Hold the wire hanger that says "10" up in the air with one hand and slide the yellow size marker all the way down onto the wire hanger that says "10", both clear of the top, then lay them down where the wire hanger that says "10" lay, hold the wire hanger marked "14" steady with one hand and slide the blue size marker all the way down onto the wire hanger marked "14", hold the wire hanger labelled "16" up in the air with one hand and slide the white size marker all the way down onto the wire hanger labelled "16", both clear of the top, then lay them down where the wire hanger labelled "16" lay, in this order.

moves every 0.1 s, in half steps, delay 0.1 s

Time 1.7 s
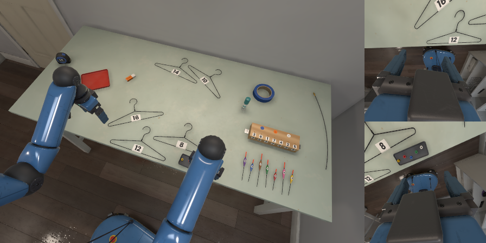C562 R515685295500600500585500447094e481635224 L405674350500600500585500447094e381639277

hold
B501501498
B503503494
B507505488
B511507481
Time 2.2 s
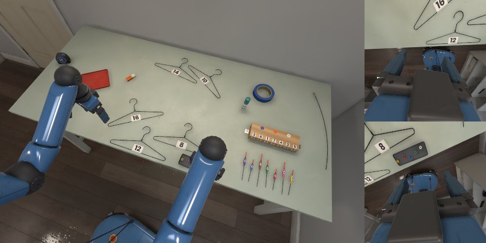C562 R517685294500600500584500445094e481635224 L407674351500600500584500445094e382639279

B514510475
B517512469
B520514464
B523516459
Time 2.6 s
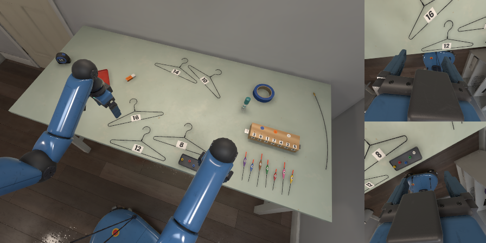C562 R526685293500600500578500438094e484635225 L422674359500600500578500438094e390639289

R500500500 B525518454
B528519449
B530520446
L502500501 B532521443
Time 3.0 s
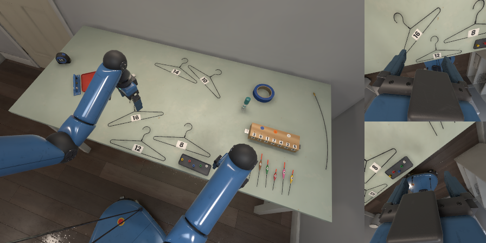C562 R540685287500600500568500426094e488635227 L447674369500600500568500427094e405639305

B533522440
B534523438
B535524437
B536524436
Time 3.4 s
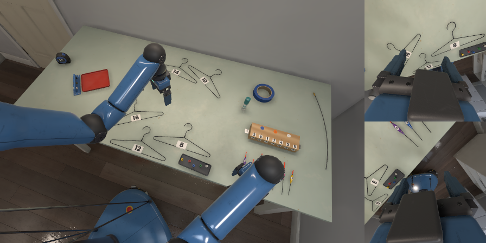C562 R556685278500600500553500415094e493635229 L480674375500600500553500415094e427639320

B536524436
B535523437
B534523438
B533522440
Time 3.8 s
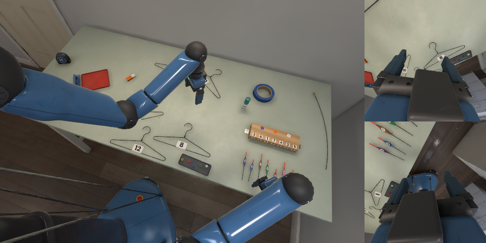C562 R571685265500600500535500406094e499635229 L515674375500600500535500406094e452639332

B532522442
B531521445
B529520449
B526518453
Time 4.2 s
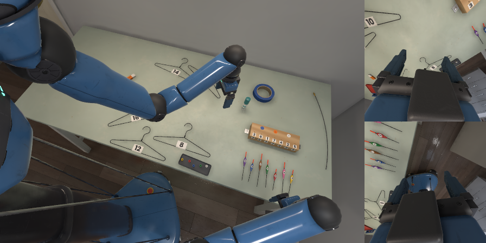C562 R581685252500600500519500402094e505635228 L545674370500600500519500402094e476639338

B523516457
B521514462
B518512468
B514510473
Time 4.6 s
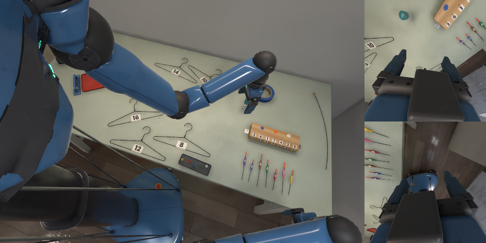C562 R587685241500600500507500400094e508635227 L565674363500600500507500400094e492639339

B511509479
B508506486
B504503492
hold
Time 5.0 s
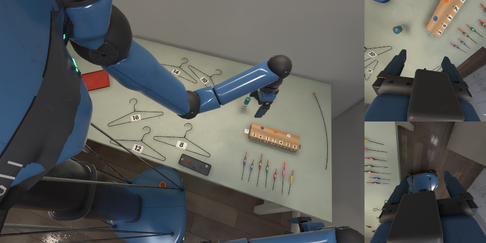C562 R589685237500600500502500400094e509635227 L573674360500600500502500400094e499639339

hold
hold
hold
hold
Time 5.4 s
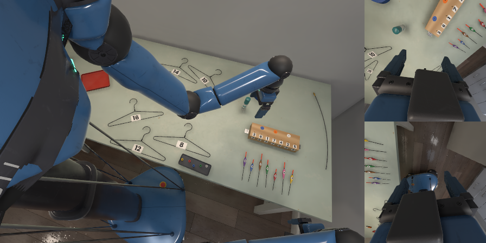C562 R588685237500600500502500400094e509635227 L573674359500600500502500400094e499639339

R486504519501502504460 L496506520499504502460
R464508539502506507460 L487512542499508502460
R441514559505508512460 L477520566497512501460
R424516573505510516460 L470524583497516503460
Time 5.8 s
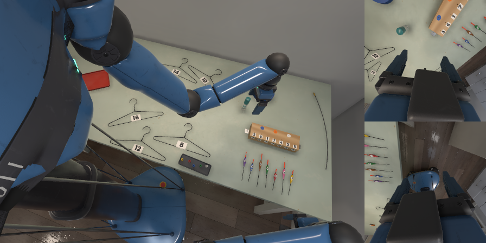C562 R581687244495600502498502400073e506637229 L570677368499600499496499400074e498639343

R418516581503510518460 L465526590497516503460
R418516581503510518468 L467526590499518502460
R418516579505510516500 L465526590499518502469
R417514576505510516500 L466524588499518502500
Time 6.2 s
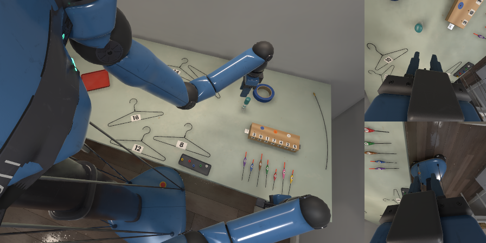C562 R563691262483598505490504401026e498640233 L563683388496600497483497402017e496638350

R415512576505510518500 L464522587499518502500
R415510576505510518500 L462520587500516500500
R413508575503510516500 L459520583500516500500
R412504573503510516500 L457520583500518500500
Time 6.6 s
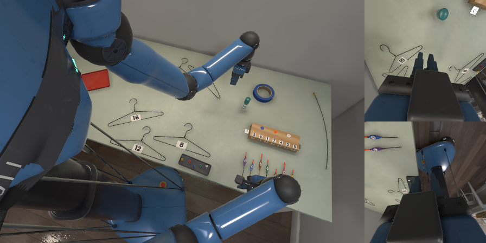C562 R544693279471595510482504402026e491643236 L555688407495600497470495405015e495636359

R411502570503510516500 L455518582500518500500
R409502570503508518500 L453516582501518498500
R409500568503508518500 L454514580501518498500
R407498567503508516500 L452514579501518498500
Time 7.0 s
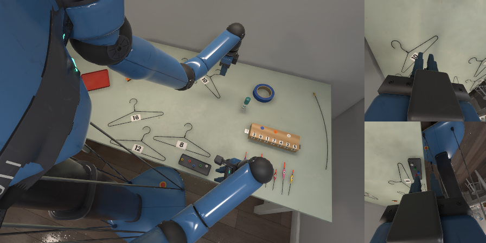C562 R525694294460591513475503403026e484645239 L544692425496600497457495410015e493632368

R405496566503508516500 L450512579503520497500
R407492567503508516500 L448512578503520497500
R407492567503510516500 L447510575503518497500
R409492561501508515500 L448508572504518495500
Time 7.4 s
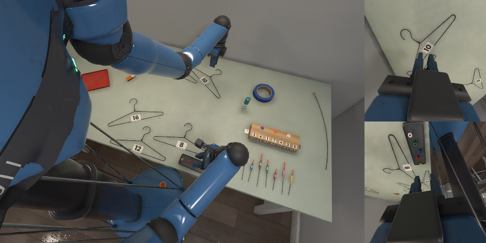C562 R504693309451586517469501405026e478646240 L533695442498600498444497417015e490628377

R425492550502506513500 L457506556503516497500
R447494536503506509500 L469504538503510499500
R473496519 L485502520
R492498504
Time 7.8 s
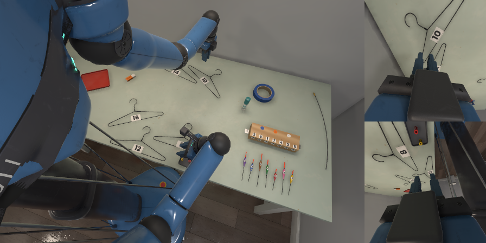C562 R491691317447582520465500406026e475646241 L526696452500600500437500422015e488625383

L501498498
hold
hold
R500508500e501508503 L500508500e500510500
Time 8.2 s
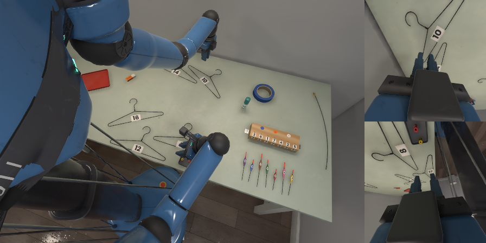C562 R492691317446582520465500406026e475646241 L526696452499600500437500422015e488625383

R500524500e501522503 L500524500e498524499
R500538500e502536501 L500538500e500536500
R500548500e500540500 L500548500500502500500e500540500
R500550500e500540500 L500550500e499540502
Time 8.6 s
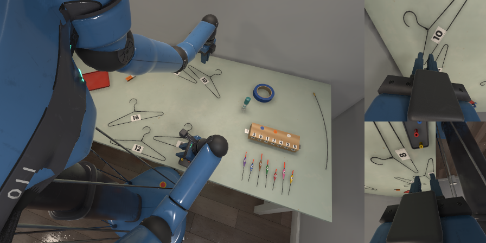C562 R492699317446582520465500406026e475653241 L526704452500600500437500422015e488632383

R500542500e502540501 L500542500e500540500
R500538500e502540501 L500538500e500542500
R500538500e500540500 L500540500e500542500
R500540500e500540500 L500540500e500542500
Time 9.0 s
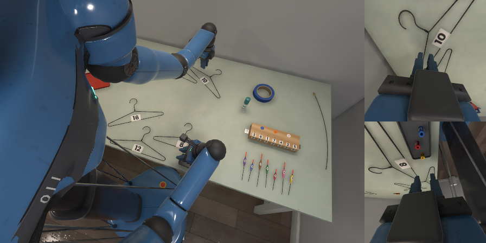C562 R492709317446582520465500406026e475662241 L526714452500600500437500422015e488641383

R500540500e500540500 L500540500e500542500
R501534498e500540500 L500534500e499544497
R499520497e500534500 L500520500e497538497
R498506499
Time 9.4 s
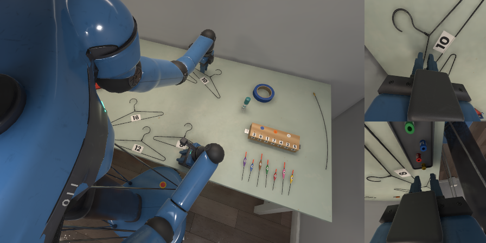C562 R492716317446582520465500406026e475671241 L526721452500600500437500422015e488650383

hold
hold
hold
hold
R500510500499500502500 L499512497
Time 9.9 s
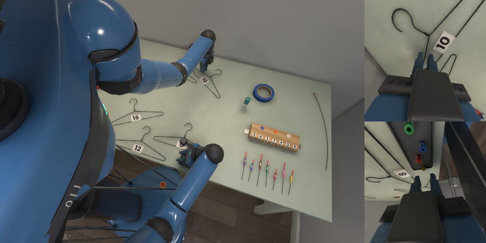C562 R492716317446582520465500406026e475671241 L526721452500600500437500422015e488650383

R501518498 L499522497501498498500
R501522498 L499524497
R500520500 L500518500500500500500
R500514500 L500512500
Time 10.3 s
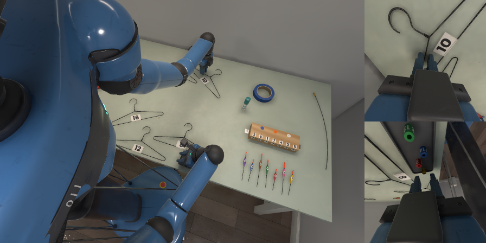C562 R492720317446581520465500406026e475671241 L526725451500600500437500422015e488649383

R500508500 L500508500
hold
hold
hold
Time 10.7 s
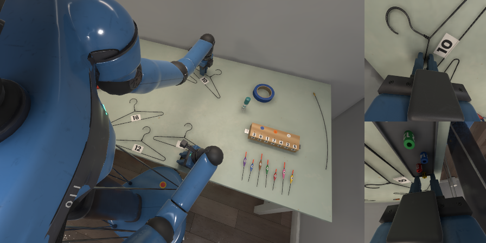C562 R492722317446582520465500406026e475671241 L526726451500600500437500422015e488649384

R500500500498500499483 L500504500500500500486
hold
R500500500500500500500
hold
hold
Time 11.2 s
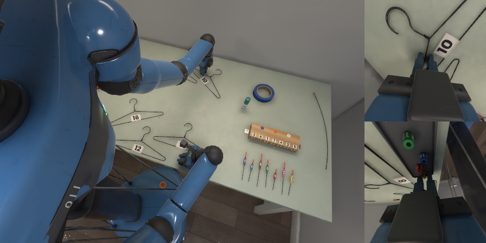C562 R492722317446582520465499406011e475671241 L526726451500600500437500422004e488649384

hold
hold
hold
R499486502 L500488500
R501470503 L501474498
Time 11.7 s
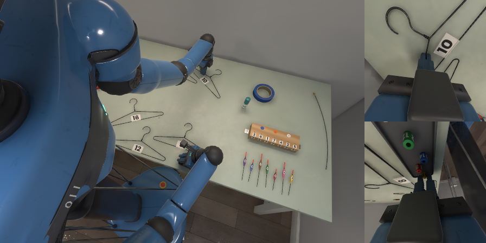C562 R492720317446582520465499406011e475671241 L526725451500600500437500422002e488649383

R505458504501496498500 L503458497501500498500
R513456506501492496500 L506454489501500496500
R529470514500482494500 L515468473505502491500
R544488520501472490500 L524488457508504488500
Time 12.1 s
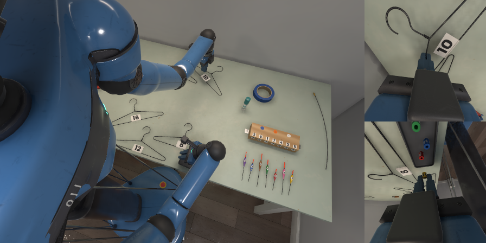C562 R495712318447583516472501404011e478669245 L528717448504600502437504423002e486654378

R553494523502466488500 L527498448509504484500
R556496522502464488500 L529498442510504482500
R557494520501462490500 L527496435510506480500
R555490518499462489500 L525492428509506480500
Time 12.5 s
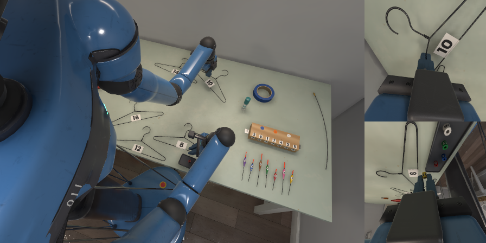C562 R507711323451587503499503400011e487662258 L534716436517598510436519426002e480664363

R556486516499464489500 L525490420509506478500
R557486512501464490500 L527488416512508476500
R558484508501464492500 L528486412512508476500
R557482506501464492500 L530482411512508475500
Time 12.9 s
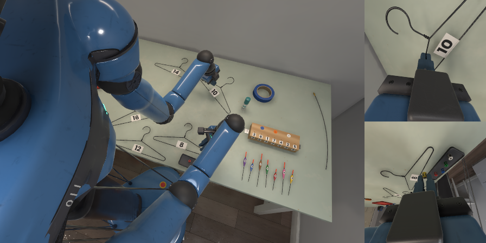C562 R520708326458590490527502404011e496652268 L540713418534593517437536431002e471672346

R558480504501462490500 L532480412513508473500
R557478499499462489500 L534478414513504473500
R555474499499464491500 L534476420513502473500
R555472499499464491500 L534476425515502473500
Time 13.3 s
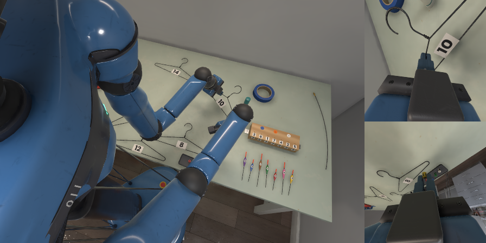C562 R532704326468593480554500416011e502642275 L547708399552582525444555438002e459675330

R553468498499462489500 L536478432515500473500
R552466500500462487500 L538478439515498471500
R551462499498464487500 L542478442515496471500
R548456501497464489500 L546480441515498471500
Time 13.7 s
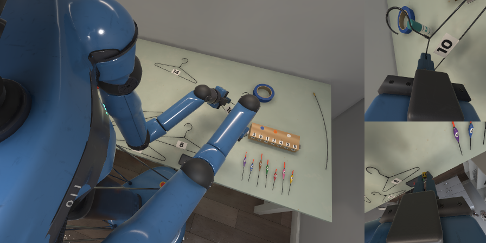C562 R545695326485595471577492437011e505635279 L557703383569563536460574446002e448674323

R548454501497464489500 L548482440515502471500
R548452501496464486500 L550484434515504471500
R546450500496464486500 L553486425517508472500
R544448499493466487500 L554488416517512474500
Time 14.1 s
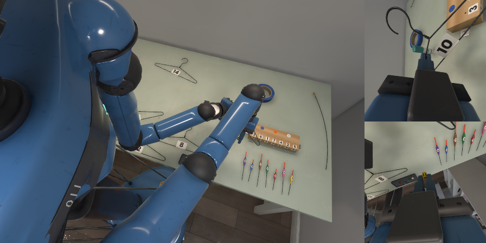C562 R555685326501594467589485457011e506632282 L567700370580545540474586456002e443673324

R543450497493466487500 L554492408518518476500
R542454494493466487500 L552496401517520478500
R543460491491468489500 L546498401518518483500
R542466488490468491500 L537498409519516485500
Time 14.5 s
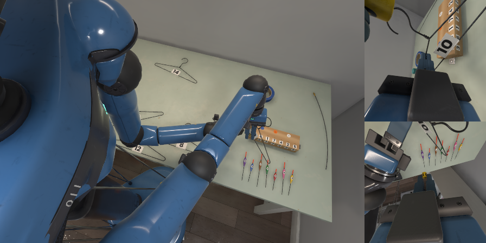C562 R564675325518592464595475482011e506631282 L578699349591526533483594471002e445674328

R543474484490470493500 L531490422522512484500
R541480482487472494500 L526480433523508480500
R540486481487472494500 L521466440522506476500
R538490480489474494500 L516454442522506471500
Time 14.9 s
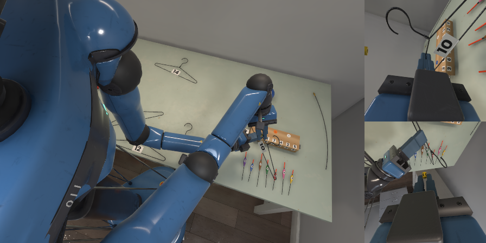C562 R574671321530587462595470507011e507631281 L584695333595507530496599489002e451674329

R535494482490480497500 L511450447520506471500
R531496482490486497500 L506454456514506475500
R525498489494490498500 L502472473509504484500
R516500495 L501488490
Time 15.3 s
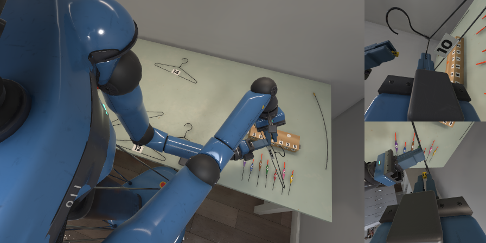C562 R580670318536584461593469520011e509632280 L585686323596487526513599500002e454675329

R507498498
L500498500
hold
R500500500
hold
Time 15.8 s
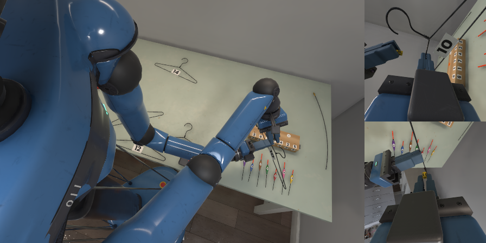C562 R581670317537584461593469520011e509631280 L585686323596486526514599500002e454675329

hold
R506502495498498508500
R511504491495496517500
R514504490494494519500
R513504485495494517500
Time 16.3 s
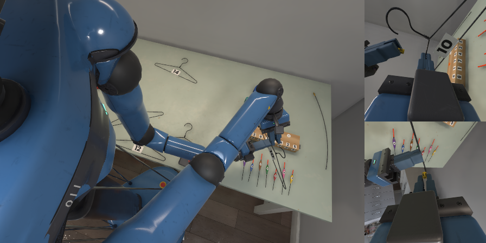C562 R583670316531586459595477523011e513626281 L585686323596486526514599500002e454675329

R512504476497498510500
R512506470499500504500
R509506471 L498498499
R505504478
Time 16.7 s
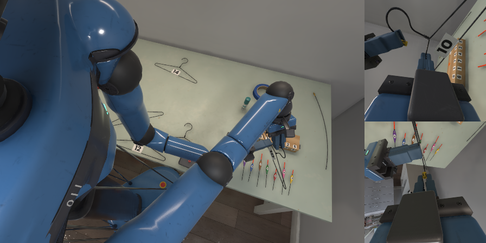C562 R586672311526587458596484525011e515626278 L585686323596486526514599500002e454675329

R501502490
hold
R500500500
hold
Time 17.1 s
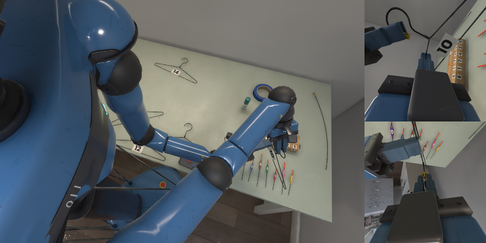C562 R586672309526587458595484525011e515628277 L585686323596486526514599500002e454675329

hold
R500496500
R498492499
R498490499
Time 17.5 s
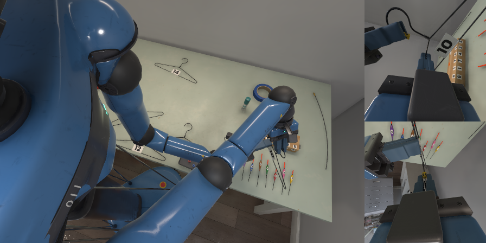C562 R586672309526587458595484525011e515628277 L585686323596486526514599500002e454675329

R498490499
R498488499503500499500
R499490497506498500500
R499492497511498504500
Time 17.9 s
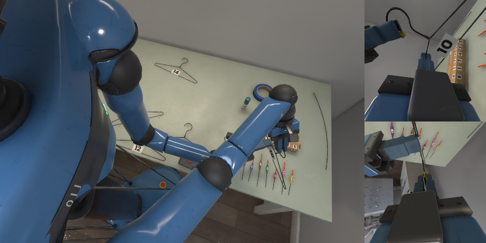C562 R586670309526588460595483525011e515629276 L585686323596486526514599500002e454675329

R499492496515498505500
R499494496521496507500
R499494496527496507500
R499496496531496508500
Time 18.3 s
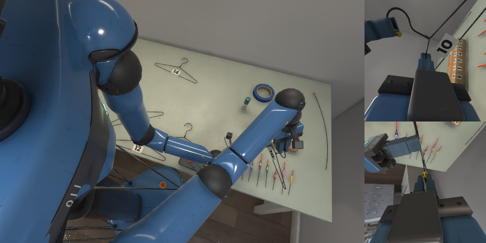C562 R586668308523594475595483525011e515635271 L585686323596487526514599500002e454675329

R499496496535494509500
R501498496535494509500
R501500496534494511500
R499500496534494511500
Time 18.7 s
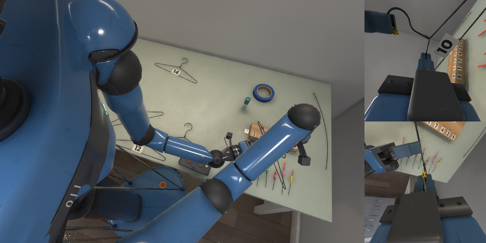C562 R586668307517599502595483525011e517640262 L585686323596487525514599500002e454675329

R501498496535494509500
R501498498535494509500 L500498500499500497500
R501498496535494509500
R499500496537494510500
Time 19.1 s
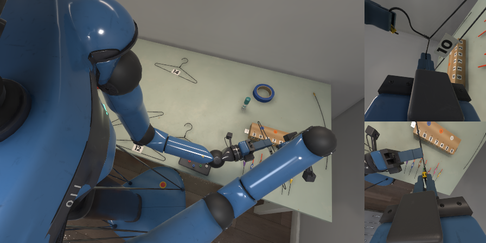C562 R586667307509595529595483525011e518645254 L585686323596486525515599500002e454675329

R501500496537494510500
R501502496534494511500
R501500496534494511500
R501502496535494509500
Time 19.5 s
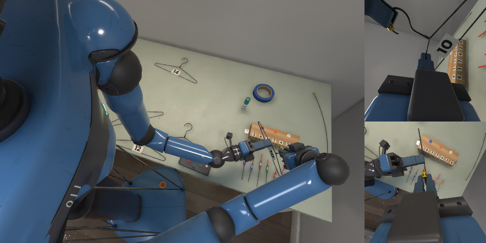C562 R586667306500584554596484525011e518648245 L586686323596486525515599500002e454675329

R501502496535494509500
R499502496535494509500
R499502496535494509500
R501502496535494509500
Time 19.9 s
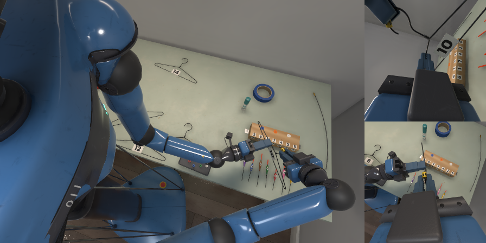C562 R586668305492567574595484525011e518651239 L586686323596486525514599500002e454675329

R503502497535494509500
R501504496535494509500
R501506492530496510500
R504508489523498507500
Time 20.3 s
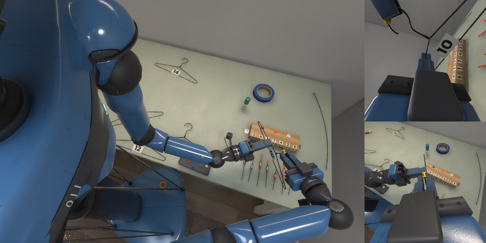C562 R587668304485544588596484525011e519651234 L586686323596486525514599500002e454675329

R504510489514498502500 L498498499498500499500
R506514489
R504516493 L499498502
R503518497
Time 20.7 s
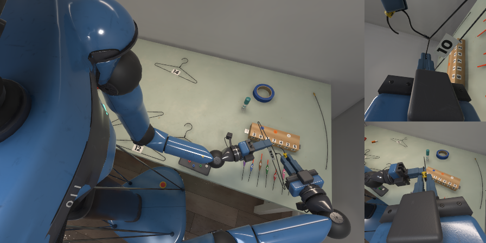C562 R588671302483538591596483524011e519651232 L585686323596486526514599500002e454675329

R502518501
R501518504
R499516508
R499516510
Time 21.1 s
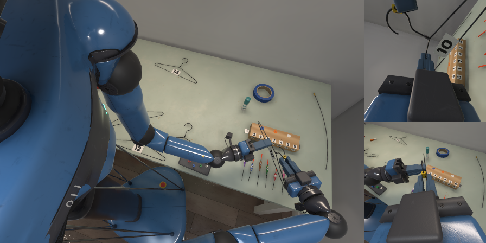C562 R589675302483538591596484524011e520650233 L585686323596486526514599500002e454675329

R498514512
R499510516
R497510516
R497508516
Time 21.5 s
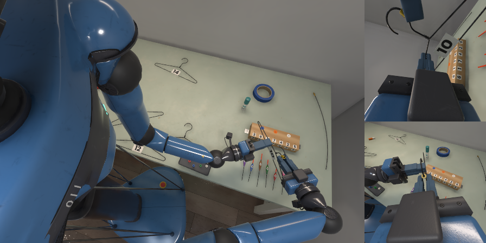C562 R588678305483539591596483524011e520650234 L585686323596486526515599499002e454675329

R495508517
R495506517
R495506515
R498504514
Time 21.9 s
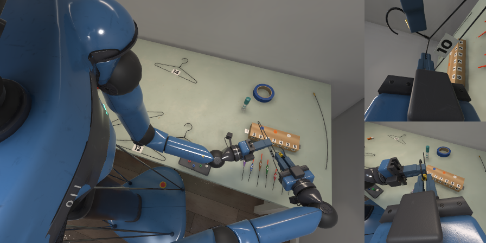C562 R587680309483539591596484524011e520650236 L585685323596486526515599499002e454675329

R498504514
R498508514
R498512514
R498512512
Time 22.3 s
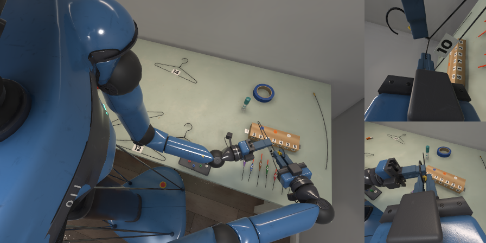C562 R587681311484539591596484524011e520649237 L585686323596486526514599499002e454675329

R499512508
R500512506
R501510504
R501508504
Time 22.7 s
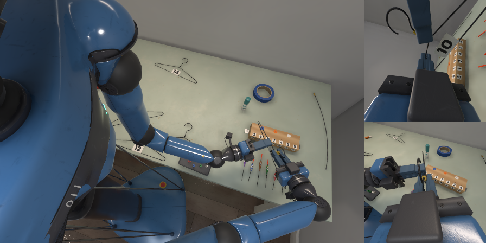C562 R587684313484539591596484524011e521648238 L585686323596486526514599499002e454675329

R499508502
R499506502
R499504502
hold
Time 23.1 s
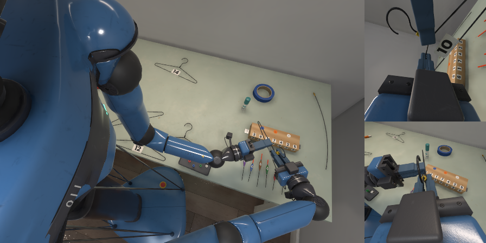C562 R587685313483539591596483524011e522648238 L585686323596486526514599500002e454675329

hold
R499502502500500500513
hold
hold
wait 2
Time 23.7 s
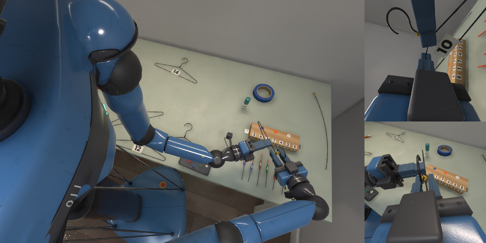C562 R587686313483539591596483525024e522647238 L586686323596486525514599500002e454675329

hold
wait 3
R504492482 L499500504
R507480464 L497500510
R509470444 L496498513
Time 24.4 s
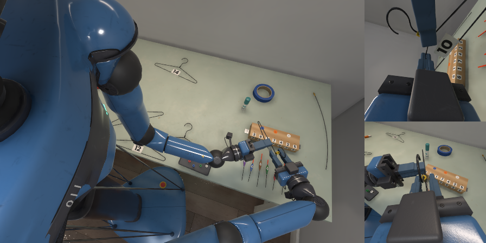C562 R588684311484539591596483524024e521648236 L585686324596486525514599500002e454675329

R510466434 L495500517499498502500
R503478444494498498500 L494508525492494504500
R493494462485496495500 L492516533485490508500
R483510480477496493500 L490524539479486514500
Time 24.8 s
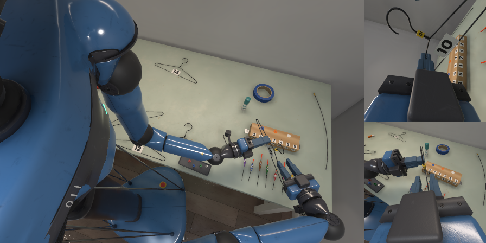C562 R589679298483542589595483526024e520651231 L584687328595489529512599496002e452675329

R477522493473496492500 L487532540475486519500
R471528497470496490500 L487536540474486523500
R472528495466498489500 L488534538474486523500
R471530491466498489500 L492526539478486522500
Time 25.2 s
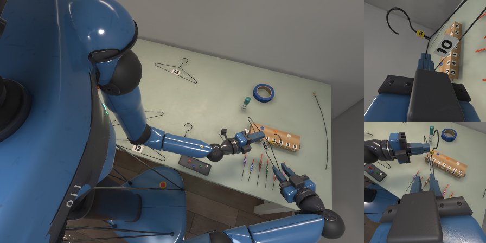C562 R584684296485561577593483532024e514655233 L582694337592510539499598478002e450674329

R471530491466498487500 L493520542482486524500
R470530490464498487500 L495512549484486524500
R467528492464498488500 L495504555486486523500
R467526492464498488500 L493502561486486525500
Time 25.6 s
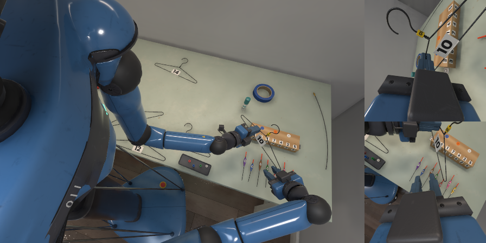C562 R578691294491581558591483537024e507659236 L581698347584531545485592465002e452675328

R467526492464496488500 L489504562483486526500
R470526490466496489500 L486506556481488527500
R471524491468498490500 L485508548480490529500
R473518492472498489500 L482512536478492529500
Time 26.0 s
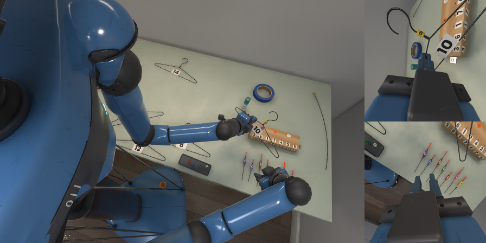C562 R571697292498594534589486543024e501662240 L578699360571553547471582451002e458675328

R473516492474498490500 L480516529476496528500
R475516492474500490500 L480516523474500528500
R477516493473500492500 L481518519473504527500
R478514491475498492500 L483518520473506527500
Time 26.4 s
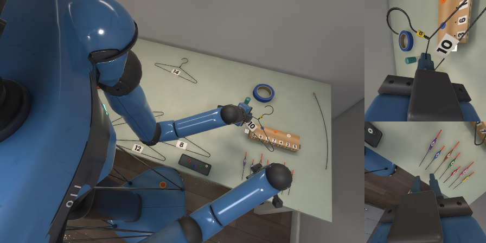C562 R565700290505599515588489546024e496664243 L574702366556574536456564437002e465674330

R478514491476498490500 L484518524474508528500
R476514490476498490500 L483518539475508526500
R474514490474500490500 L482518555475510526500
R474514490474500490500 L479518573478508524500
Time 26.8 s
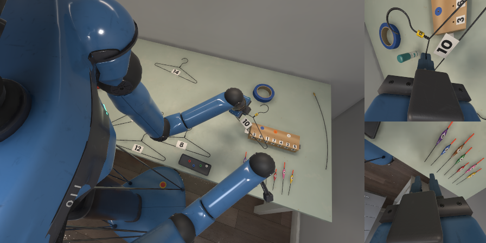C562 R559704288513599493587492549024e490666244 L570707375539591514439537430002e476672336

R473514492473498492500 L475518591483506522500
R477512493477498493500 L472516600488502519500
R482510492480500491500 L470516602493500517500
R482510492483500493500 L466514600495498515500
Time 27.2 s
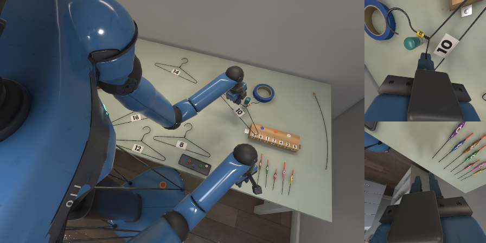C562 R555706286519596478586495551024e486667246 L565711394527596503433521429002e485668349

R482508492485500495500 L460512601496496513500
R483506493485500495500 L456512599498496512500
R485506493485498495500 L450512597500496513500
R487506496487498496500 L444512596501494511500
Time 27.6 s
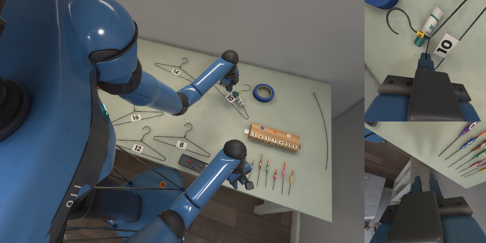C562 R551708285523591467585497552024e483667246 L556714416517599501433512427002e490662361

R487504496489500494500 L439510592501494511500
R487504496489500494500 L434508588500496513500
R487504494487498494500 L429508584500496513500
R487504494487498496500 L425506579499496510500
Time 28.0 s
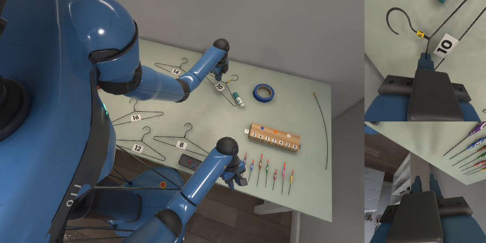C562 R548709284527587458585499553024e481668247 L542717436508600501435506424002e489656373

R489502496489500496500 L424508573499496510500
R490502497493500496500 L439518554499496508500
R494500498495500496500 L457528535500498506500
R497500497 L480530517
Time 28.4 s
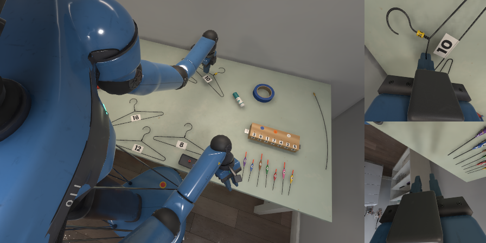C562 R546710283531582452585500553024e480668247 L526722451501600499437500423002e488650382

L496526505
L501518498
R500500500 L501506498
L501502498
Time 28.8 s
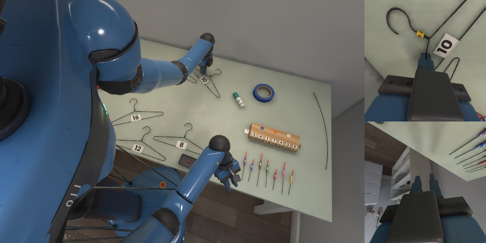C562 R546710282531582452585500553024e480668247 L526726452500600500437500422002e488649384

hold
hold
L500500500
L500500500499500502513
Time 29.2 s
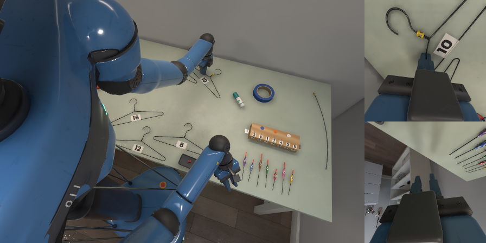C562 R546710283531582452585500553024e480668247 L526726452501600500437500422002e488649384

hold
hold
hold
hold
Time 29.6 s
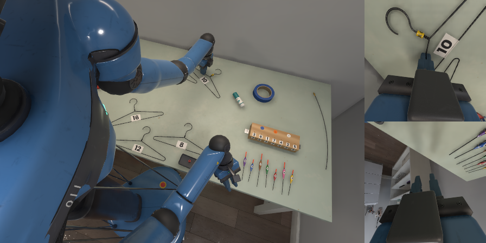C562 R546710283531582452585500553024e480668247 L526726452500600499437499422013e488648384

hold
hold
hold
L500478500
L500456500503498499500
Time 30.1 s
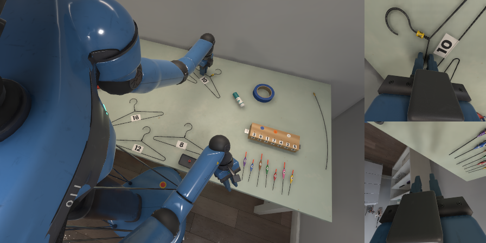C562 R546710283531582452585500553024e480668247 L526724452500600500437499422015e488649384

L500444500
L499448497
L501466498
hold
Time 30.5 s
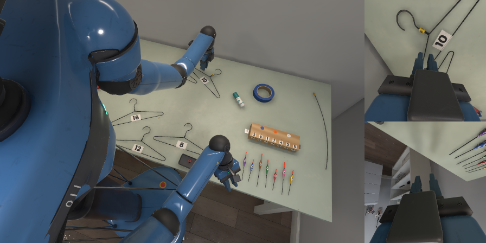C562 R546710283531582452585500553024e480668247 L526714452500600501437501422015e487651381

L500500500
hold
L503498499498500499534
R501496496500498500500 L518496483495506496500
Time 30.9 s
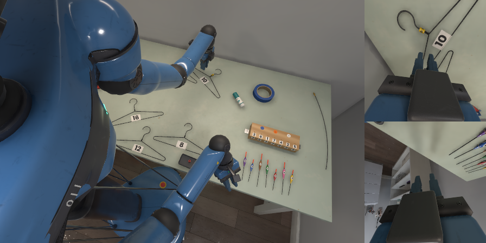C562 R546710283531582452585500553024e480668247 L526714452500600500437500422015e487651382

R500492494502498501500 L537492463490512493500
R501486490504498499500 L559486441485518489500
R502484486504498499500 L576482426479522487500
R502482486503498499500 L583480417476524484500
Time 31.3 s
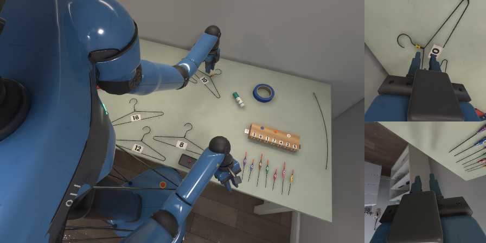C562 R546707281532583454584498555024e479669245 L539711440507599489428497431040e491651379

R502484486503498499500 L581478417476526484500
R500484487504496499500 L581476417476526482500
R500482487504496499500 L581476417476524482500
R502482486504498499500 L578476414478524483500
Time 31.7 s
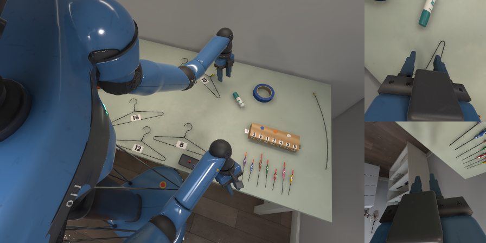C562 R546704278533584458582496557024e477670242 L556706421515594469416496446049e497649377

R502482486504498499500 L575476417478524483500
R501486490 L559478433481520486500
R500490494503498499500 L543484451488514490500
L521492473494506494500
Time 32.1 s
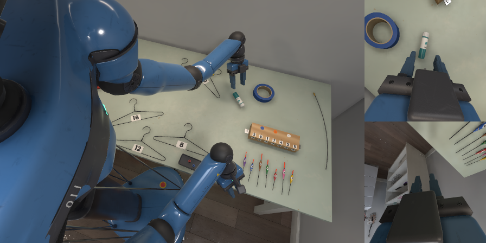C562 R547701275534585460581494558024e476671240 L570702406519587455408499460049e503647375

hold
R500500500
L499500502500500500500
hold
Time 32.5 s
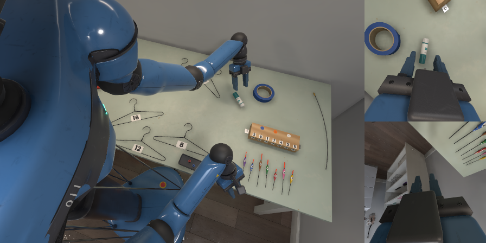C562 R547701275535585461581494558024e476671240 L570702405520587454408500461049e503646375

hold
L500500500
R498510499e500510500 L500508500e500510500
R498526499e500526500 L500524500e500526500
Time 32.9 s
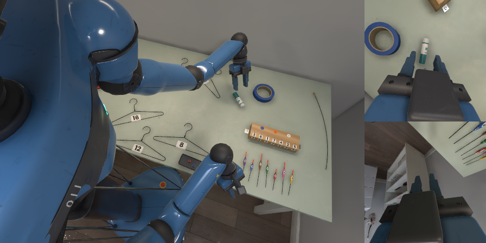C562 R547702275535585461581494558024e476672240 L571703405520587454408500461049e503647375

R500540500e500538500 L498540499e500538500
R502544501e500540500 L500546500e500540500
R500542500e500540500 L500544500e502538501
R498532499e502538501 L500532500e500538500
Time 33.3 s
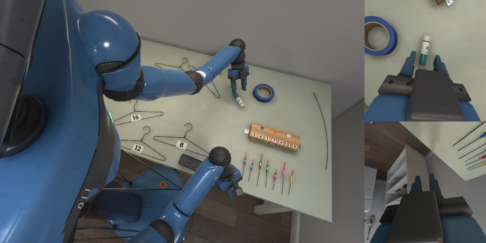C562 R547711275534585461581494558024e476680240 L571712405519587454408500461049e503656375

R498516499e501526503 L500514500e500526500
hold
hold
hold
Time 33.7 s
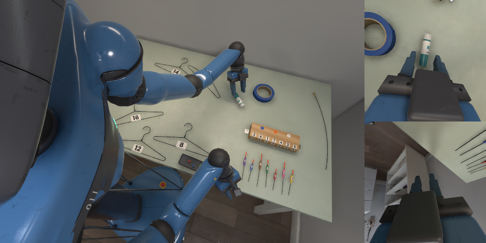C562 R547713275535585461581494558024e476683240 L571714405519587454408500461049e503659375

hold
L501524498
L501546498
L501542498
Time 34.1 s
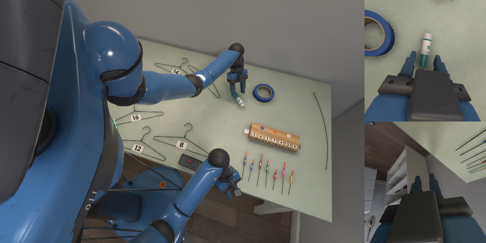C562 R547713275535585461581494558024e476683240 L571719405519587454408499461049e504658375

L500528500
L498518499
L498508499
L500502500
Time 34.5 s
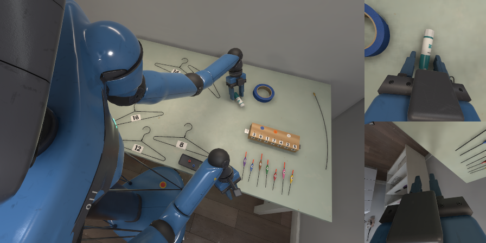C562 R547713275535585461581494558024e476683240 L571724405519587454408500461049e504658376

hold
L500500500
hold
L500500500500500500495
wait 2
L500498500500500500495
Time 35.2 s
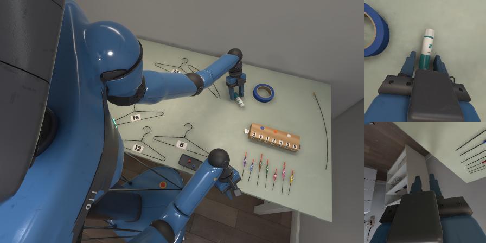C562 R547713275535585461581494558024e476683240 L571724405519587454408500461044e504657376

hold
L500500500500500500495
hold
L498500499500500500495
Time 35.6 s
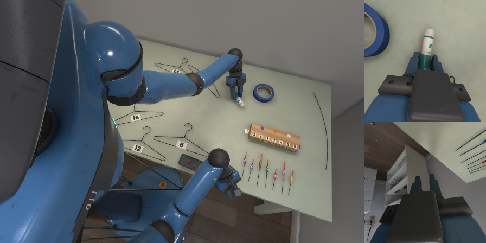C562 R547713275535585461581494558024e476683240 L571724405519587454408500461035e504657376

hold
L500498500500500500495
hold
L500500500500500500495
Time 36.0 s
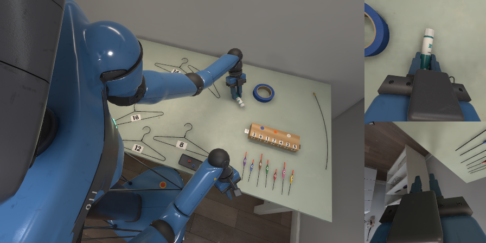C562 R547713275535585461581494558024e476683240 L571724405519587454408500461025e504657376

hold
L500500500500500500495
hold
hold
L500492500502500501500
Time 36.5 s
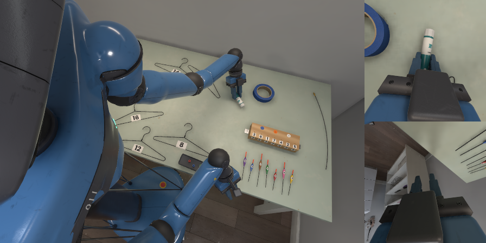C562 R547713275535585461581494558024e476683240 L571724405519586454408500461024e504657376

L500484500506502502500
L501478498515502505500
L501474496523502507500
L501472496529502509500
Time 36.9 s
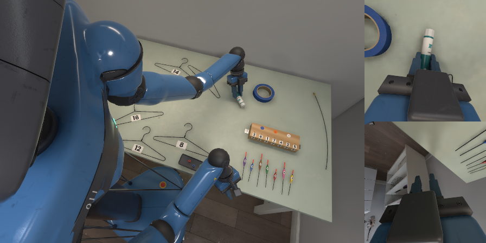C562 R547713275535585461581494558024e476683240 L571720405516592463408501462024e503661372

L501474496532502512500
L502478494534502513500
L504478493534504513500
L505478491532504512500
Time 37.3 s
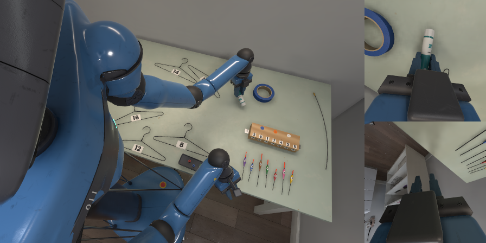C562 R547713275535585461581494558024e476683240 L571714404507599487407502464024e504666363

L505480491532502512500
L505482491534502511500
L506482489534502511500
L504484487534502513500
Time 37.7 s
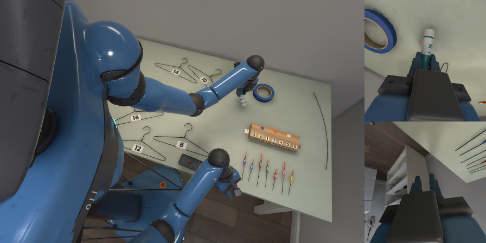C562 R547713275535585461581494558024e476683240 L573710402498599513406503466024e505668356

L506484487534504513500
L507486485534504513500
L505488485532502510500
L505492485532502510500
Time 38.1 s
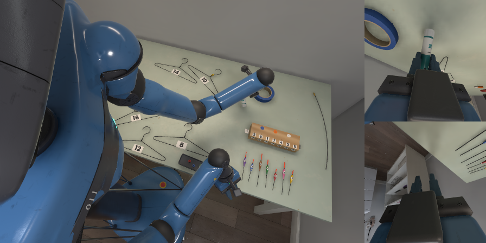C562 R547713275535585461581494558024e476683240 L574707399490592538405503469024e507670348

L507492483534502513500
L508494482534502513500
L508494482534502511500
L506498481534502511500
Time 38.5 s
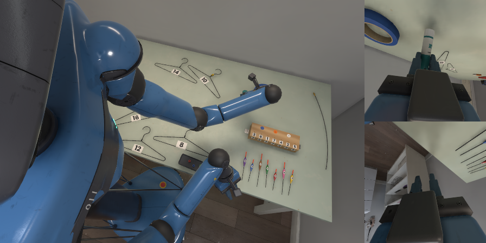C562 R547713275535585461581494558024e476683240 L576706395483578560404502471024e508670341

L506498481534504513500
L506500481532504512500
L509502480532502510500
L507506483527502508500
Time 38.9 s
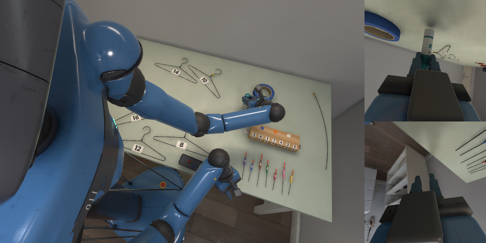C562 R547713275535585461581494558024e476683240 L577706391478559578404500473024e510670335

L504510487521502507500
L500512494
L499512497
L500506500500500500500
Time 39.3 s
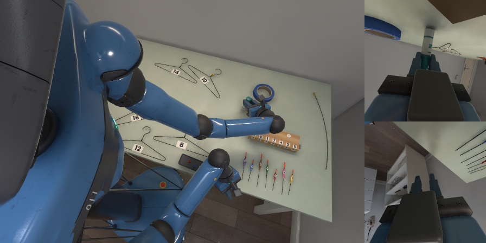C562 R547713275535585461581494558024e476683240 L578709389477550583403500474024e512669333

hold
hold
hold
L498502499
L498504499
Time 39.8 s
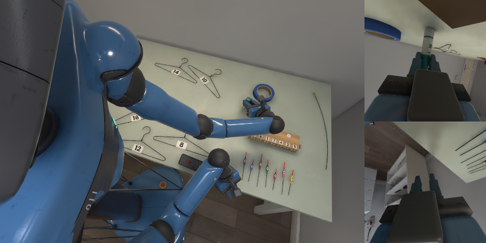C562 R547713275535585461581494558024e476683240 L578709389477550584403500474024e512669333

L500504500
L500504500
hold
R502500501
L500506500
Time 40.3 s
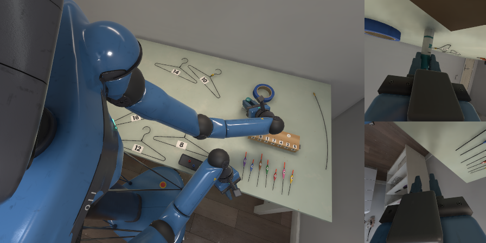C562 R547713275535585461581494558024e476683240 L578709389477550584403500474024e512668333

hold
L500500500
hold
hold
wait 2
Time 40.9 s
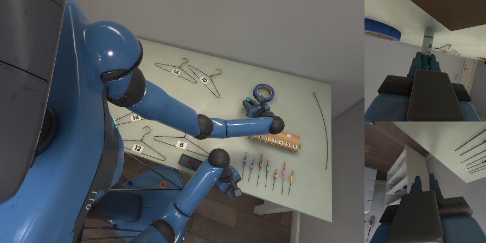C562 R547713275535585461581494558024e476683240 L578709389478550584403500474024e512669333

hold
L500500500500500500528
hold
hold
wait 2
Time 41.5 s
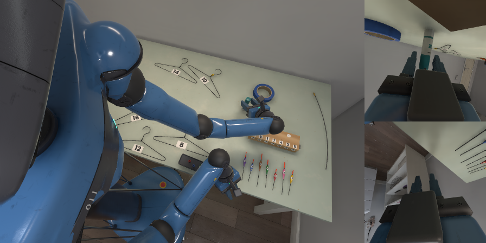C562 R547713275535585461581494558024e476683240 L578709389477550584403500474052e512669333

hold
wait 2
L503480490
L505458478
L506450475
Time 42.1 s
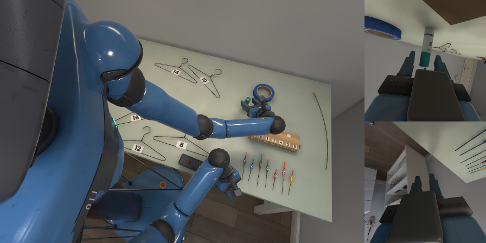C562 R547713275535585461581494558024e476683240 L578705386478550584403500474052e512669332

L505454477
L504470487
L501490496
hold
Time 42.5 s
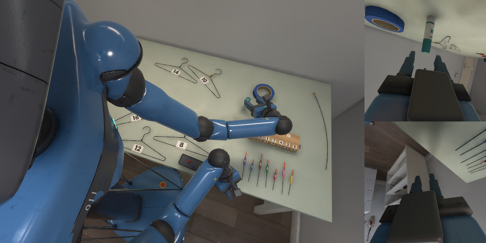C562 R547713275535585461581494558024e476683240 L579698383478550584403500474052e512668331

hold
R500494500 L500494500
R500482500e500482500 L500480500e500482500
R498466499e500464500 L500466500e500464500
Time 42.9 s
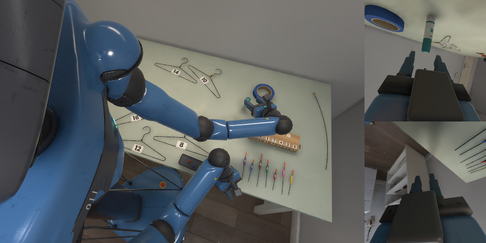C562 R547711275535585461581494558024e476682240 L579697383477550584403500474052e513667331

R498456499e500456500 L498456499e500456500
R498454499e500458500 L498454499e500458500
R500460500e500460500 L500460500e500458500
R500476500e498468499 L500476500e500468500
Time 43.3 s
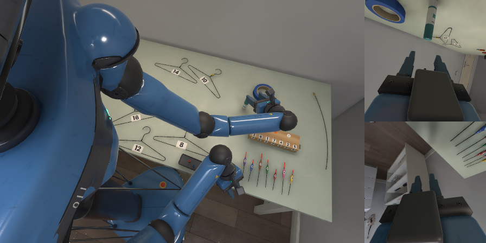C562 R547702275535585461581494558024e476673240 L579687383478550584403500474052e513657331

hold
hold
L500498500
hold
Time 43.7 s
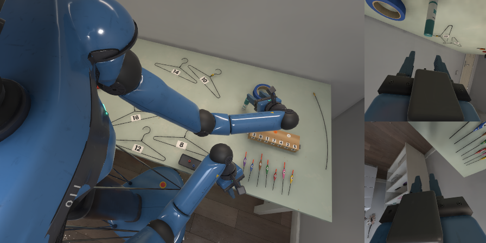C562 R547701275534585461581494558024e476671240 L579686383477550584403500474052e512656331

hold
R500498500 B498501501
B489504506
B475509513
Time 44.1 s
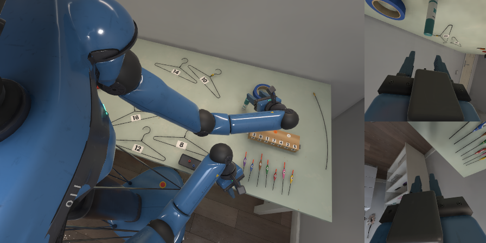C562 R546701276534585461581494559024e475671241 L577686385477550584404500473052e510656332

B462513520
B454516524
B451517526
B453516525
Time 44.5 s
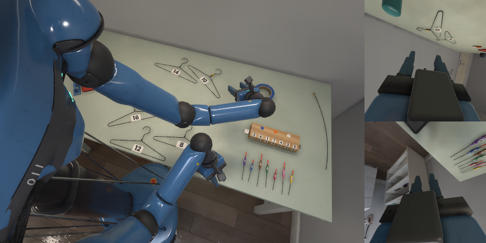C562 R525700290538585463576494564024e458671249 L549686401471550582406500467052e487656343

B460513522
B471510516
B485505509
hold
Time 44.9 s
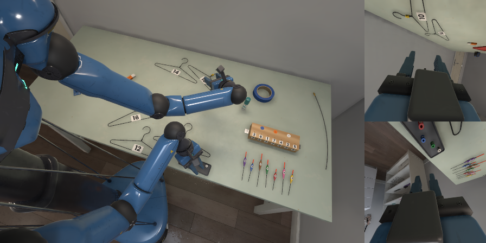C562 R510700299540585465573494568024e445671254 L528686410467550580407501462052e470656349

hold
hold
hold
hold
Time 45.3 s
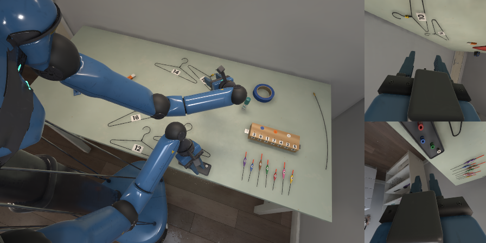C562 R512701298539585465573494568024e446671254 L530686410467550580408500462052e470656349

hold
hold
hold
R503502499500500500497 L502502501500500500463
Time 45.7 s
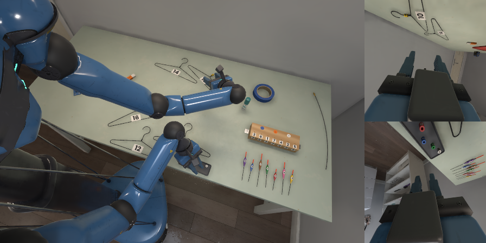C562 R511701299539585465573494568024e446671254 L529686410467550580408500462052e470656349

R499502502 L490506512497496497500
R497504503 L478512524492490491500
R496508505498500499500 L464520539486484485500
R498512508497502501500 L457526549483480482500
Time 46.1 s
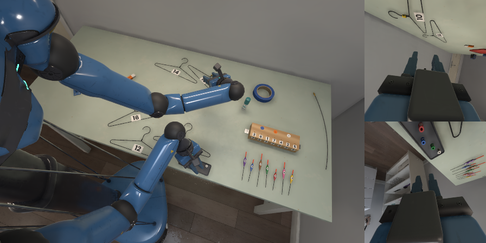C562 R511702299539585465573494568021e446671255 L525689415465557574411503455025e468657352

R498514508497502501500 L453530554481478481500
R498514508 L455530555481476481500
R499512508498502499500 L454528553481476479500
R498512508 L454526553481478479500
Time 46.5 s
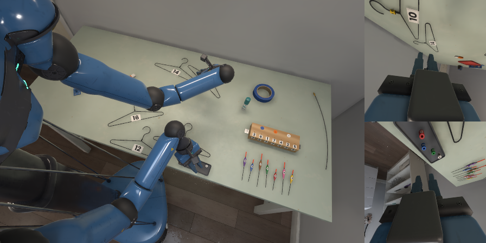C562 R511705301538584463574496567021e446670256 L515696427463572559421508439015e464658360

R498514508498502499500 L452526552481478479500
R498514506 L452526552481478479500
R498512506497500501500 L454528553481478479500
R498514508497500501500 L455526551481478479500
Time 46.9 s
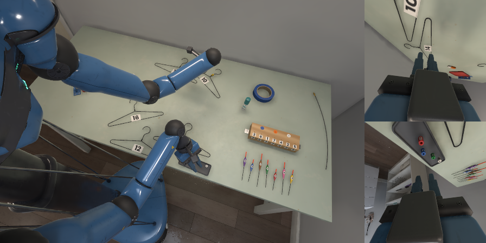C562 R510708302538584461575497566021e447670258 L505702439467585541434510426015e459658369

R498514508498502499500 L453524550481478479500
R496512507498502499500 L453524550482478477500
R496512507 L455522549484478478500
R498514508498500499500 L453522548484478478500
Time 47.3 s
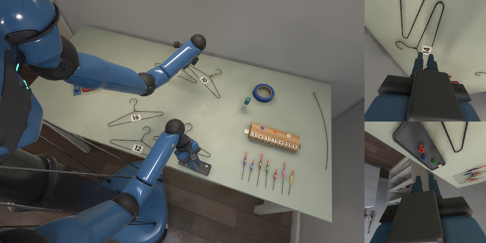C562 R510711304538583459575498566021e447669259 L495707450476594523449508414015e453657378

R498514506497502501500 L453522548482478477500
R498514506497502501500 L453522550482478477500
R498514506 L453520548484480478500
R498512508498500499500 L454522544484480478500
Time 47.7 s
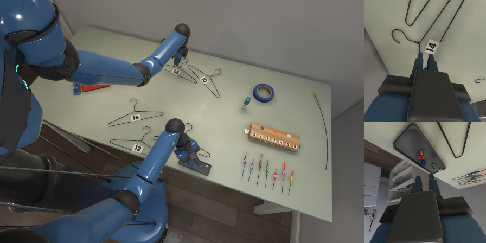C562 R509715305537582457576500565021e448668261 L484712461490599507465503406015e447653389

R498508506 L464526535489484482500
R499506504 L474530523493488487500
R499504502500502500500 L486530510496494492500
L497524503499498497500
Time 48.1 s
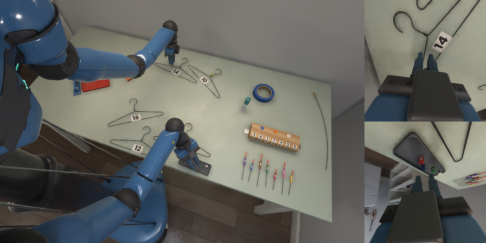C562 R509716307537582456577500564021e448668263 L478719466500600500475500403015e443650395

L500512500
hold
L500500500
hold
hold
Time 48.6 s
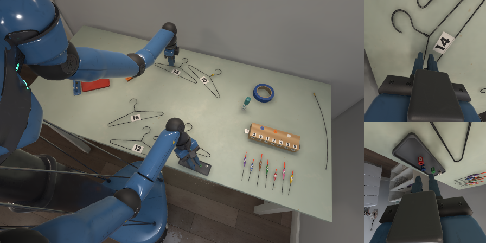C562 R509716307537582456577500564021e448668263 L478721466500600500475500403015e443650396

R498508499 L498510499
R498516499500498500500 L496520499
R498520499 L496522499
R500518500 L498518499
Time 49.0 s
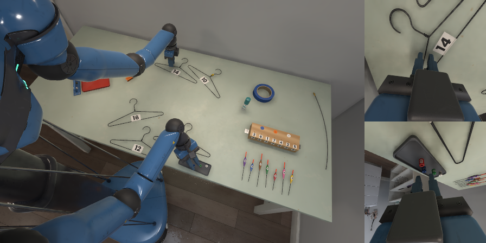C562 R509719307537582456576500565021e448668262 L478724466500600500475500403015e443649396

R500514500 L500512500
R500508500 L500506500
L500502500
hold
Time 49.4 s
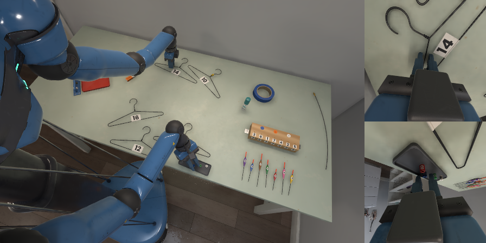C562 R509721307537582457576500565021e448668262 L478726466500600500475500403015e444649396

R500500500
hold
R500500500500500500489 L500502500500500500485
hold
hold
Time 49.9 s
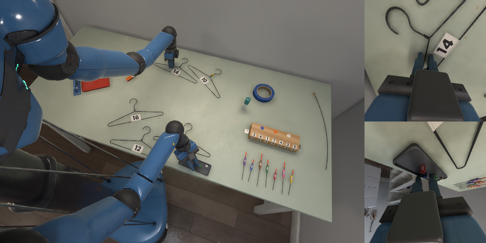C562 R509721306537582457576500565011e448668262 L478726466500600500475500403007e444649397

hold
hold
hold
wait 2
R500486500 L500488500
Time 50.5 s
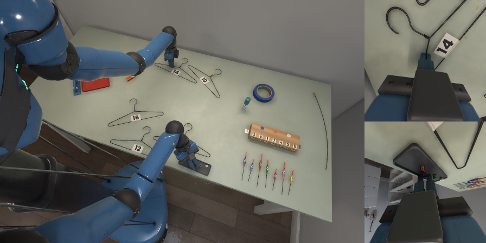C562 R509722306537582457576500565011e448668262 L478726466500600500475500403002e443649397

R501470503 L500472500
R505460510497502501500 L506458500503502499500
R509460518496504501500 L514454496506504495500
R520478538490506499500 L534466492513508492500
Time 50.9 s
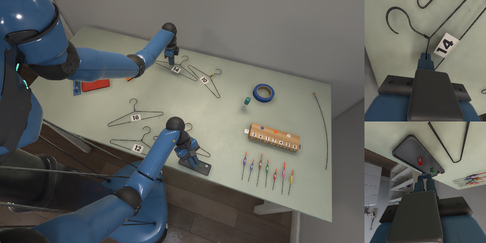C562 R510714309536582455577501564011e450667265 L479718466502600503473503404002e443652394

R530498558486508498500 L553484485521512488500
R531502560486510498500 L565494481524516484500
R527498553486510498500 L568494478525520481500
R521490538488508498500 L564492470526520479500
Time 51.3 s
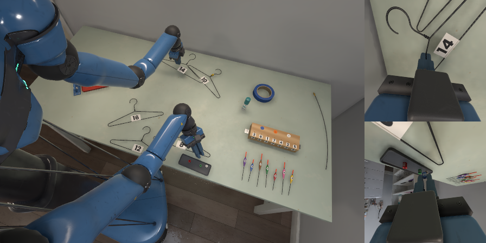C562 R516714321534575443582507558011e459653285 L493715462514597519464523410002e442659383

R517484526492506498500 L560490464524520478500
R515484517496506499500 L558488457522520476500
R517484512 L556488455522520476500
R518484508503504499500 L554490448522518476500
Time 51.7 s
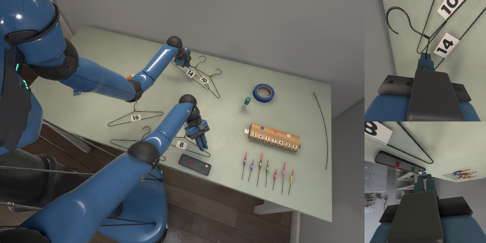C562 R521710325532572439584508553011e466640296 L507713452536587533456547424002e438666370

R520484509506504500500 L552488441521516473500
R522482511508502501500 L550488430522512471500
R519480512510502501500 L547488418524510472500
R518474516511504504500 L542490406521506473500
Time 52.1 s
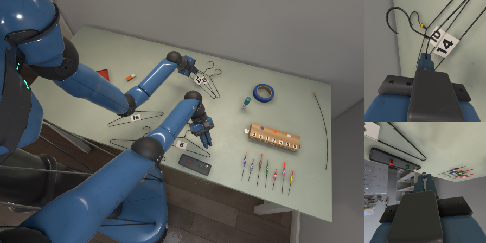C562 R525706328531575442585505552011e468638296 L517711438554573541461566436002e430672355

R515470519511506504500 L538492401519502474500
R509464526511506504500 L532494399516500476500
R504462528509506505500 L526494397515500478500
R500456532507508504500 L523494394513502479500
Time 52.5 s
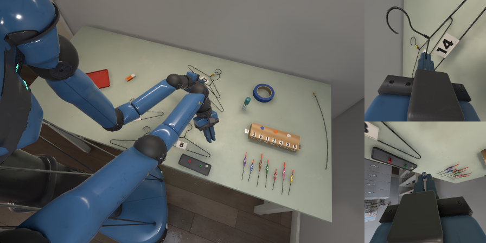C562 R527699333526581447587504548011e471633298 L524709416566556550474579445002e419674342

R495456530506508506500 L521492393510504480500
R491456529505508506500 L519490393510508482500
R489456528503508505500 L518492390510512482500
R487456527503508503500 L516492390510514482500
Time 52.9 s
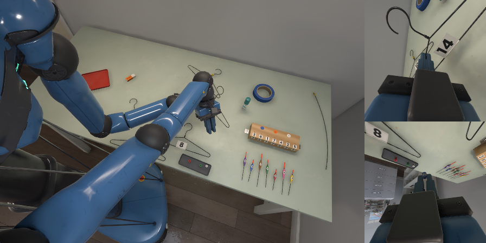C562 R526689340519584449590506543011e474623303 L528707392575542550483587453002e408674337

R486458525504510501500 L514490389510516482500
R487466521504510499500 L510490388511518485500
R492472518505508497500 L506494389515520486500
R498488512506506494500 L504494396521520486500
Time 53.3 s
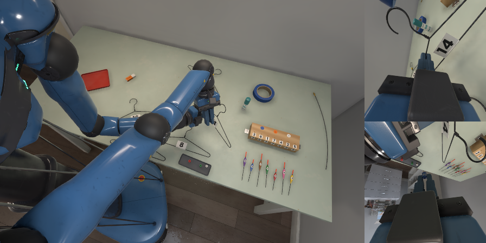C562 R523682345516585450593504537011e474618306 L530705367586528543488592464002e402674339

R505502506508506488500 L501494406526518485500
R511518493511506485500 L499488424530512484500
R516526482514502481500 L498486441532508485500
R519528474512500483500 L499488458528506486500
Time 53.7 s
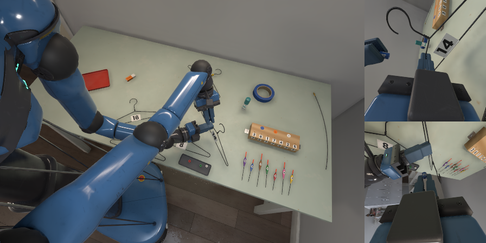C562 R526685343526587458594489534011e471631300 L530703348592507538497599489002e401673342

R517522474511500487500 L499492470523504488500
R514512481507500492500 L499502485513502492500
R511506491 L499510496
R507502498 L500508500
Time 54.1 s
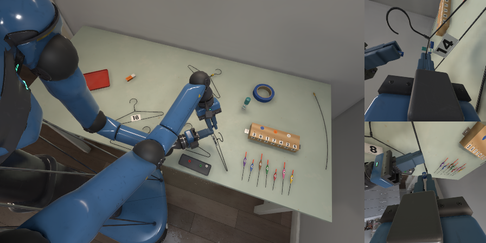C562 R529688340530587461593483533011e469639294 L530704345593499537502600496002e404674343

R502500501
hold
hold
hold
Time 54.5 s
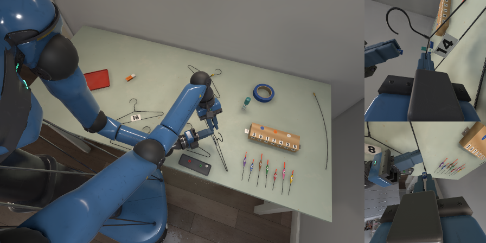C562 R529688340530587461593483533011e469639294 L530704345593500537502600496002e404674343

hold
R504504499496498507500
R511508499491498516500
R514506494490498518500
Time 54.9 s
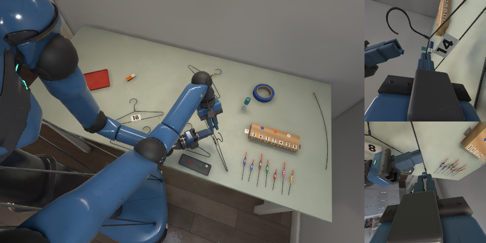C562 R530689339524587457593491534011e472634297 L530704345593500537502600496002e404674343

R514504488491496516500
R514506477
R512506470
R509506471
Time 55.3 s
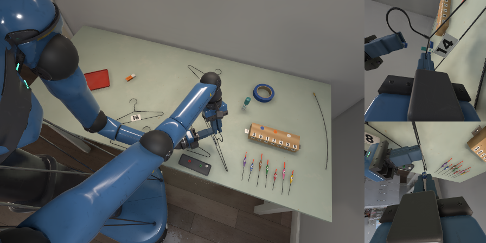C562 R533690335520587455593498536011e476632296 L530704345593500537502600496002e404674343

R509504480
R506502489
R501500496499500502500
hold
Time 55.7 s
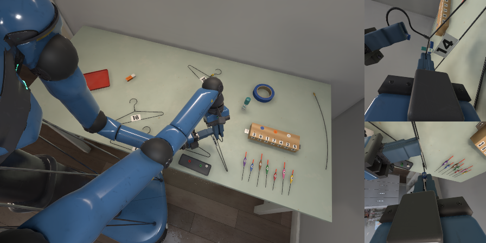C562 R534691332519587455593498536011e476635294 L530704345593500537502600496002e404674343

hold
R501498498
R501494498
R501490498
R500490500502500501500
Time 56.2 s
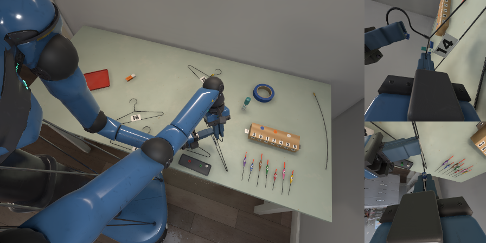C562 R534690332519587455593498536011e476635294 L530704345593500537502600496002e404674343

R500490500504500501500
R499490497506500502500
R499490497511500504500
R501492498518500508500
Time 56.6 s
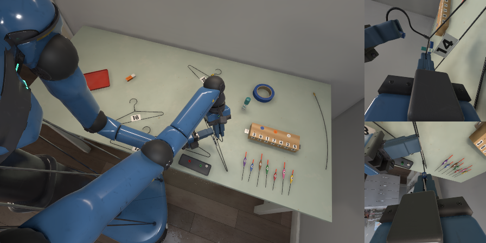C562 R534688332518589459593498536011e475638291 L530704345593500537502600496002e404674343

R501494496524498510500
R501496496528498511500
R501496496532500512500
R503496497533500515500
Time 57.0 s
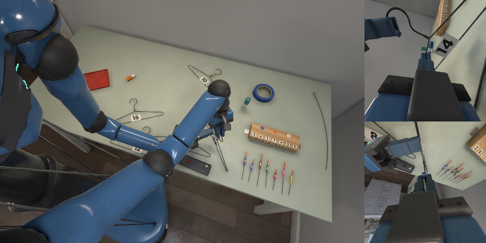C562 R534686331511597477593498537011e476644284 L530704345593500537502600496002e404674343

R501498496535500515500
R501498496536500513500
R501498496536500513500
R501500498535500515500
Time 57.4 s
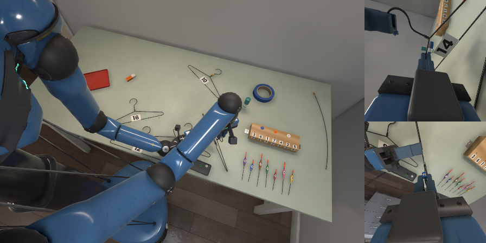C562 R534686331501600504593498536011e478650275 L530704345593500537502600496002e404674343

R501500498535498515500
R501500496536498513500
R501500496536500513500
R501500496535500515500
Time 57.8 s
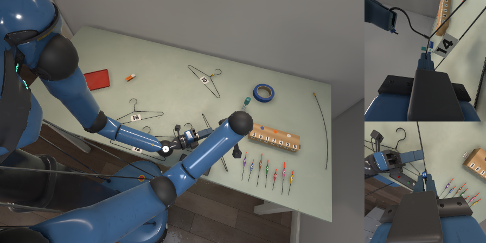C562 R535686330490595531593498536011e479654266 L530704345593500537502600496002e404674343

R501500496535500515500
R501500496536500513500
R501500496536500513500
R501500496536500513500
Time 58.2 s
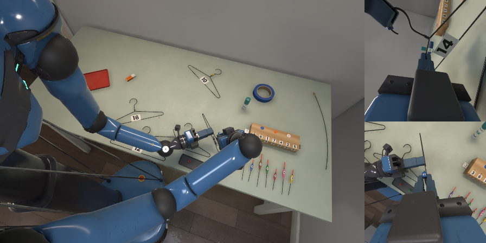C562 R535686329481581555593498536011e479657258 L530704345593500537502600496002e404674343

R501502496536500513500
R503502497538498514500
R501502496537498516500
R501502496533500515500
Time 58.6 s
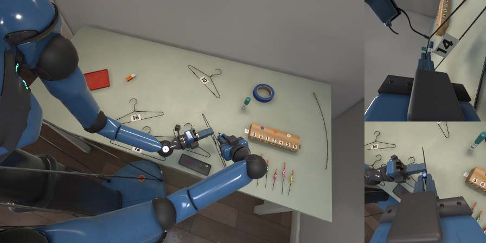C562 R535686328472561575593498536011e479659253 L530704345593500537502600496002e404674343

R502504492530500512500
R504508489525500508500
R504512487513500504500
R506514489503500503500
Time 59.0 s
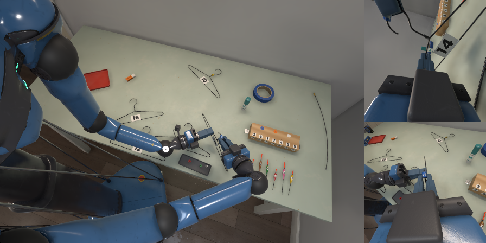C562 R536687327468541585593498536011e480659250 L530704345593500537502600496002e404674343

R504516493
R501518496500500500500
R500520500 L500500500504500501500
R499518504
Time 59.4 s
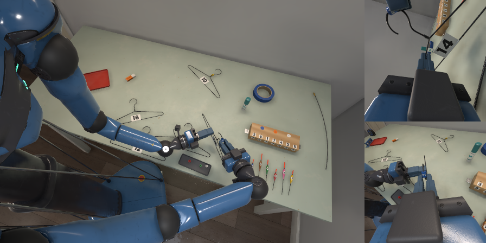C562 R537691325468540586593499536011e480658249 L530704345593500537502600496002e404674343

R498516508
R495516509 L500500500
R494514511
R494512513
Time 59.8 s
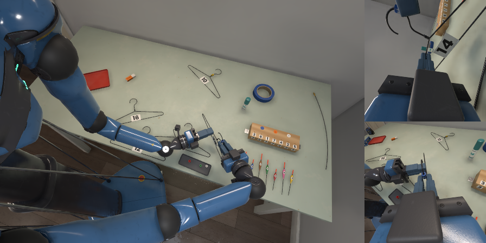C562 R536694327468540586593499536011e481658250 L530704345593500537502600496002e404674343

R495510515
R495508517
R493506517
R493506515
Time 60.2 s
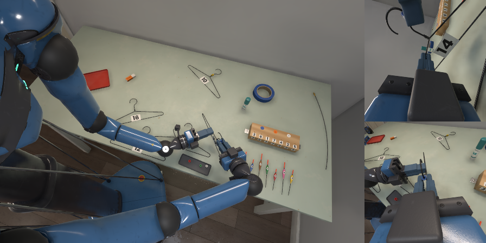C562 R535697330467540585593499536011e480658252 L530704345593499537502600496002e404674343

R495506515
R495506515
R496508513
R496512511
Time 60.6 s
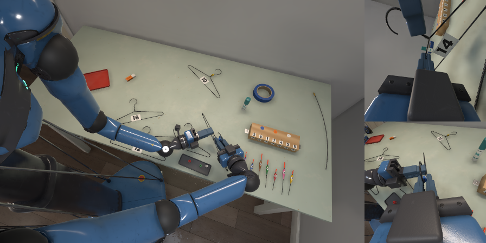C562 R534698333467540585593499536011e481657253 L530704345593499537502600496002e404674343

R497514510
R496516507
R499514504
R499512502
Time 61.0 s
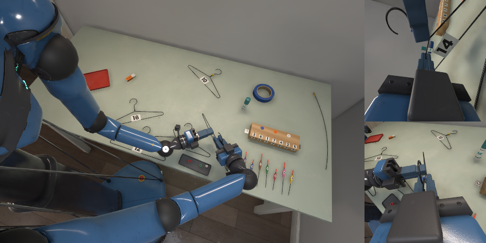C562 R533701335467540586593499536011e481657254 L530704345593499537502600496002e404674343

R499508502
R499508502
R499506502
R500506500
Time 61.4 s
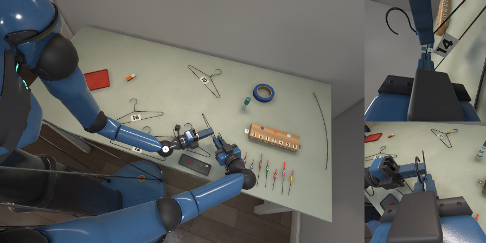C562 R533703335467540586593499536011e482656255 L530704345593500537502600496002e404674343

hold
hold
L500500500504500501500
hold
R500502500500500500513
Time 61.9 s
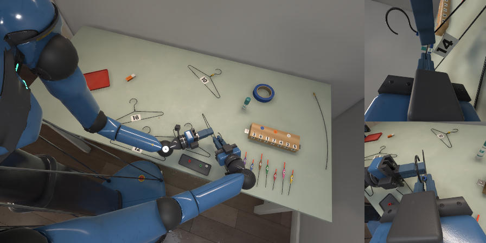C562 R533703335468540586593498536011e482656255 L530704345593500537502600496002e404674343

hold
hold
hold
hold
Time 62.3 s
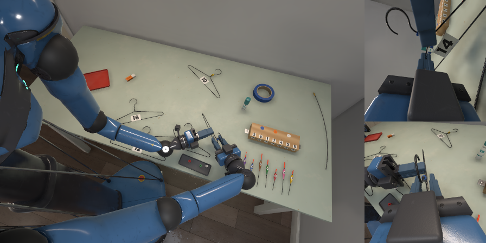C562 R533704335467540586593498536024e482656255 L530704345593499537502600496002e404674343

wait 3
R507492485 L499498504
R512482468 L498494508
R518470449 L496488513
R522464438498500499500 L492484518501498503500
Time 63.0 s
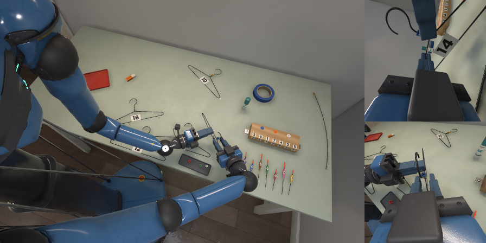C562 R535701330468540586593498536024e482657251 L529703346593500537501600497002e402674343

R519472441492500498500 L488486530496494505500
R513486452487498496500 L487492546489488507500
R507502464479498493500 L483498562484482512500
R503514471473498492500 L478504569480478517500
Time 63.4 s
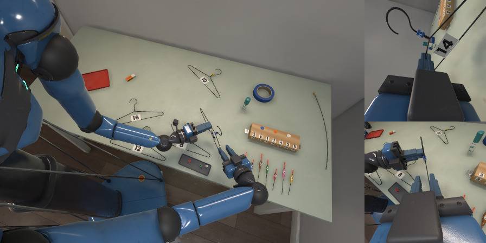C562 R539696318469548582593499536024e481659247 L527701355590506543497600492002e398673342

R501518471470498490500 L476506570477478520500
R501518469468498490500 L474508569475478519500
R504518468468500490500 L471510571475478519500
R502518467466502489500 L470512574474480521500
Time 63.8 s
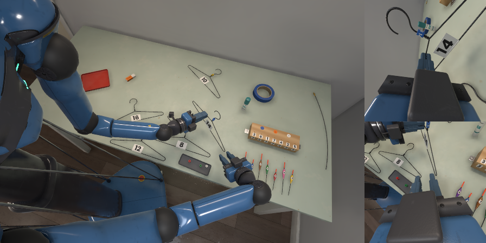C562 R539700312472568568593501537024e479660248 L521703370580527554485595473002e396672339

R500518466466502487500 L469512576474482521500
R501516465466502487500 L468512580477482520500
R501516465466500489500 L465514583476482522500
R498516466466500489500 L465516585474482523500
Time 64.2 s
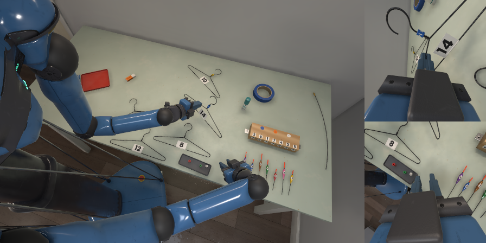C562 R540704304480585549594501535024e476661249 L515706388566549557476585454002e399673335

R497516463466500487500 L465516585474484521500
R497514463466500487500 L464514587474486521500
R497510463466502487500 L461512588474486523500
R497510463464502487500 L461510588474488523500
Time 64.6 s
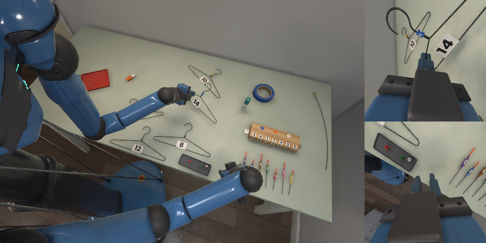C562 R539707296489596525594502535024e472663250 L507709407550570551469570435002e411674336

R498510461464500487500 L463508589472490521500
R498508461466502487500 L463508591472490521500
R498506461466502489500 L462508593472488521500
R496504459464502488500 L462510593474488521500
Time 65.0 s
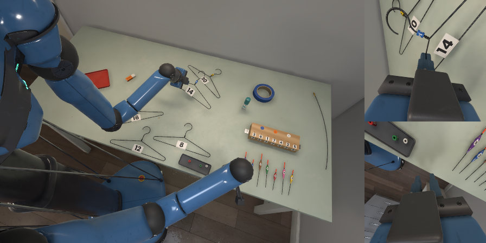C562 R538709287499600500594501533024e469664252 L498711427534586538465549420002e425673350

R494504458464502487500 L462512593474488521500
R494504460464502487500 L462512593474488521500
R494502458464502487500 L459514590474488521500
R494502458464502488500 L458518585475488519500
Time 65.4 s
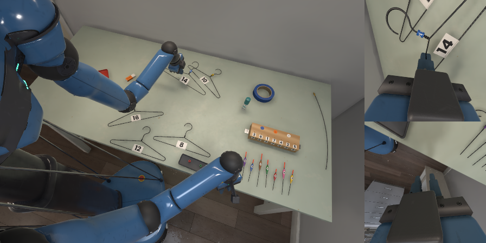C562 R537710278508596473595501531024e465666253 L490714448517596522467526409002e437666372

R494500460466502489500 L454516578476488517500
R493498462468502488500 L453516569477488518500
R495496471474502490500 L461524549483492514500
R495496482483500493500 L474530528489496509500
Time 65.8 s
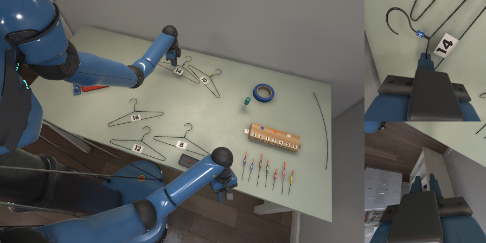C562 R536710270515585450596500529024e461667254 L480719465502600504473505404002e443652393

R497498491492500498500 L486532510494498505500
L496526501
L499518497
L500508500
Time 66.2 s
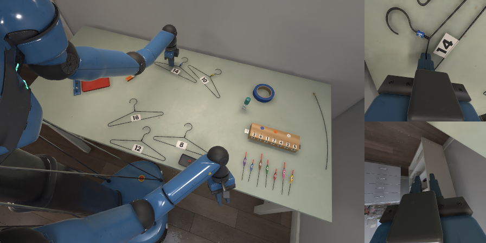C562 R536710268517582445596500529024e461667254 L478725467499600500474500403002e444648397

hold
hold
hold
hold
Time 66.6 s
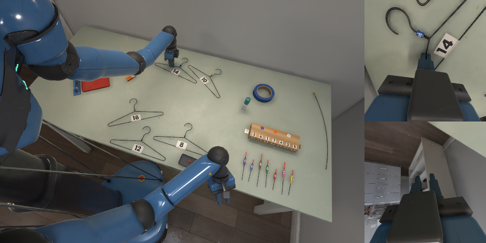C562 R536710268517582445596500529024e461667254 L478726467500600500474500403002e444648397

L501502498499500502513
hold
hold
L500500500500500500500
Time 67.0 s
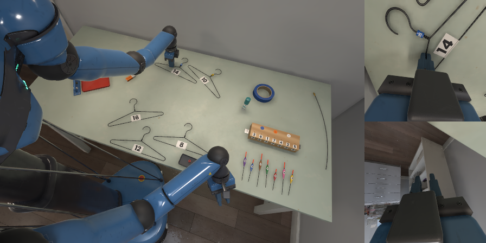C562 R536710268517582445596500529024e461667254 L478726466499600500474500403014e444648397

hold
hold
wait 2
L499478502
L499456502501498498500
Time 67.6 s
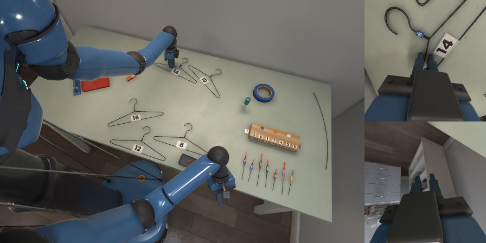C562 R536710268517582445596500529024e461667254 L478723467500600500474500403015e444649396

L500446500
L499448497
L500466500
L500488500
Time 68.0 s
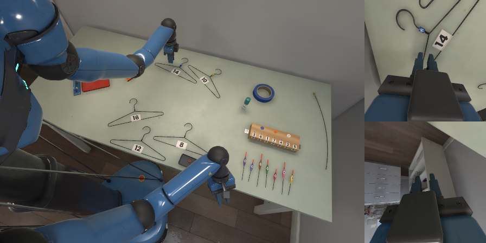C562 R536710268517582445596500529024e461667254 L478714467500600500475501403015e443650395

hold
hold
B500500501
B498497508
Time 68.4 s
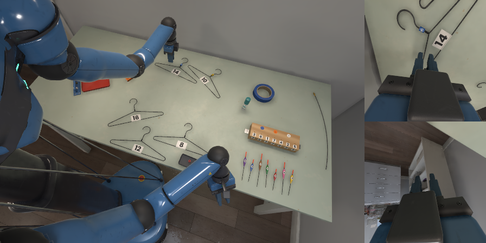C562 R536710268517582445596500529024e461667254 L478714467500600500475500403015e443650395

B496492520
B495486534
B493481546
B491476556
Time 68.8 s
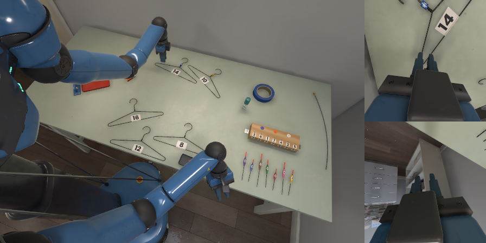C562 R535710276522582447592500538024e462667254 L458714468500600500484500401015e430650392

B490473564
B490471570
B490470573
B490471571
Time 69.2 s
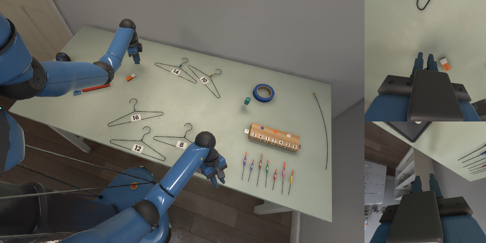C562 R532710290533582453582500557024e465667253 L417714461500600500505500400015e405650382

B490472568
B491475561
B492479552
B494484541
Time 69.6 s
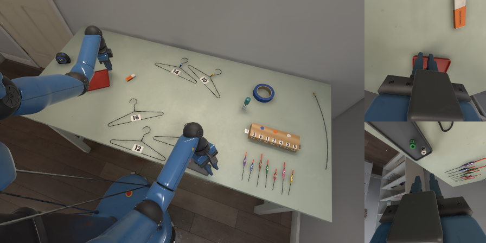C562 R527710302541582460570500571024e468667254 L381714449500600500524500403015e384650369

B496489528
B498494514
hold
hold
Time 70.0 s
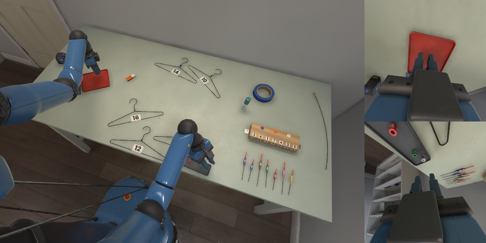C562 R525710305543582462566500575024e468667254 L372714444500600500529500404015e379650365

hold
hold
hold
R500500500500500500503 L514500481500498500500
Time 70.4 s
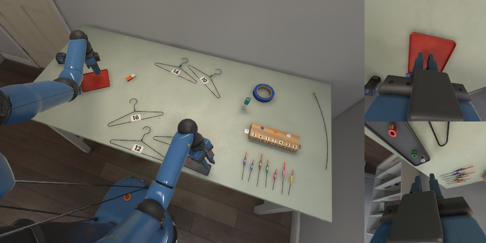C562 R525710305543582462566500575024e468667254 L372714444500600500529500404015e379650365

R500504500 L529502463500496500500
R500506500 L546504441498494499500
R498508499 L558502424498492499500
R498508499 L561502414499492502500
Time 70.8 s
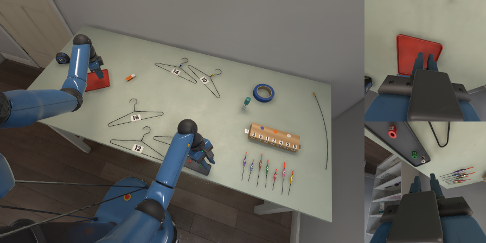C562 R525711305543582462566500575027e468667254 L383714430500600500534500406015e383660353

R500508500 L563502413499492502500
R499506502 L563502413498490499500
R499506502 L561504412498490499500
R497508501 L561502414498492499500
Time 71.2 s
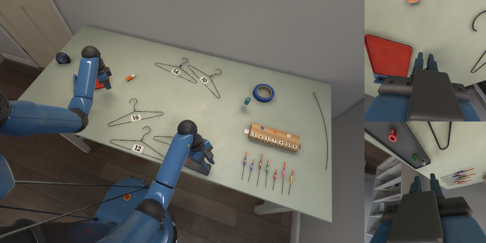C562 R525713306543582462566500575027e468667254 L395715413499600500540500408015e388669335

R498508499 L561500414500492500500
R498508499 L559500412500492500500
R500506500 L559500412499492497500
R499506502 L559500412499492497500
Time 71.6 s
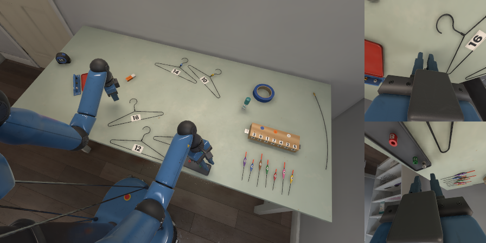C562 R524715306543582462566500575027e468667254 L408714394500600500545500411015e389673318

R499506502 L556502415498492499500
R497506501500502500500 L545512432498494499500
L532522451
R500502500 L517528474501498498500
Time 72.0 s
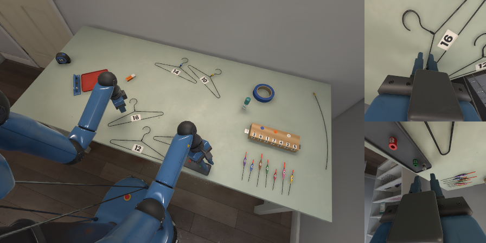C562 R524716306543582462567500574027e468667255 L418717379500600500549500413015e387674307

L505526491
R500500500 L501514498
hold
hold
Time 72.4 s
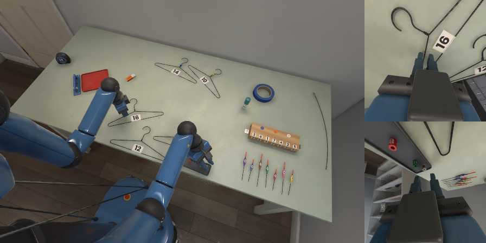C562 R524716306543582462567500574027e468667255 L418720378500600500550500413015e386675306

L500500500
hold
R500504500 L499506502
R500514500500498500500 L501518503
R501520503 L501522503497500501500
R500522500 L500520500
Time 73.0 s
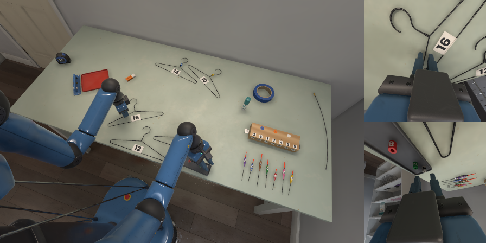C562 R524719306543582462566500575027e468667255 L419724378500600499550500413015e386675306

R500516500 L500516500
R500510500 L500512500
R500504500
R500502500 L500502500
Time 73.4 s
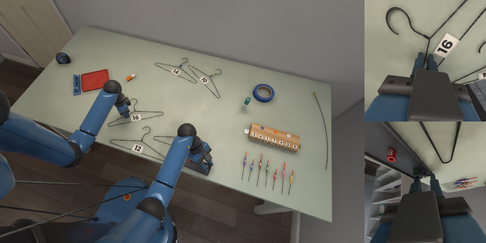C562 R524721306543582462566500575027e469667255 L419726379500600499550500413015e386674306

hold
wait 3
R500500500500500500483 L500502500500500500486
hold
hold
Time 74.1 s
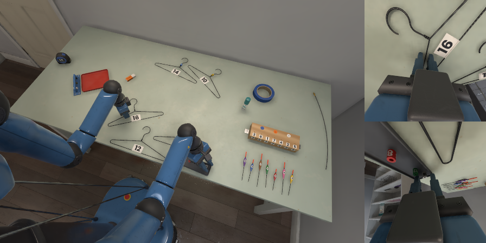C562 R524721306543582462566500575021e469667255 L419726379500600500550500413015e386675306

hold
hold
hold
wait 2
R500486500 L501490498
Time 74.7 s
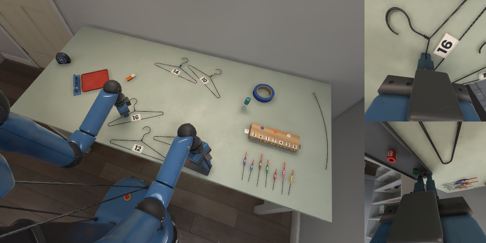C562 R524722306543582462566500575011e469667255 L419726379500600500550500413002e386675306

R500470500 L501474498500500500500
R497456503 L504458501504500501500
R493450508502502501500 L510454503508500502500
R486454523505502504500 L525466508517500505500
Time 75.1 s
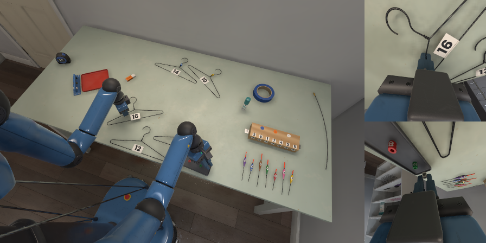C562 R524713307543582463567499575011e468667255 L420718379499600503550503413002e387675306

R478464535507502504500 L542482513525500508500
R474470542509502505500 L555490513532500506500
R473474544511502506500 L560490511536502505500
R476476543512502508500 L561488507536506505500
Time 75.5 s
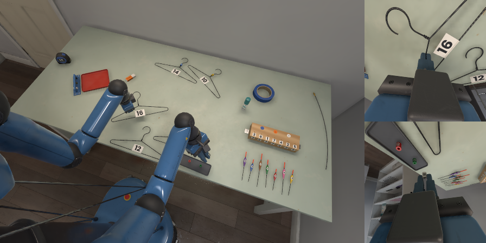C562 R519707315539586467568497574011e468664260 L429716381494597522549522416002e386675305

R478478541512504508500 L564486504537508503500
R483480541512502508500 L565484500535510503500
R483480539514502509500 L563484499534510505500
R486480538515502507500 L563488501534512505500
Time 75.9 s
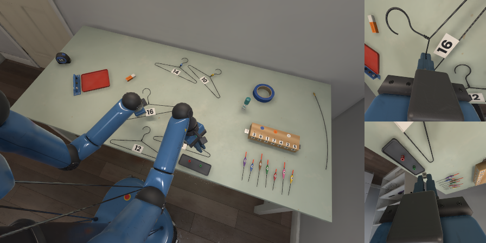C562 R515702324534591474569495572011e469662265 L443712382493588548543546422002e386675304

R488480538515500507500 L560490504535512503500
R486478538513500504500 L556488509535512503500
R483474539511500504500 L553488511535512503500
R480474538510498503500 L553490513534512500500
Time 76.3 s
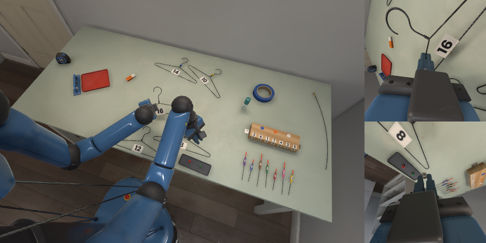C562 R511697332530594484570490571011e470659268 L456710383495571570535567434002e389674305

R478472537510498501500 L552492514534514498500
R473470538509498499500 L553492513534516498500
R471470537505496497500 L551492510532518498500
R470470536503496497500 L553492506530520497500
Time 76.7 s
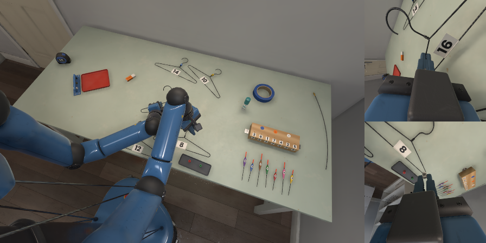C562 R506691341530595491569485571011e468657273 L468708386504551586529582450002e392674306

R468470536504498495500 L554494500528522496500
R466470535502496494500 L556496495528524498500
R464472535499496491500 L556496488526526498500
R464474535498496487500 L555498480526526498500
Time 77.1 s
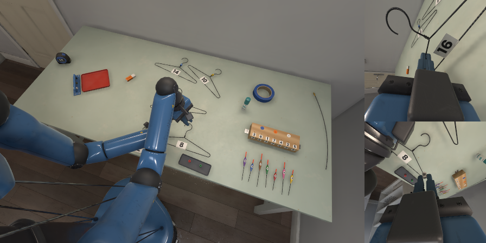C562 R499684349534594493566482573011e464653279 L480707386520531593523591465002e394674306

R466478533497496484500 L553500473527526496500
R473486533494496479500 L548496463525526495500
R477494533491494474500 L542490455525524495500
R486500529488492471500 L530480453526518491500
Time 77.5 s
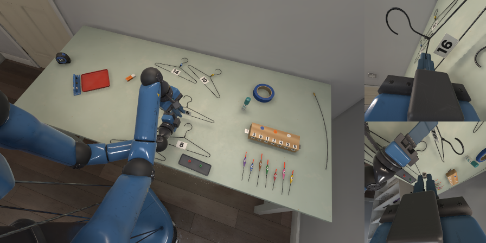C562 R492681356547588490561476576011e458647285 L491706379539512591520596479002e395674306

R497506524487492469500 L521472454525514487500
R507508519490490472500 L513468458521510488500
R512508516492490479500 L507470464518506489500
R513504512493494487500 L503480478511504493500
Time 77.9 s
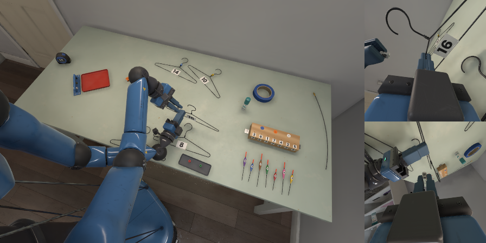C562 R492682362566574487549471582011e454643290 L496701369548493588527596493002e395674305

R510500507497498495500 L501492492503502497500
hold
R502500501
hold
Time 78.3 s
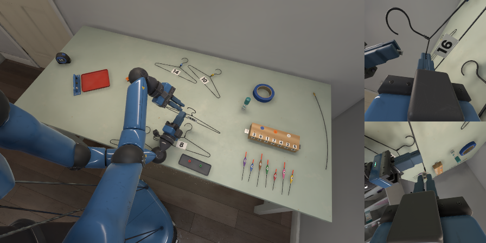C562 R494682363569571486547471583011e454641291 L496699367549489587529596496002e395674305

hold
R504502499492500504500
R509502499483500507500
R515500499481500508500
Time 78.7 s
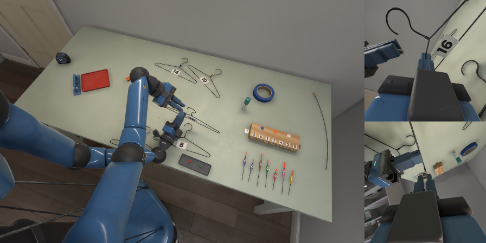C562 R495683363567572482548477585011e455638294 L496699367548489587529596496002e395674305

R520500498484500510500
R526498491492500506500
R528498484
R526500483
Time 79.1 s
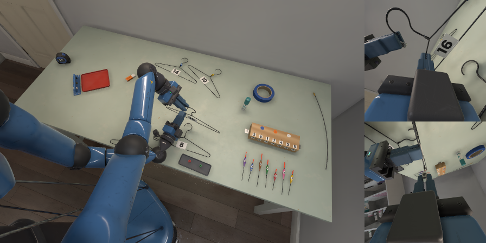C562 R500683361564573477548486586011e458636295 L496699367548489587529596496002e395674305

R520498490500500500500
R510500495
R503500499
hold
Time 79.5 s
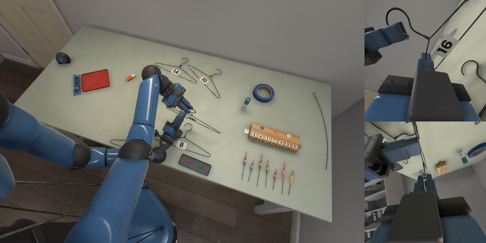C562 R503683360564574477548486586011e460637294 L496699367548489587529596496002e395674305

hold
R498494499
R498490499499498502500
R498490499
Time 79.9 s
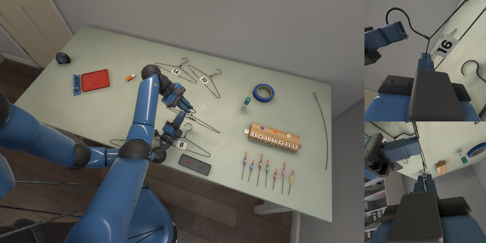C562 R503682360563574477548486587011e460638294 L496699367548489587529596496002e395674305

R498490499
R498488499
R498490499501500503500
R499492497505498510500
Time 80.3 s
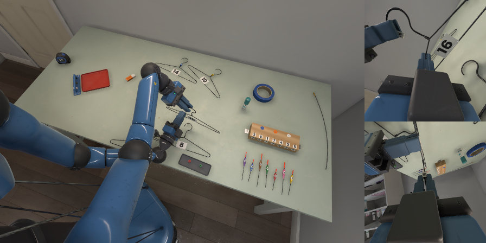C562 R502680360563575477548486587011e460638293 L496699367548489587529596496002e395674305

R501492498510498516500
R501492496510498520500
R501492498513496525500
R503496499516496528500
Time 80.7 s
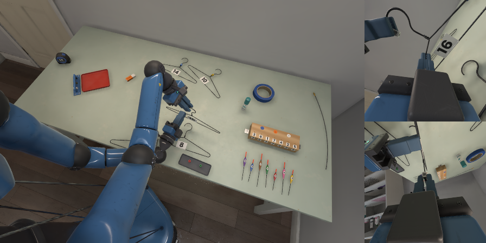C562 R503678359549586487548486587011e463642290 L496699367548489587529596496002e395674305

R503496497518496531500
R503496497517494533500
R503498499517494533500
R503498499518496531500
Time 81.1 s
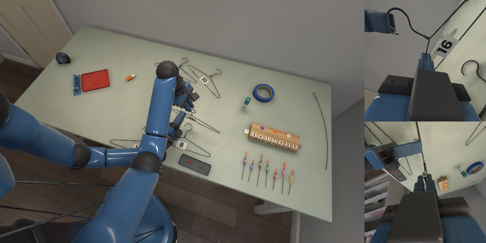C562 R503677359527596501548486587011e469646285 L496699367548489587529596496002e395674305

R503498497518496531500
R503498497517494533500
R503498499517494533500
R503498499517496533500
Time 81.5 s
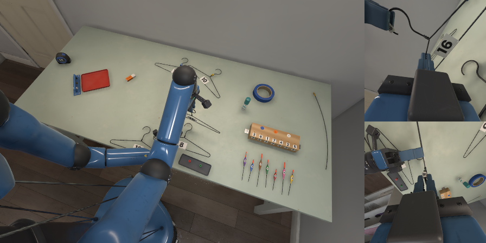C562 R504677359505599513548486587011e476648281 L496699367548489587529596496002e395674305

R503498497519496533500
R505498497519496531500
R505500497518494531500
R503500497517494533500
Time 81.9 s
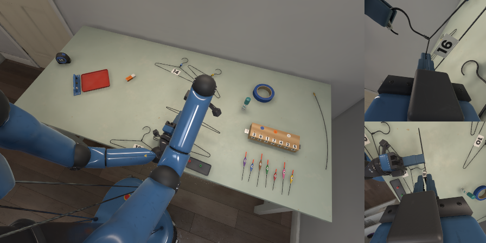C562 R505677358481595526548486587011e482650276 L496699367548489587529596496002e395674305

R503500499517496533500
R503500499519496533500
R503500497519496531500
R503500497518494531500
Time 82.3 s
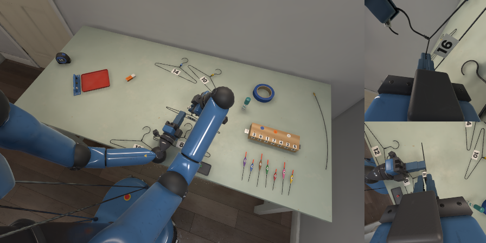C562 R505677358458582538548486586011e488651272 L496699367548489587529596496002e395674305

R505502497517494533500
R506502495517494533500
R508502496516496528500
R512504495512498521500 L500498500501500498500
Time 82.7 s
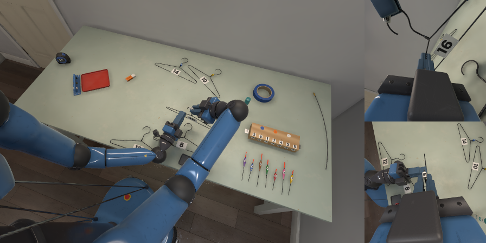C562 R507678357438565545548486587011e493650269 L496699367549489587529596496002e395674305

R514506494507500511500
R513510493503500505500
R508514494
R507516498
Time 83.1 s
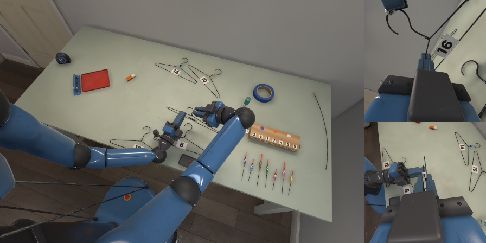C562 R509680356434559547549486586011e496649268 L496699367548489587529596496002e395674305

R504518499
R502518501
R497520503
R494518505
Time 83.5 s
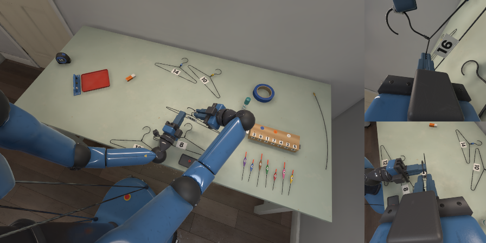C562 R510684356434559547549486586011e496649268 L496699367548489587529595496002e395674305

R492516506
R491514508
R489512509
R487510508
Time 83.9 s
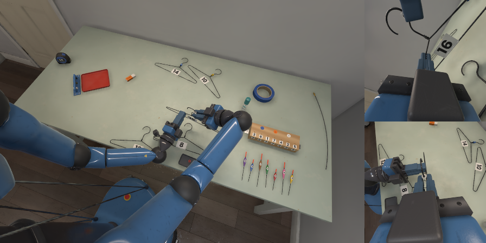C562 R508687358434559547549486586011e495649269 L496699367548489587530595496002e395674305

R487510508
R489510507
R489508507
R489508507
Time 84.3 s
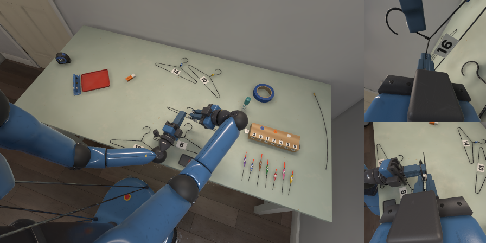C562 R506689359435560547549486586011e494649270 L496699367548489587530595496002e395674305

R489510507
R489512507
R492514506
R496514505
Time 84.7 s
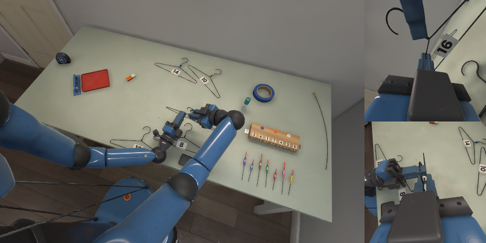C562 R504692361435560547549486586011e493649271 L496699367548489587530595496002e395674305

R499514504
R499512502
R499510502
R500508500
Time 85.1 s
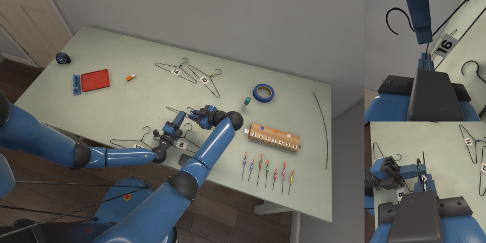C562 R504695361434559547549486586011e494648272 L496699367548489587529595496002e395674305

R500508500
R500508500
R500508500
L500498500
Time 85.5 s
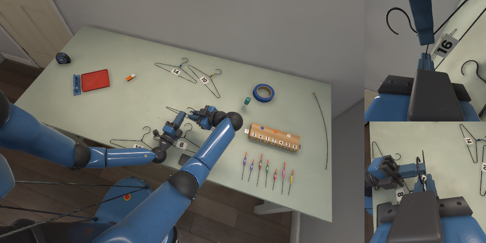C562 R504696362434559547549486586011e494647272 L496699367548489587529596496002e395674305

hold
hold
R500502500500500500513
hold
hold
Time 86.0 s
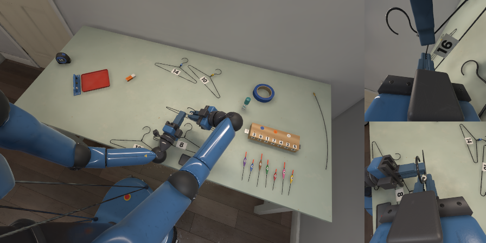C562 R504696362434559547549486586011e494647272 L496699367548489587529596496002e395674305

hold
hold
hold
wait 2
R509488492 L497500501
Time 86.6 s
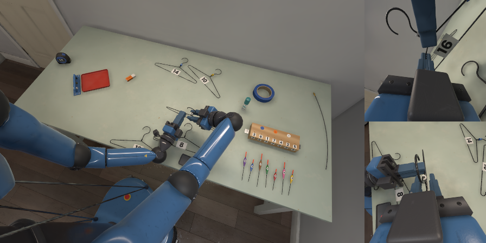C562 R504696362434559547549486586024e494647272 L496699367548489587530595496002e395674305

R523472482 L492500504
R538458474 L490498505
R546448468 L487500508
R541452471 L477502512495496503500
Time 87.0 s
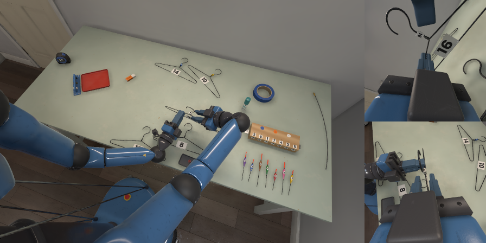C562 R513687356435559547549486586024e497648269 L493699369548489587529596495002e393674305

R531464476 L468506515487492502500
R517480486 L457510518478490503500
R506492494 L448514517469486505500
R503498497 L445512514467486504500
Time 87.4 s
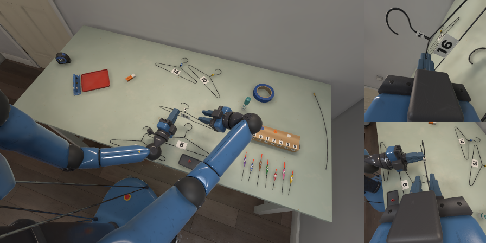C562 R516683353434559547549486586024e499647268 L485701372542505591527595482002e386675303

R503498497 L448510513467486504500
R503498497 L450510513467486506500
R503498497 L450508511467484506500
R505498497 L451508510467484506500
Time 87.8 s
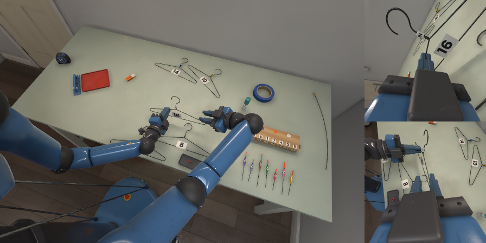C562 R517683352434559547549486586024e500647267 L474704375531530590527589462002e379674302

L453510510467484506500
R503498499 L453512510468484507500
R503498497 L451512508468484507500
R503498497 L452512506467484506500
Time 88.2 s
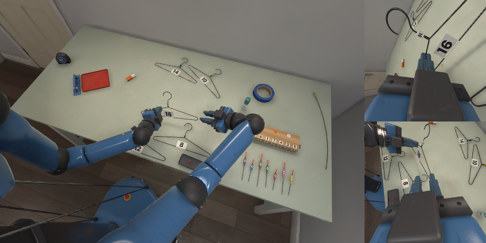C562 R518683352434559547549486586024e500647267 L462707377517556581528576442002e377674300

R503498499 L455510504467484506500
R503498499 L455510503467486506500
R503498497 L453512502467486506500
R503498497 L451512501467486504500
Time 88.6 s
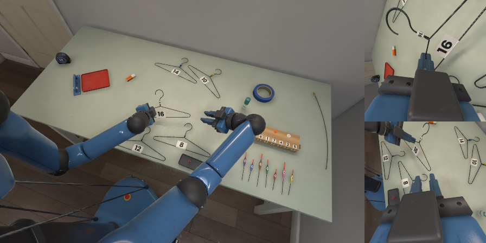C562 R518682351434559547549486586024e500647267 L453709378507573568532563429002e379674300

L451512501465488504500
R503498497500498500500 L449512501466488502500
R503498497 L447514502464488501500
R503498497 L444514503464488501500
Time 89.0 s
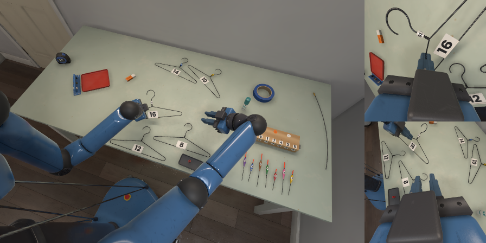C562 R519682351434559546548486587024e501646267 L441712378501589546538542418002e381674300

R503498497 L442514503466488502500
R503498497 L443516501466488500500
R503498497 L441518500465490499500
R503498497 L439518501465490499500
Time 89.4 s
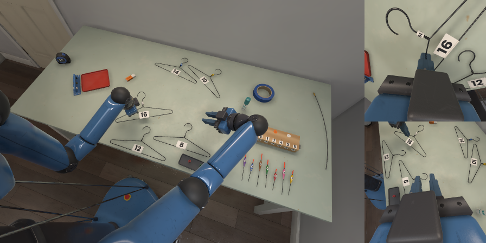C562 R520682350434559546548486587024e501646267 L429716379499598521545519413002e384675302

R503498497 L443518501467492498500
L456524499476494497500
L471532497484496499500
R501500498 L486532498492498499500
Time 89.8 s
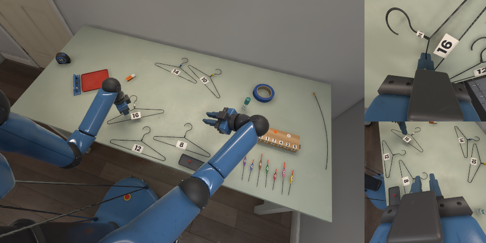C562 R520682350434559546548486587024e502646267 L419722379500600501549501413002e386675306

L496526499
L500518500
L500508500
L500502500
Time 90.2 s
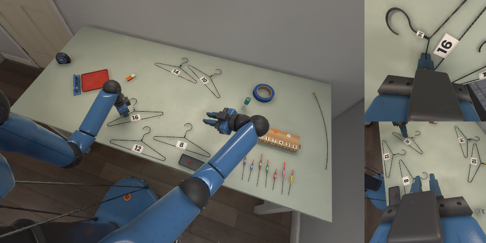C562 R520682350434559546548486587024e502646267 L418726379500600500549500413002e386675306

hold
hold
L500500500500500500513
hold
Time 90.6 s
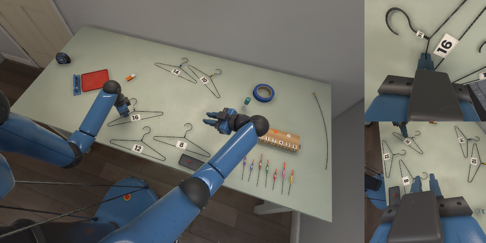C562 R520682350434559546548486587024e502646267 L418726379500600500549500413002e386675306

hold
hold
L500500500
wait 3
L499476497
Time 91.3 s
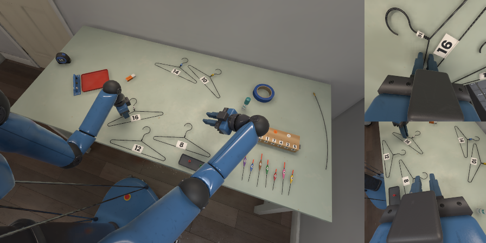C562 R520682350434559546548486587024e502646267 L418726379500600500549500413015e386675306

L495452496
L482436492505498497500
L467428485508496496500
L462432482508496496500
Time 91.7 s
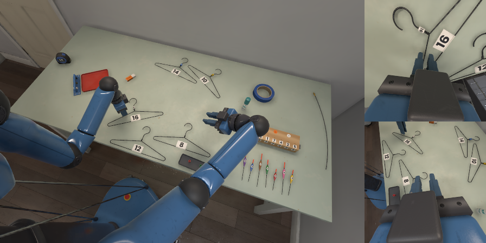C562 R520682350434559546548486587024e502646267 L416715377501600503550502414015e385675303

L468446483506498495500
L480470490503500497500
hold
hold
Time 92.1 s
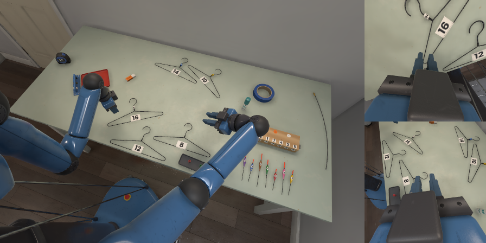C562 R520682350434559546548486587024e502646267 L410705375504600507551504414015e384674300

hold
L500498500
hold
hold
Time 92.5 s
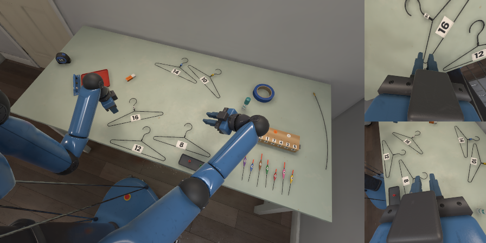C562 R520682350434559546548486587024e502646267 L410705375504600506551503414015e384675300

hold
hold
hold
hold
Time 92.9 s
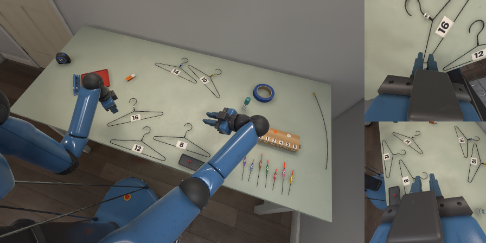C562 R520682350434559546548486587024e502646267 L410705375504600506551503414015e384675300

hold
hold
hold
hold
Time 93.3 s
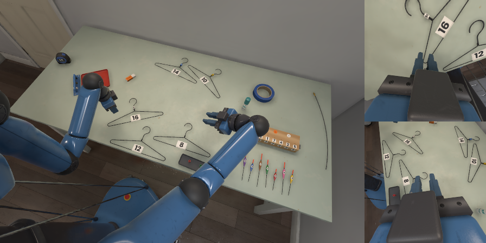C562 R520682350434559546548486587024e502646267 L410705375504600506551503414015e384675300

done
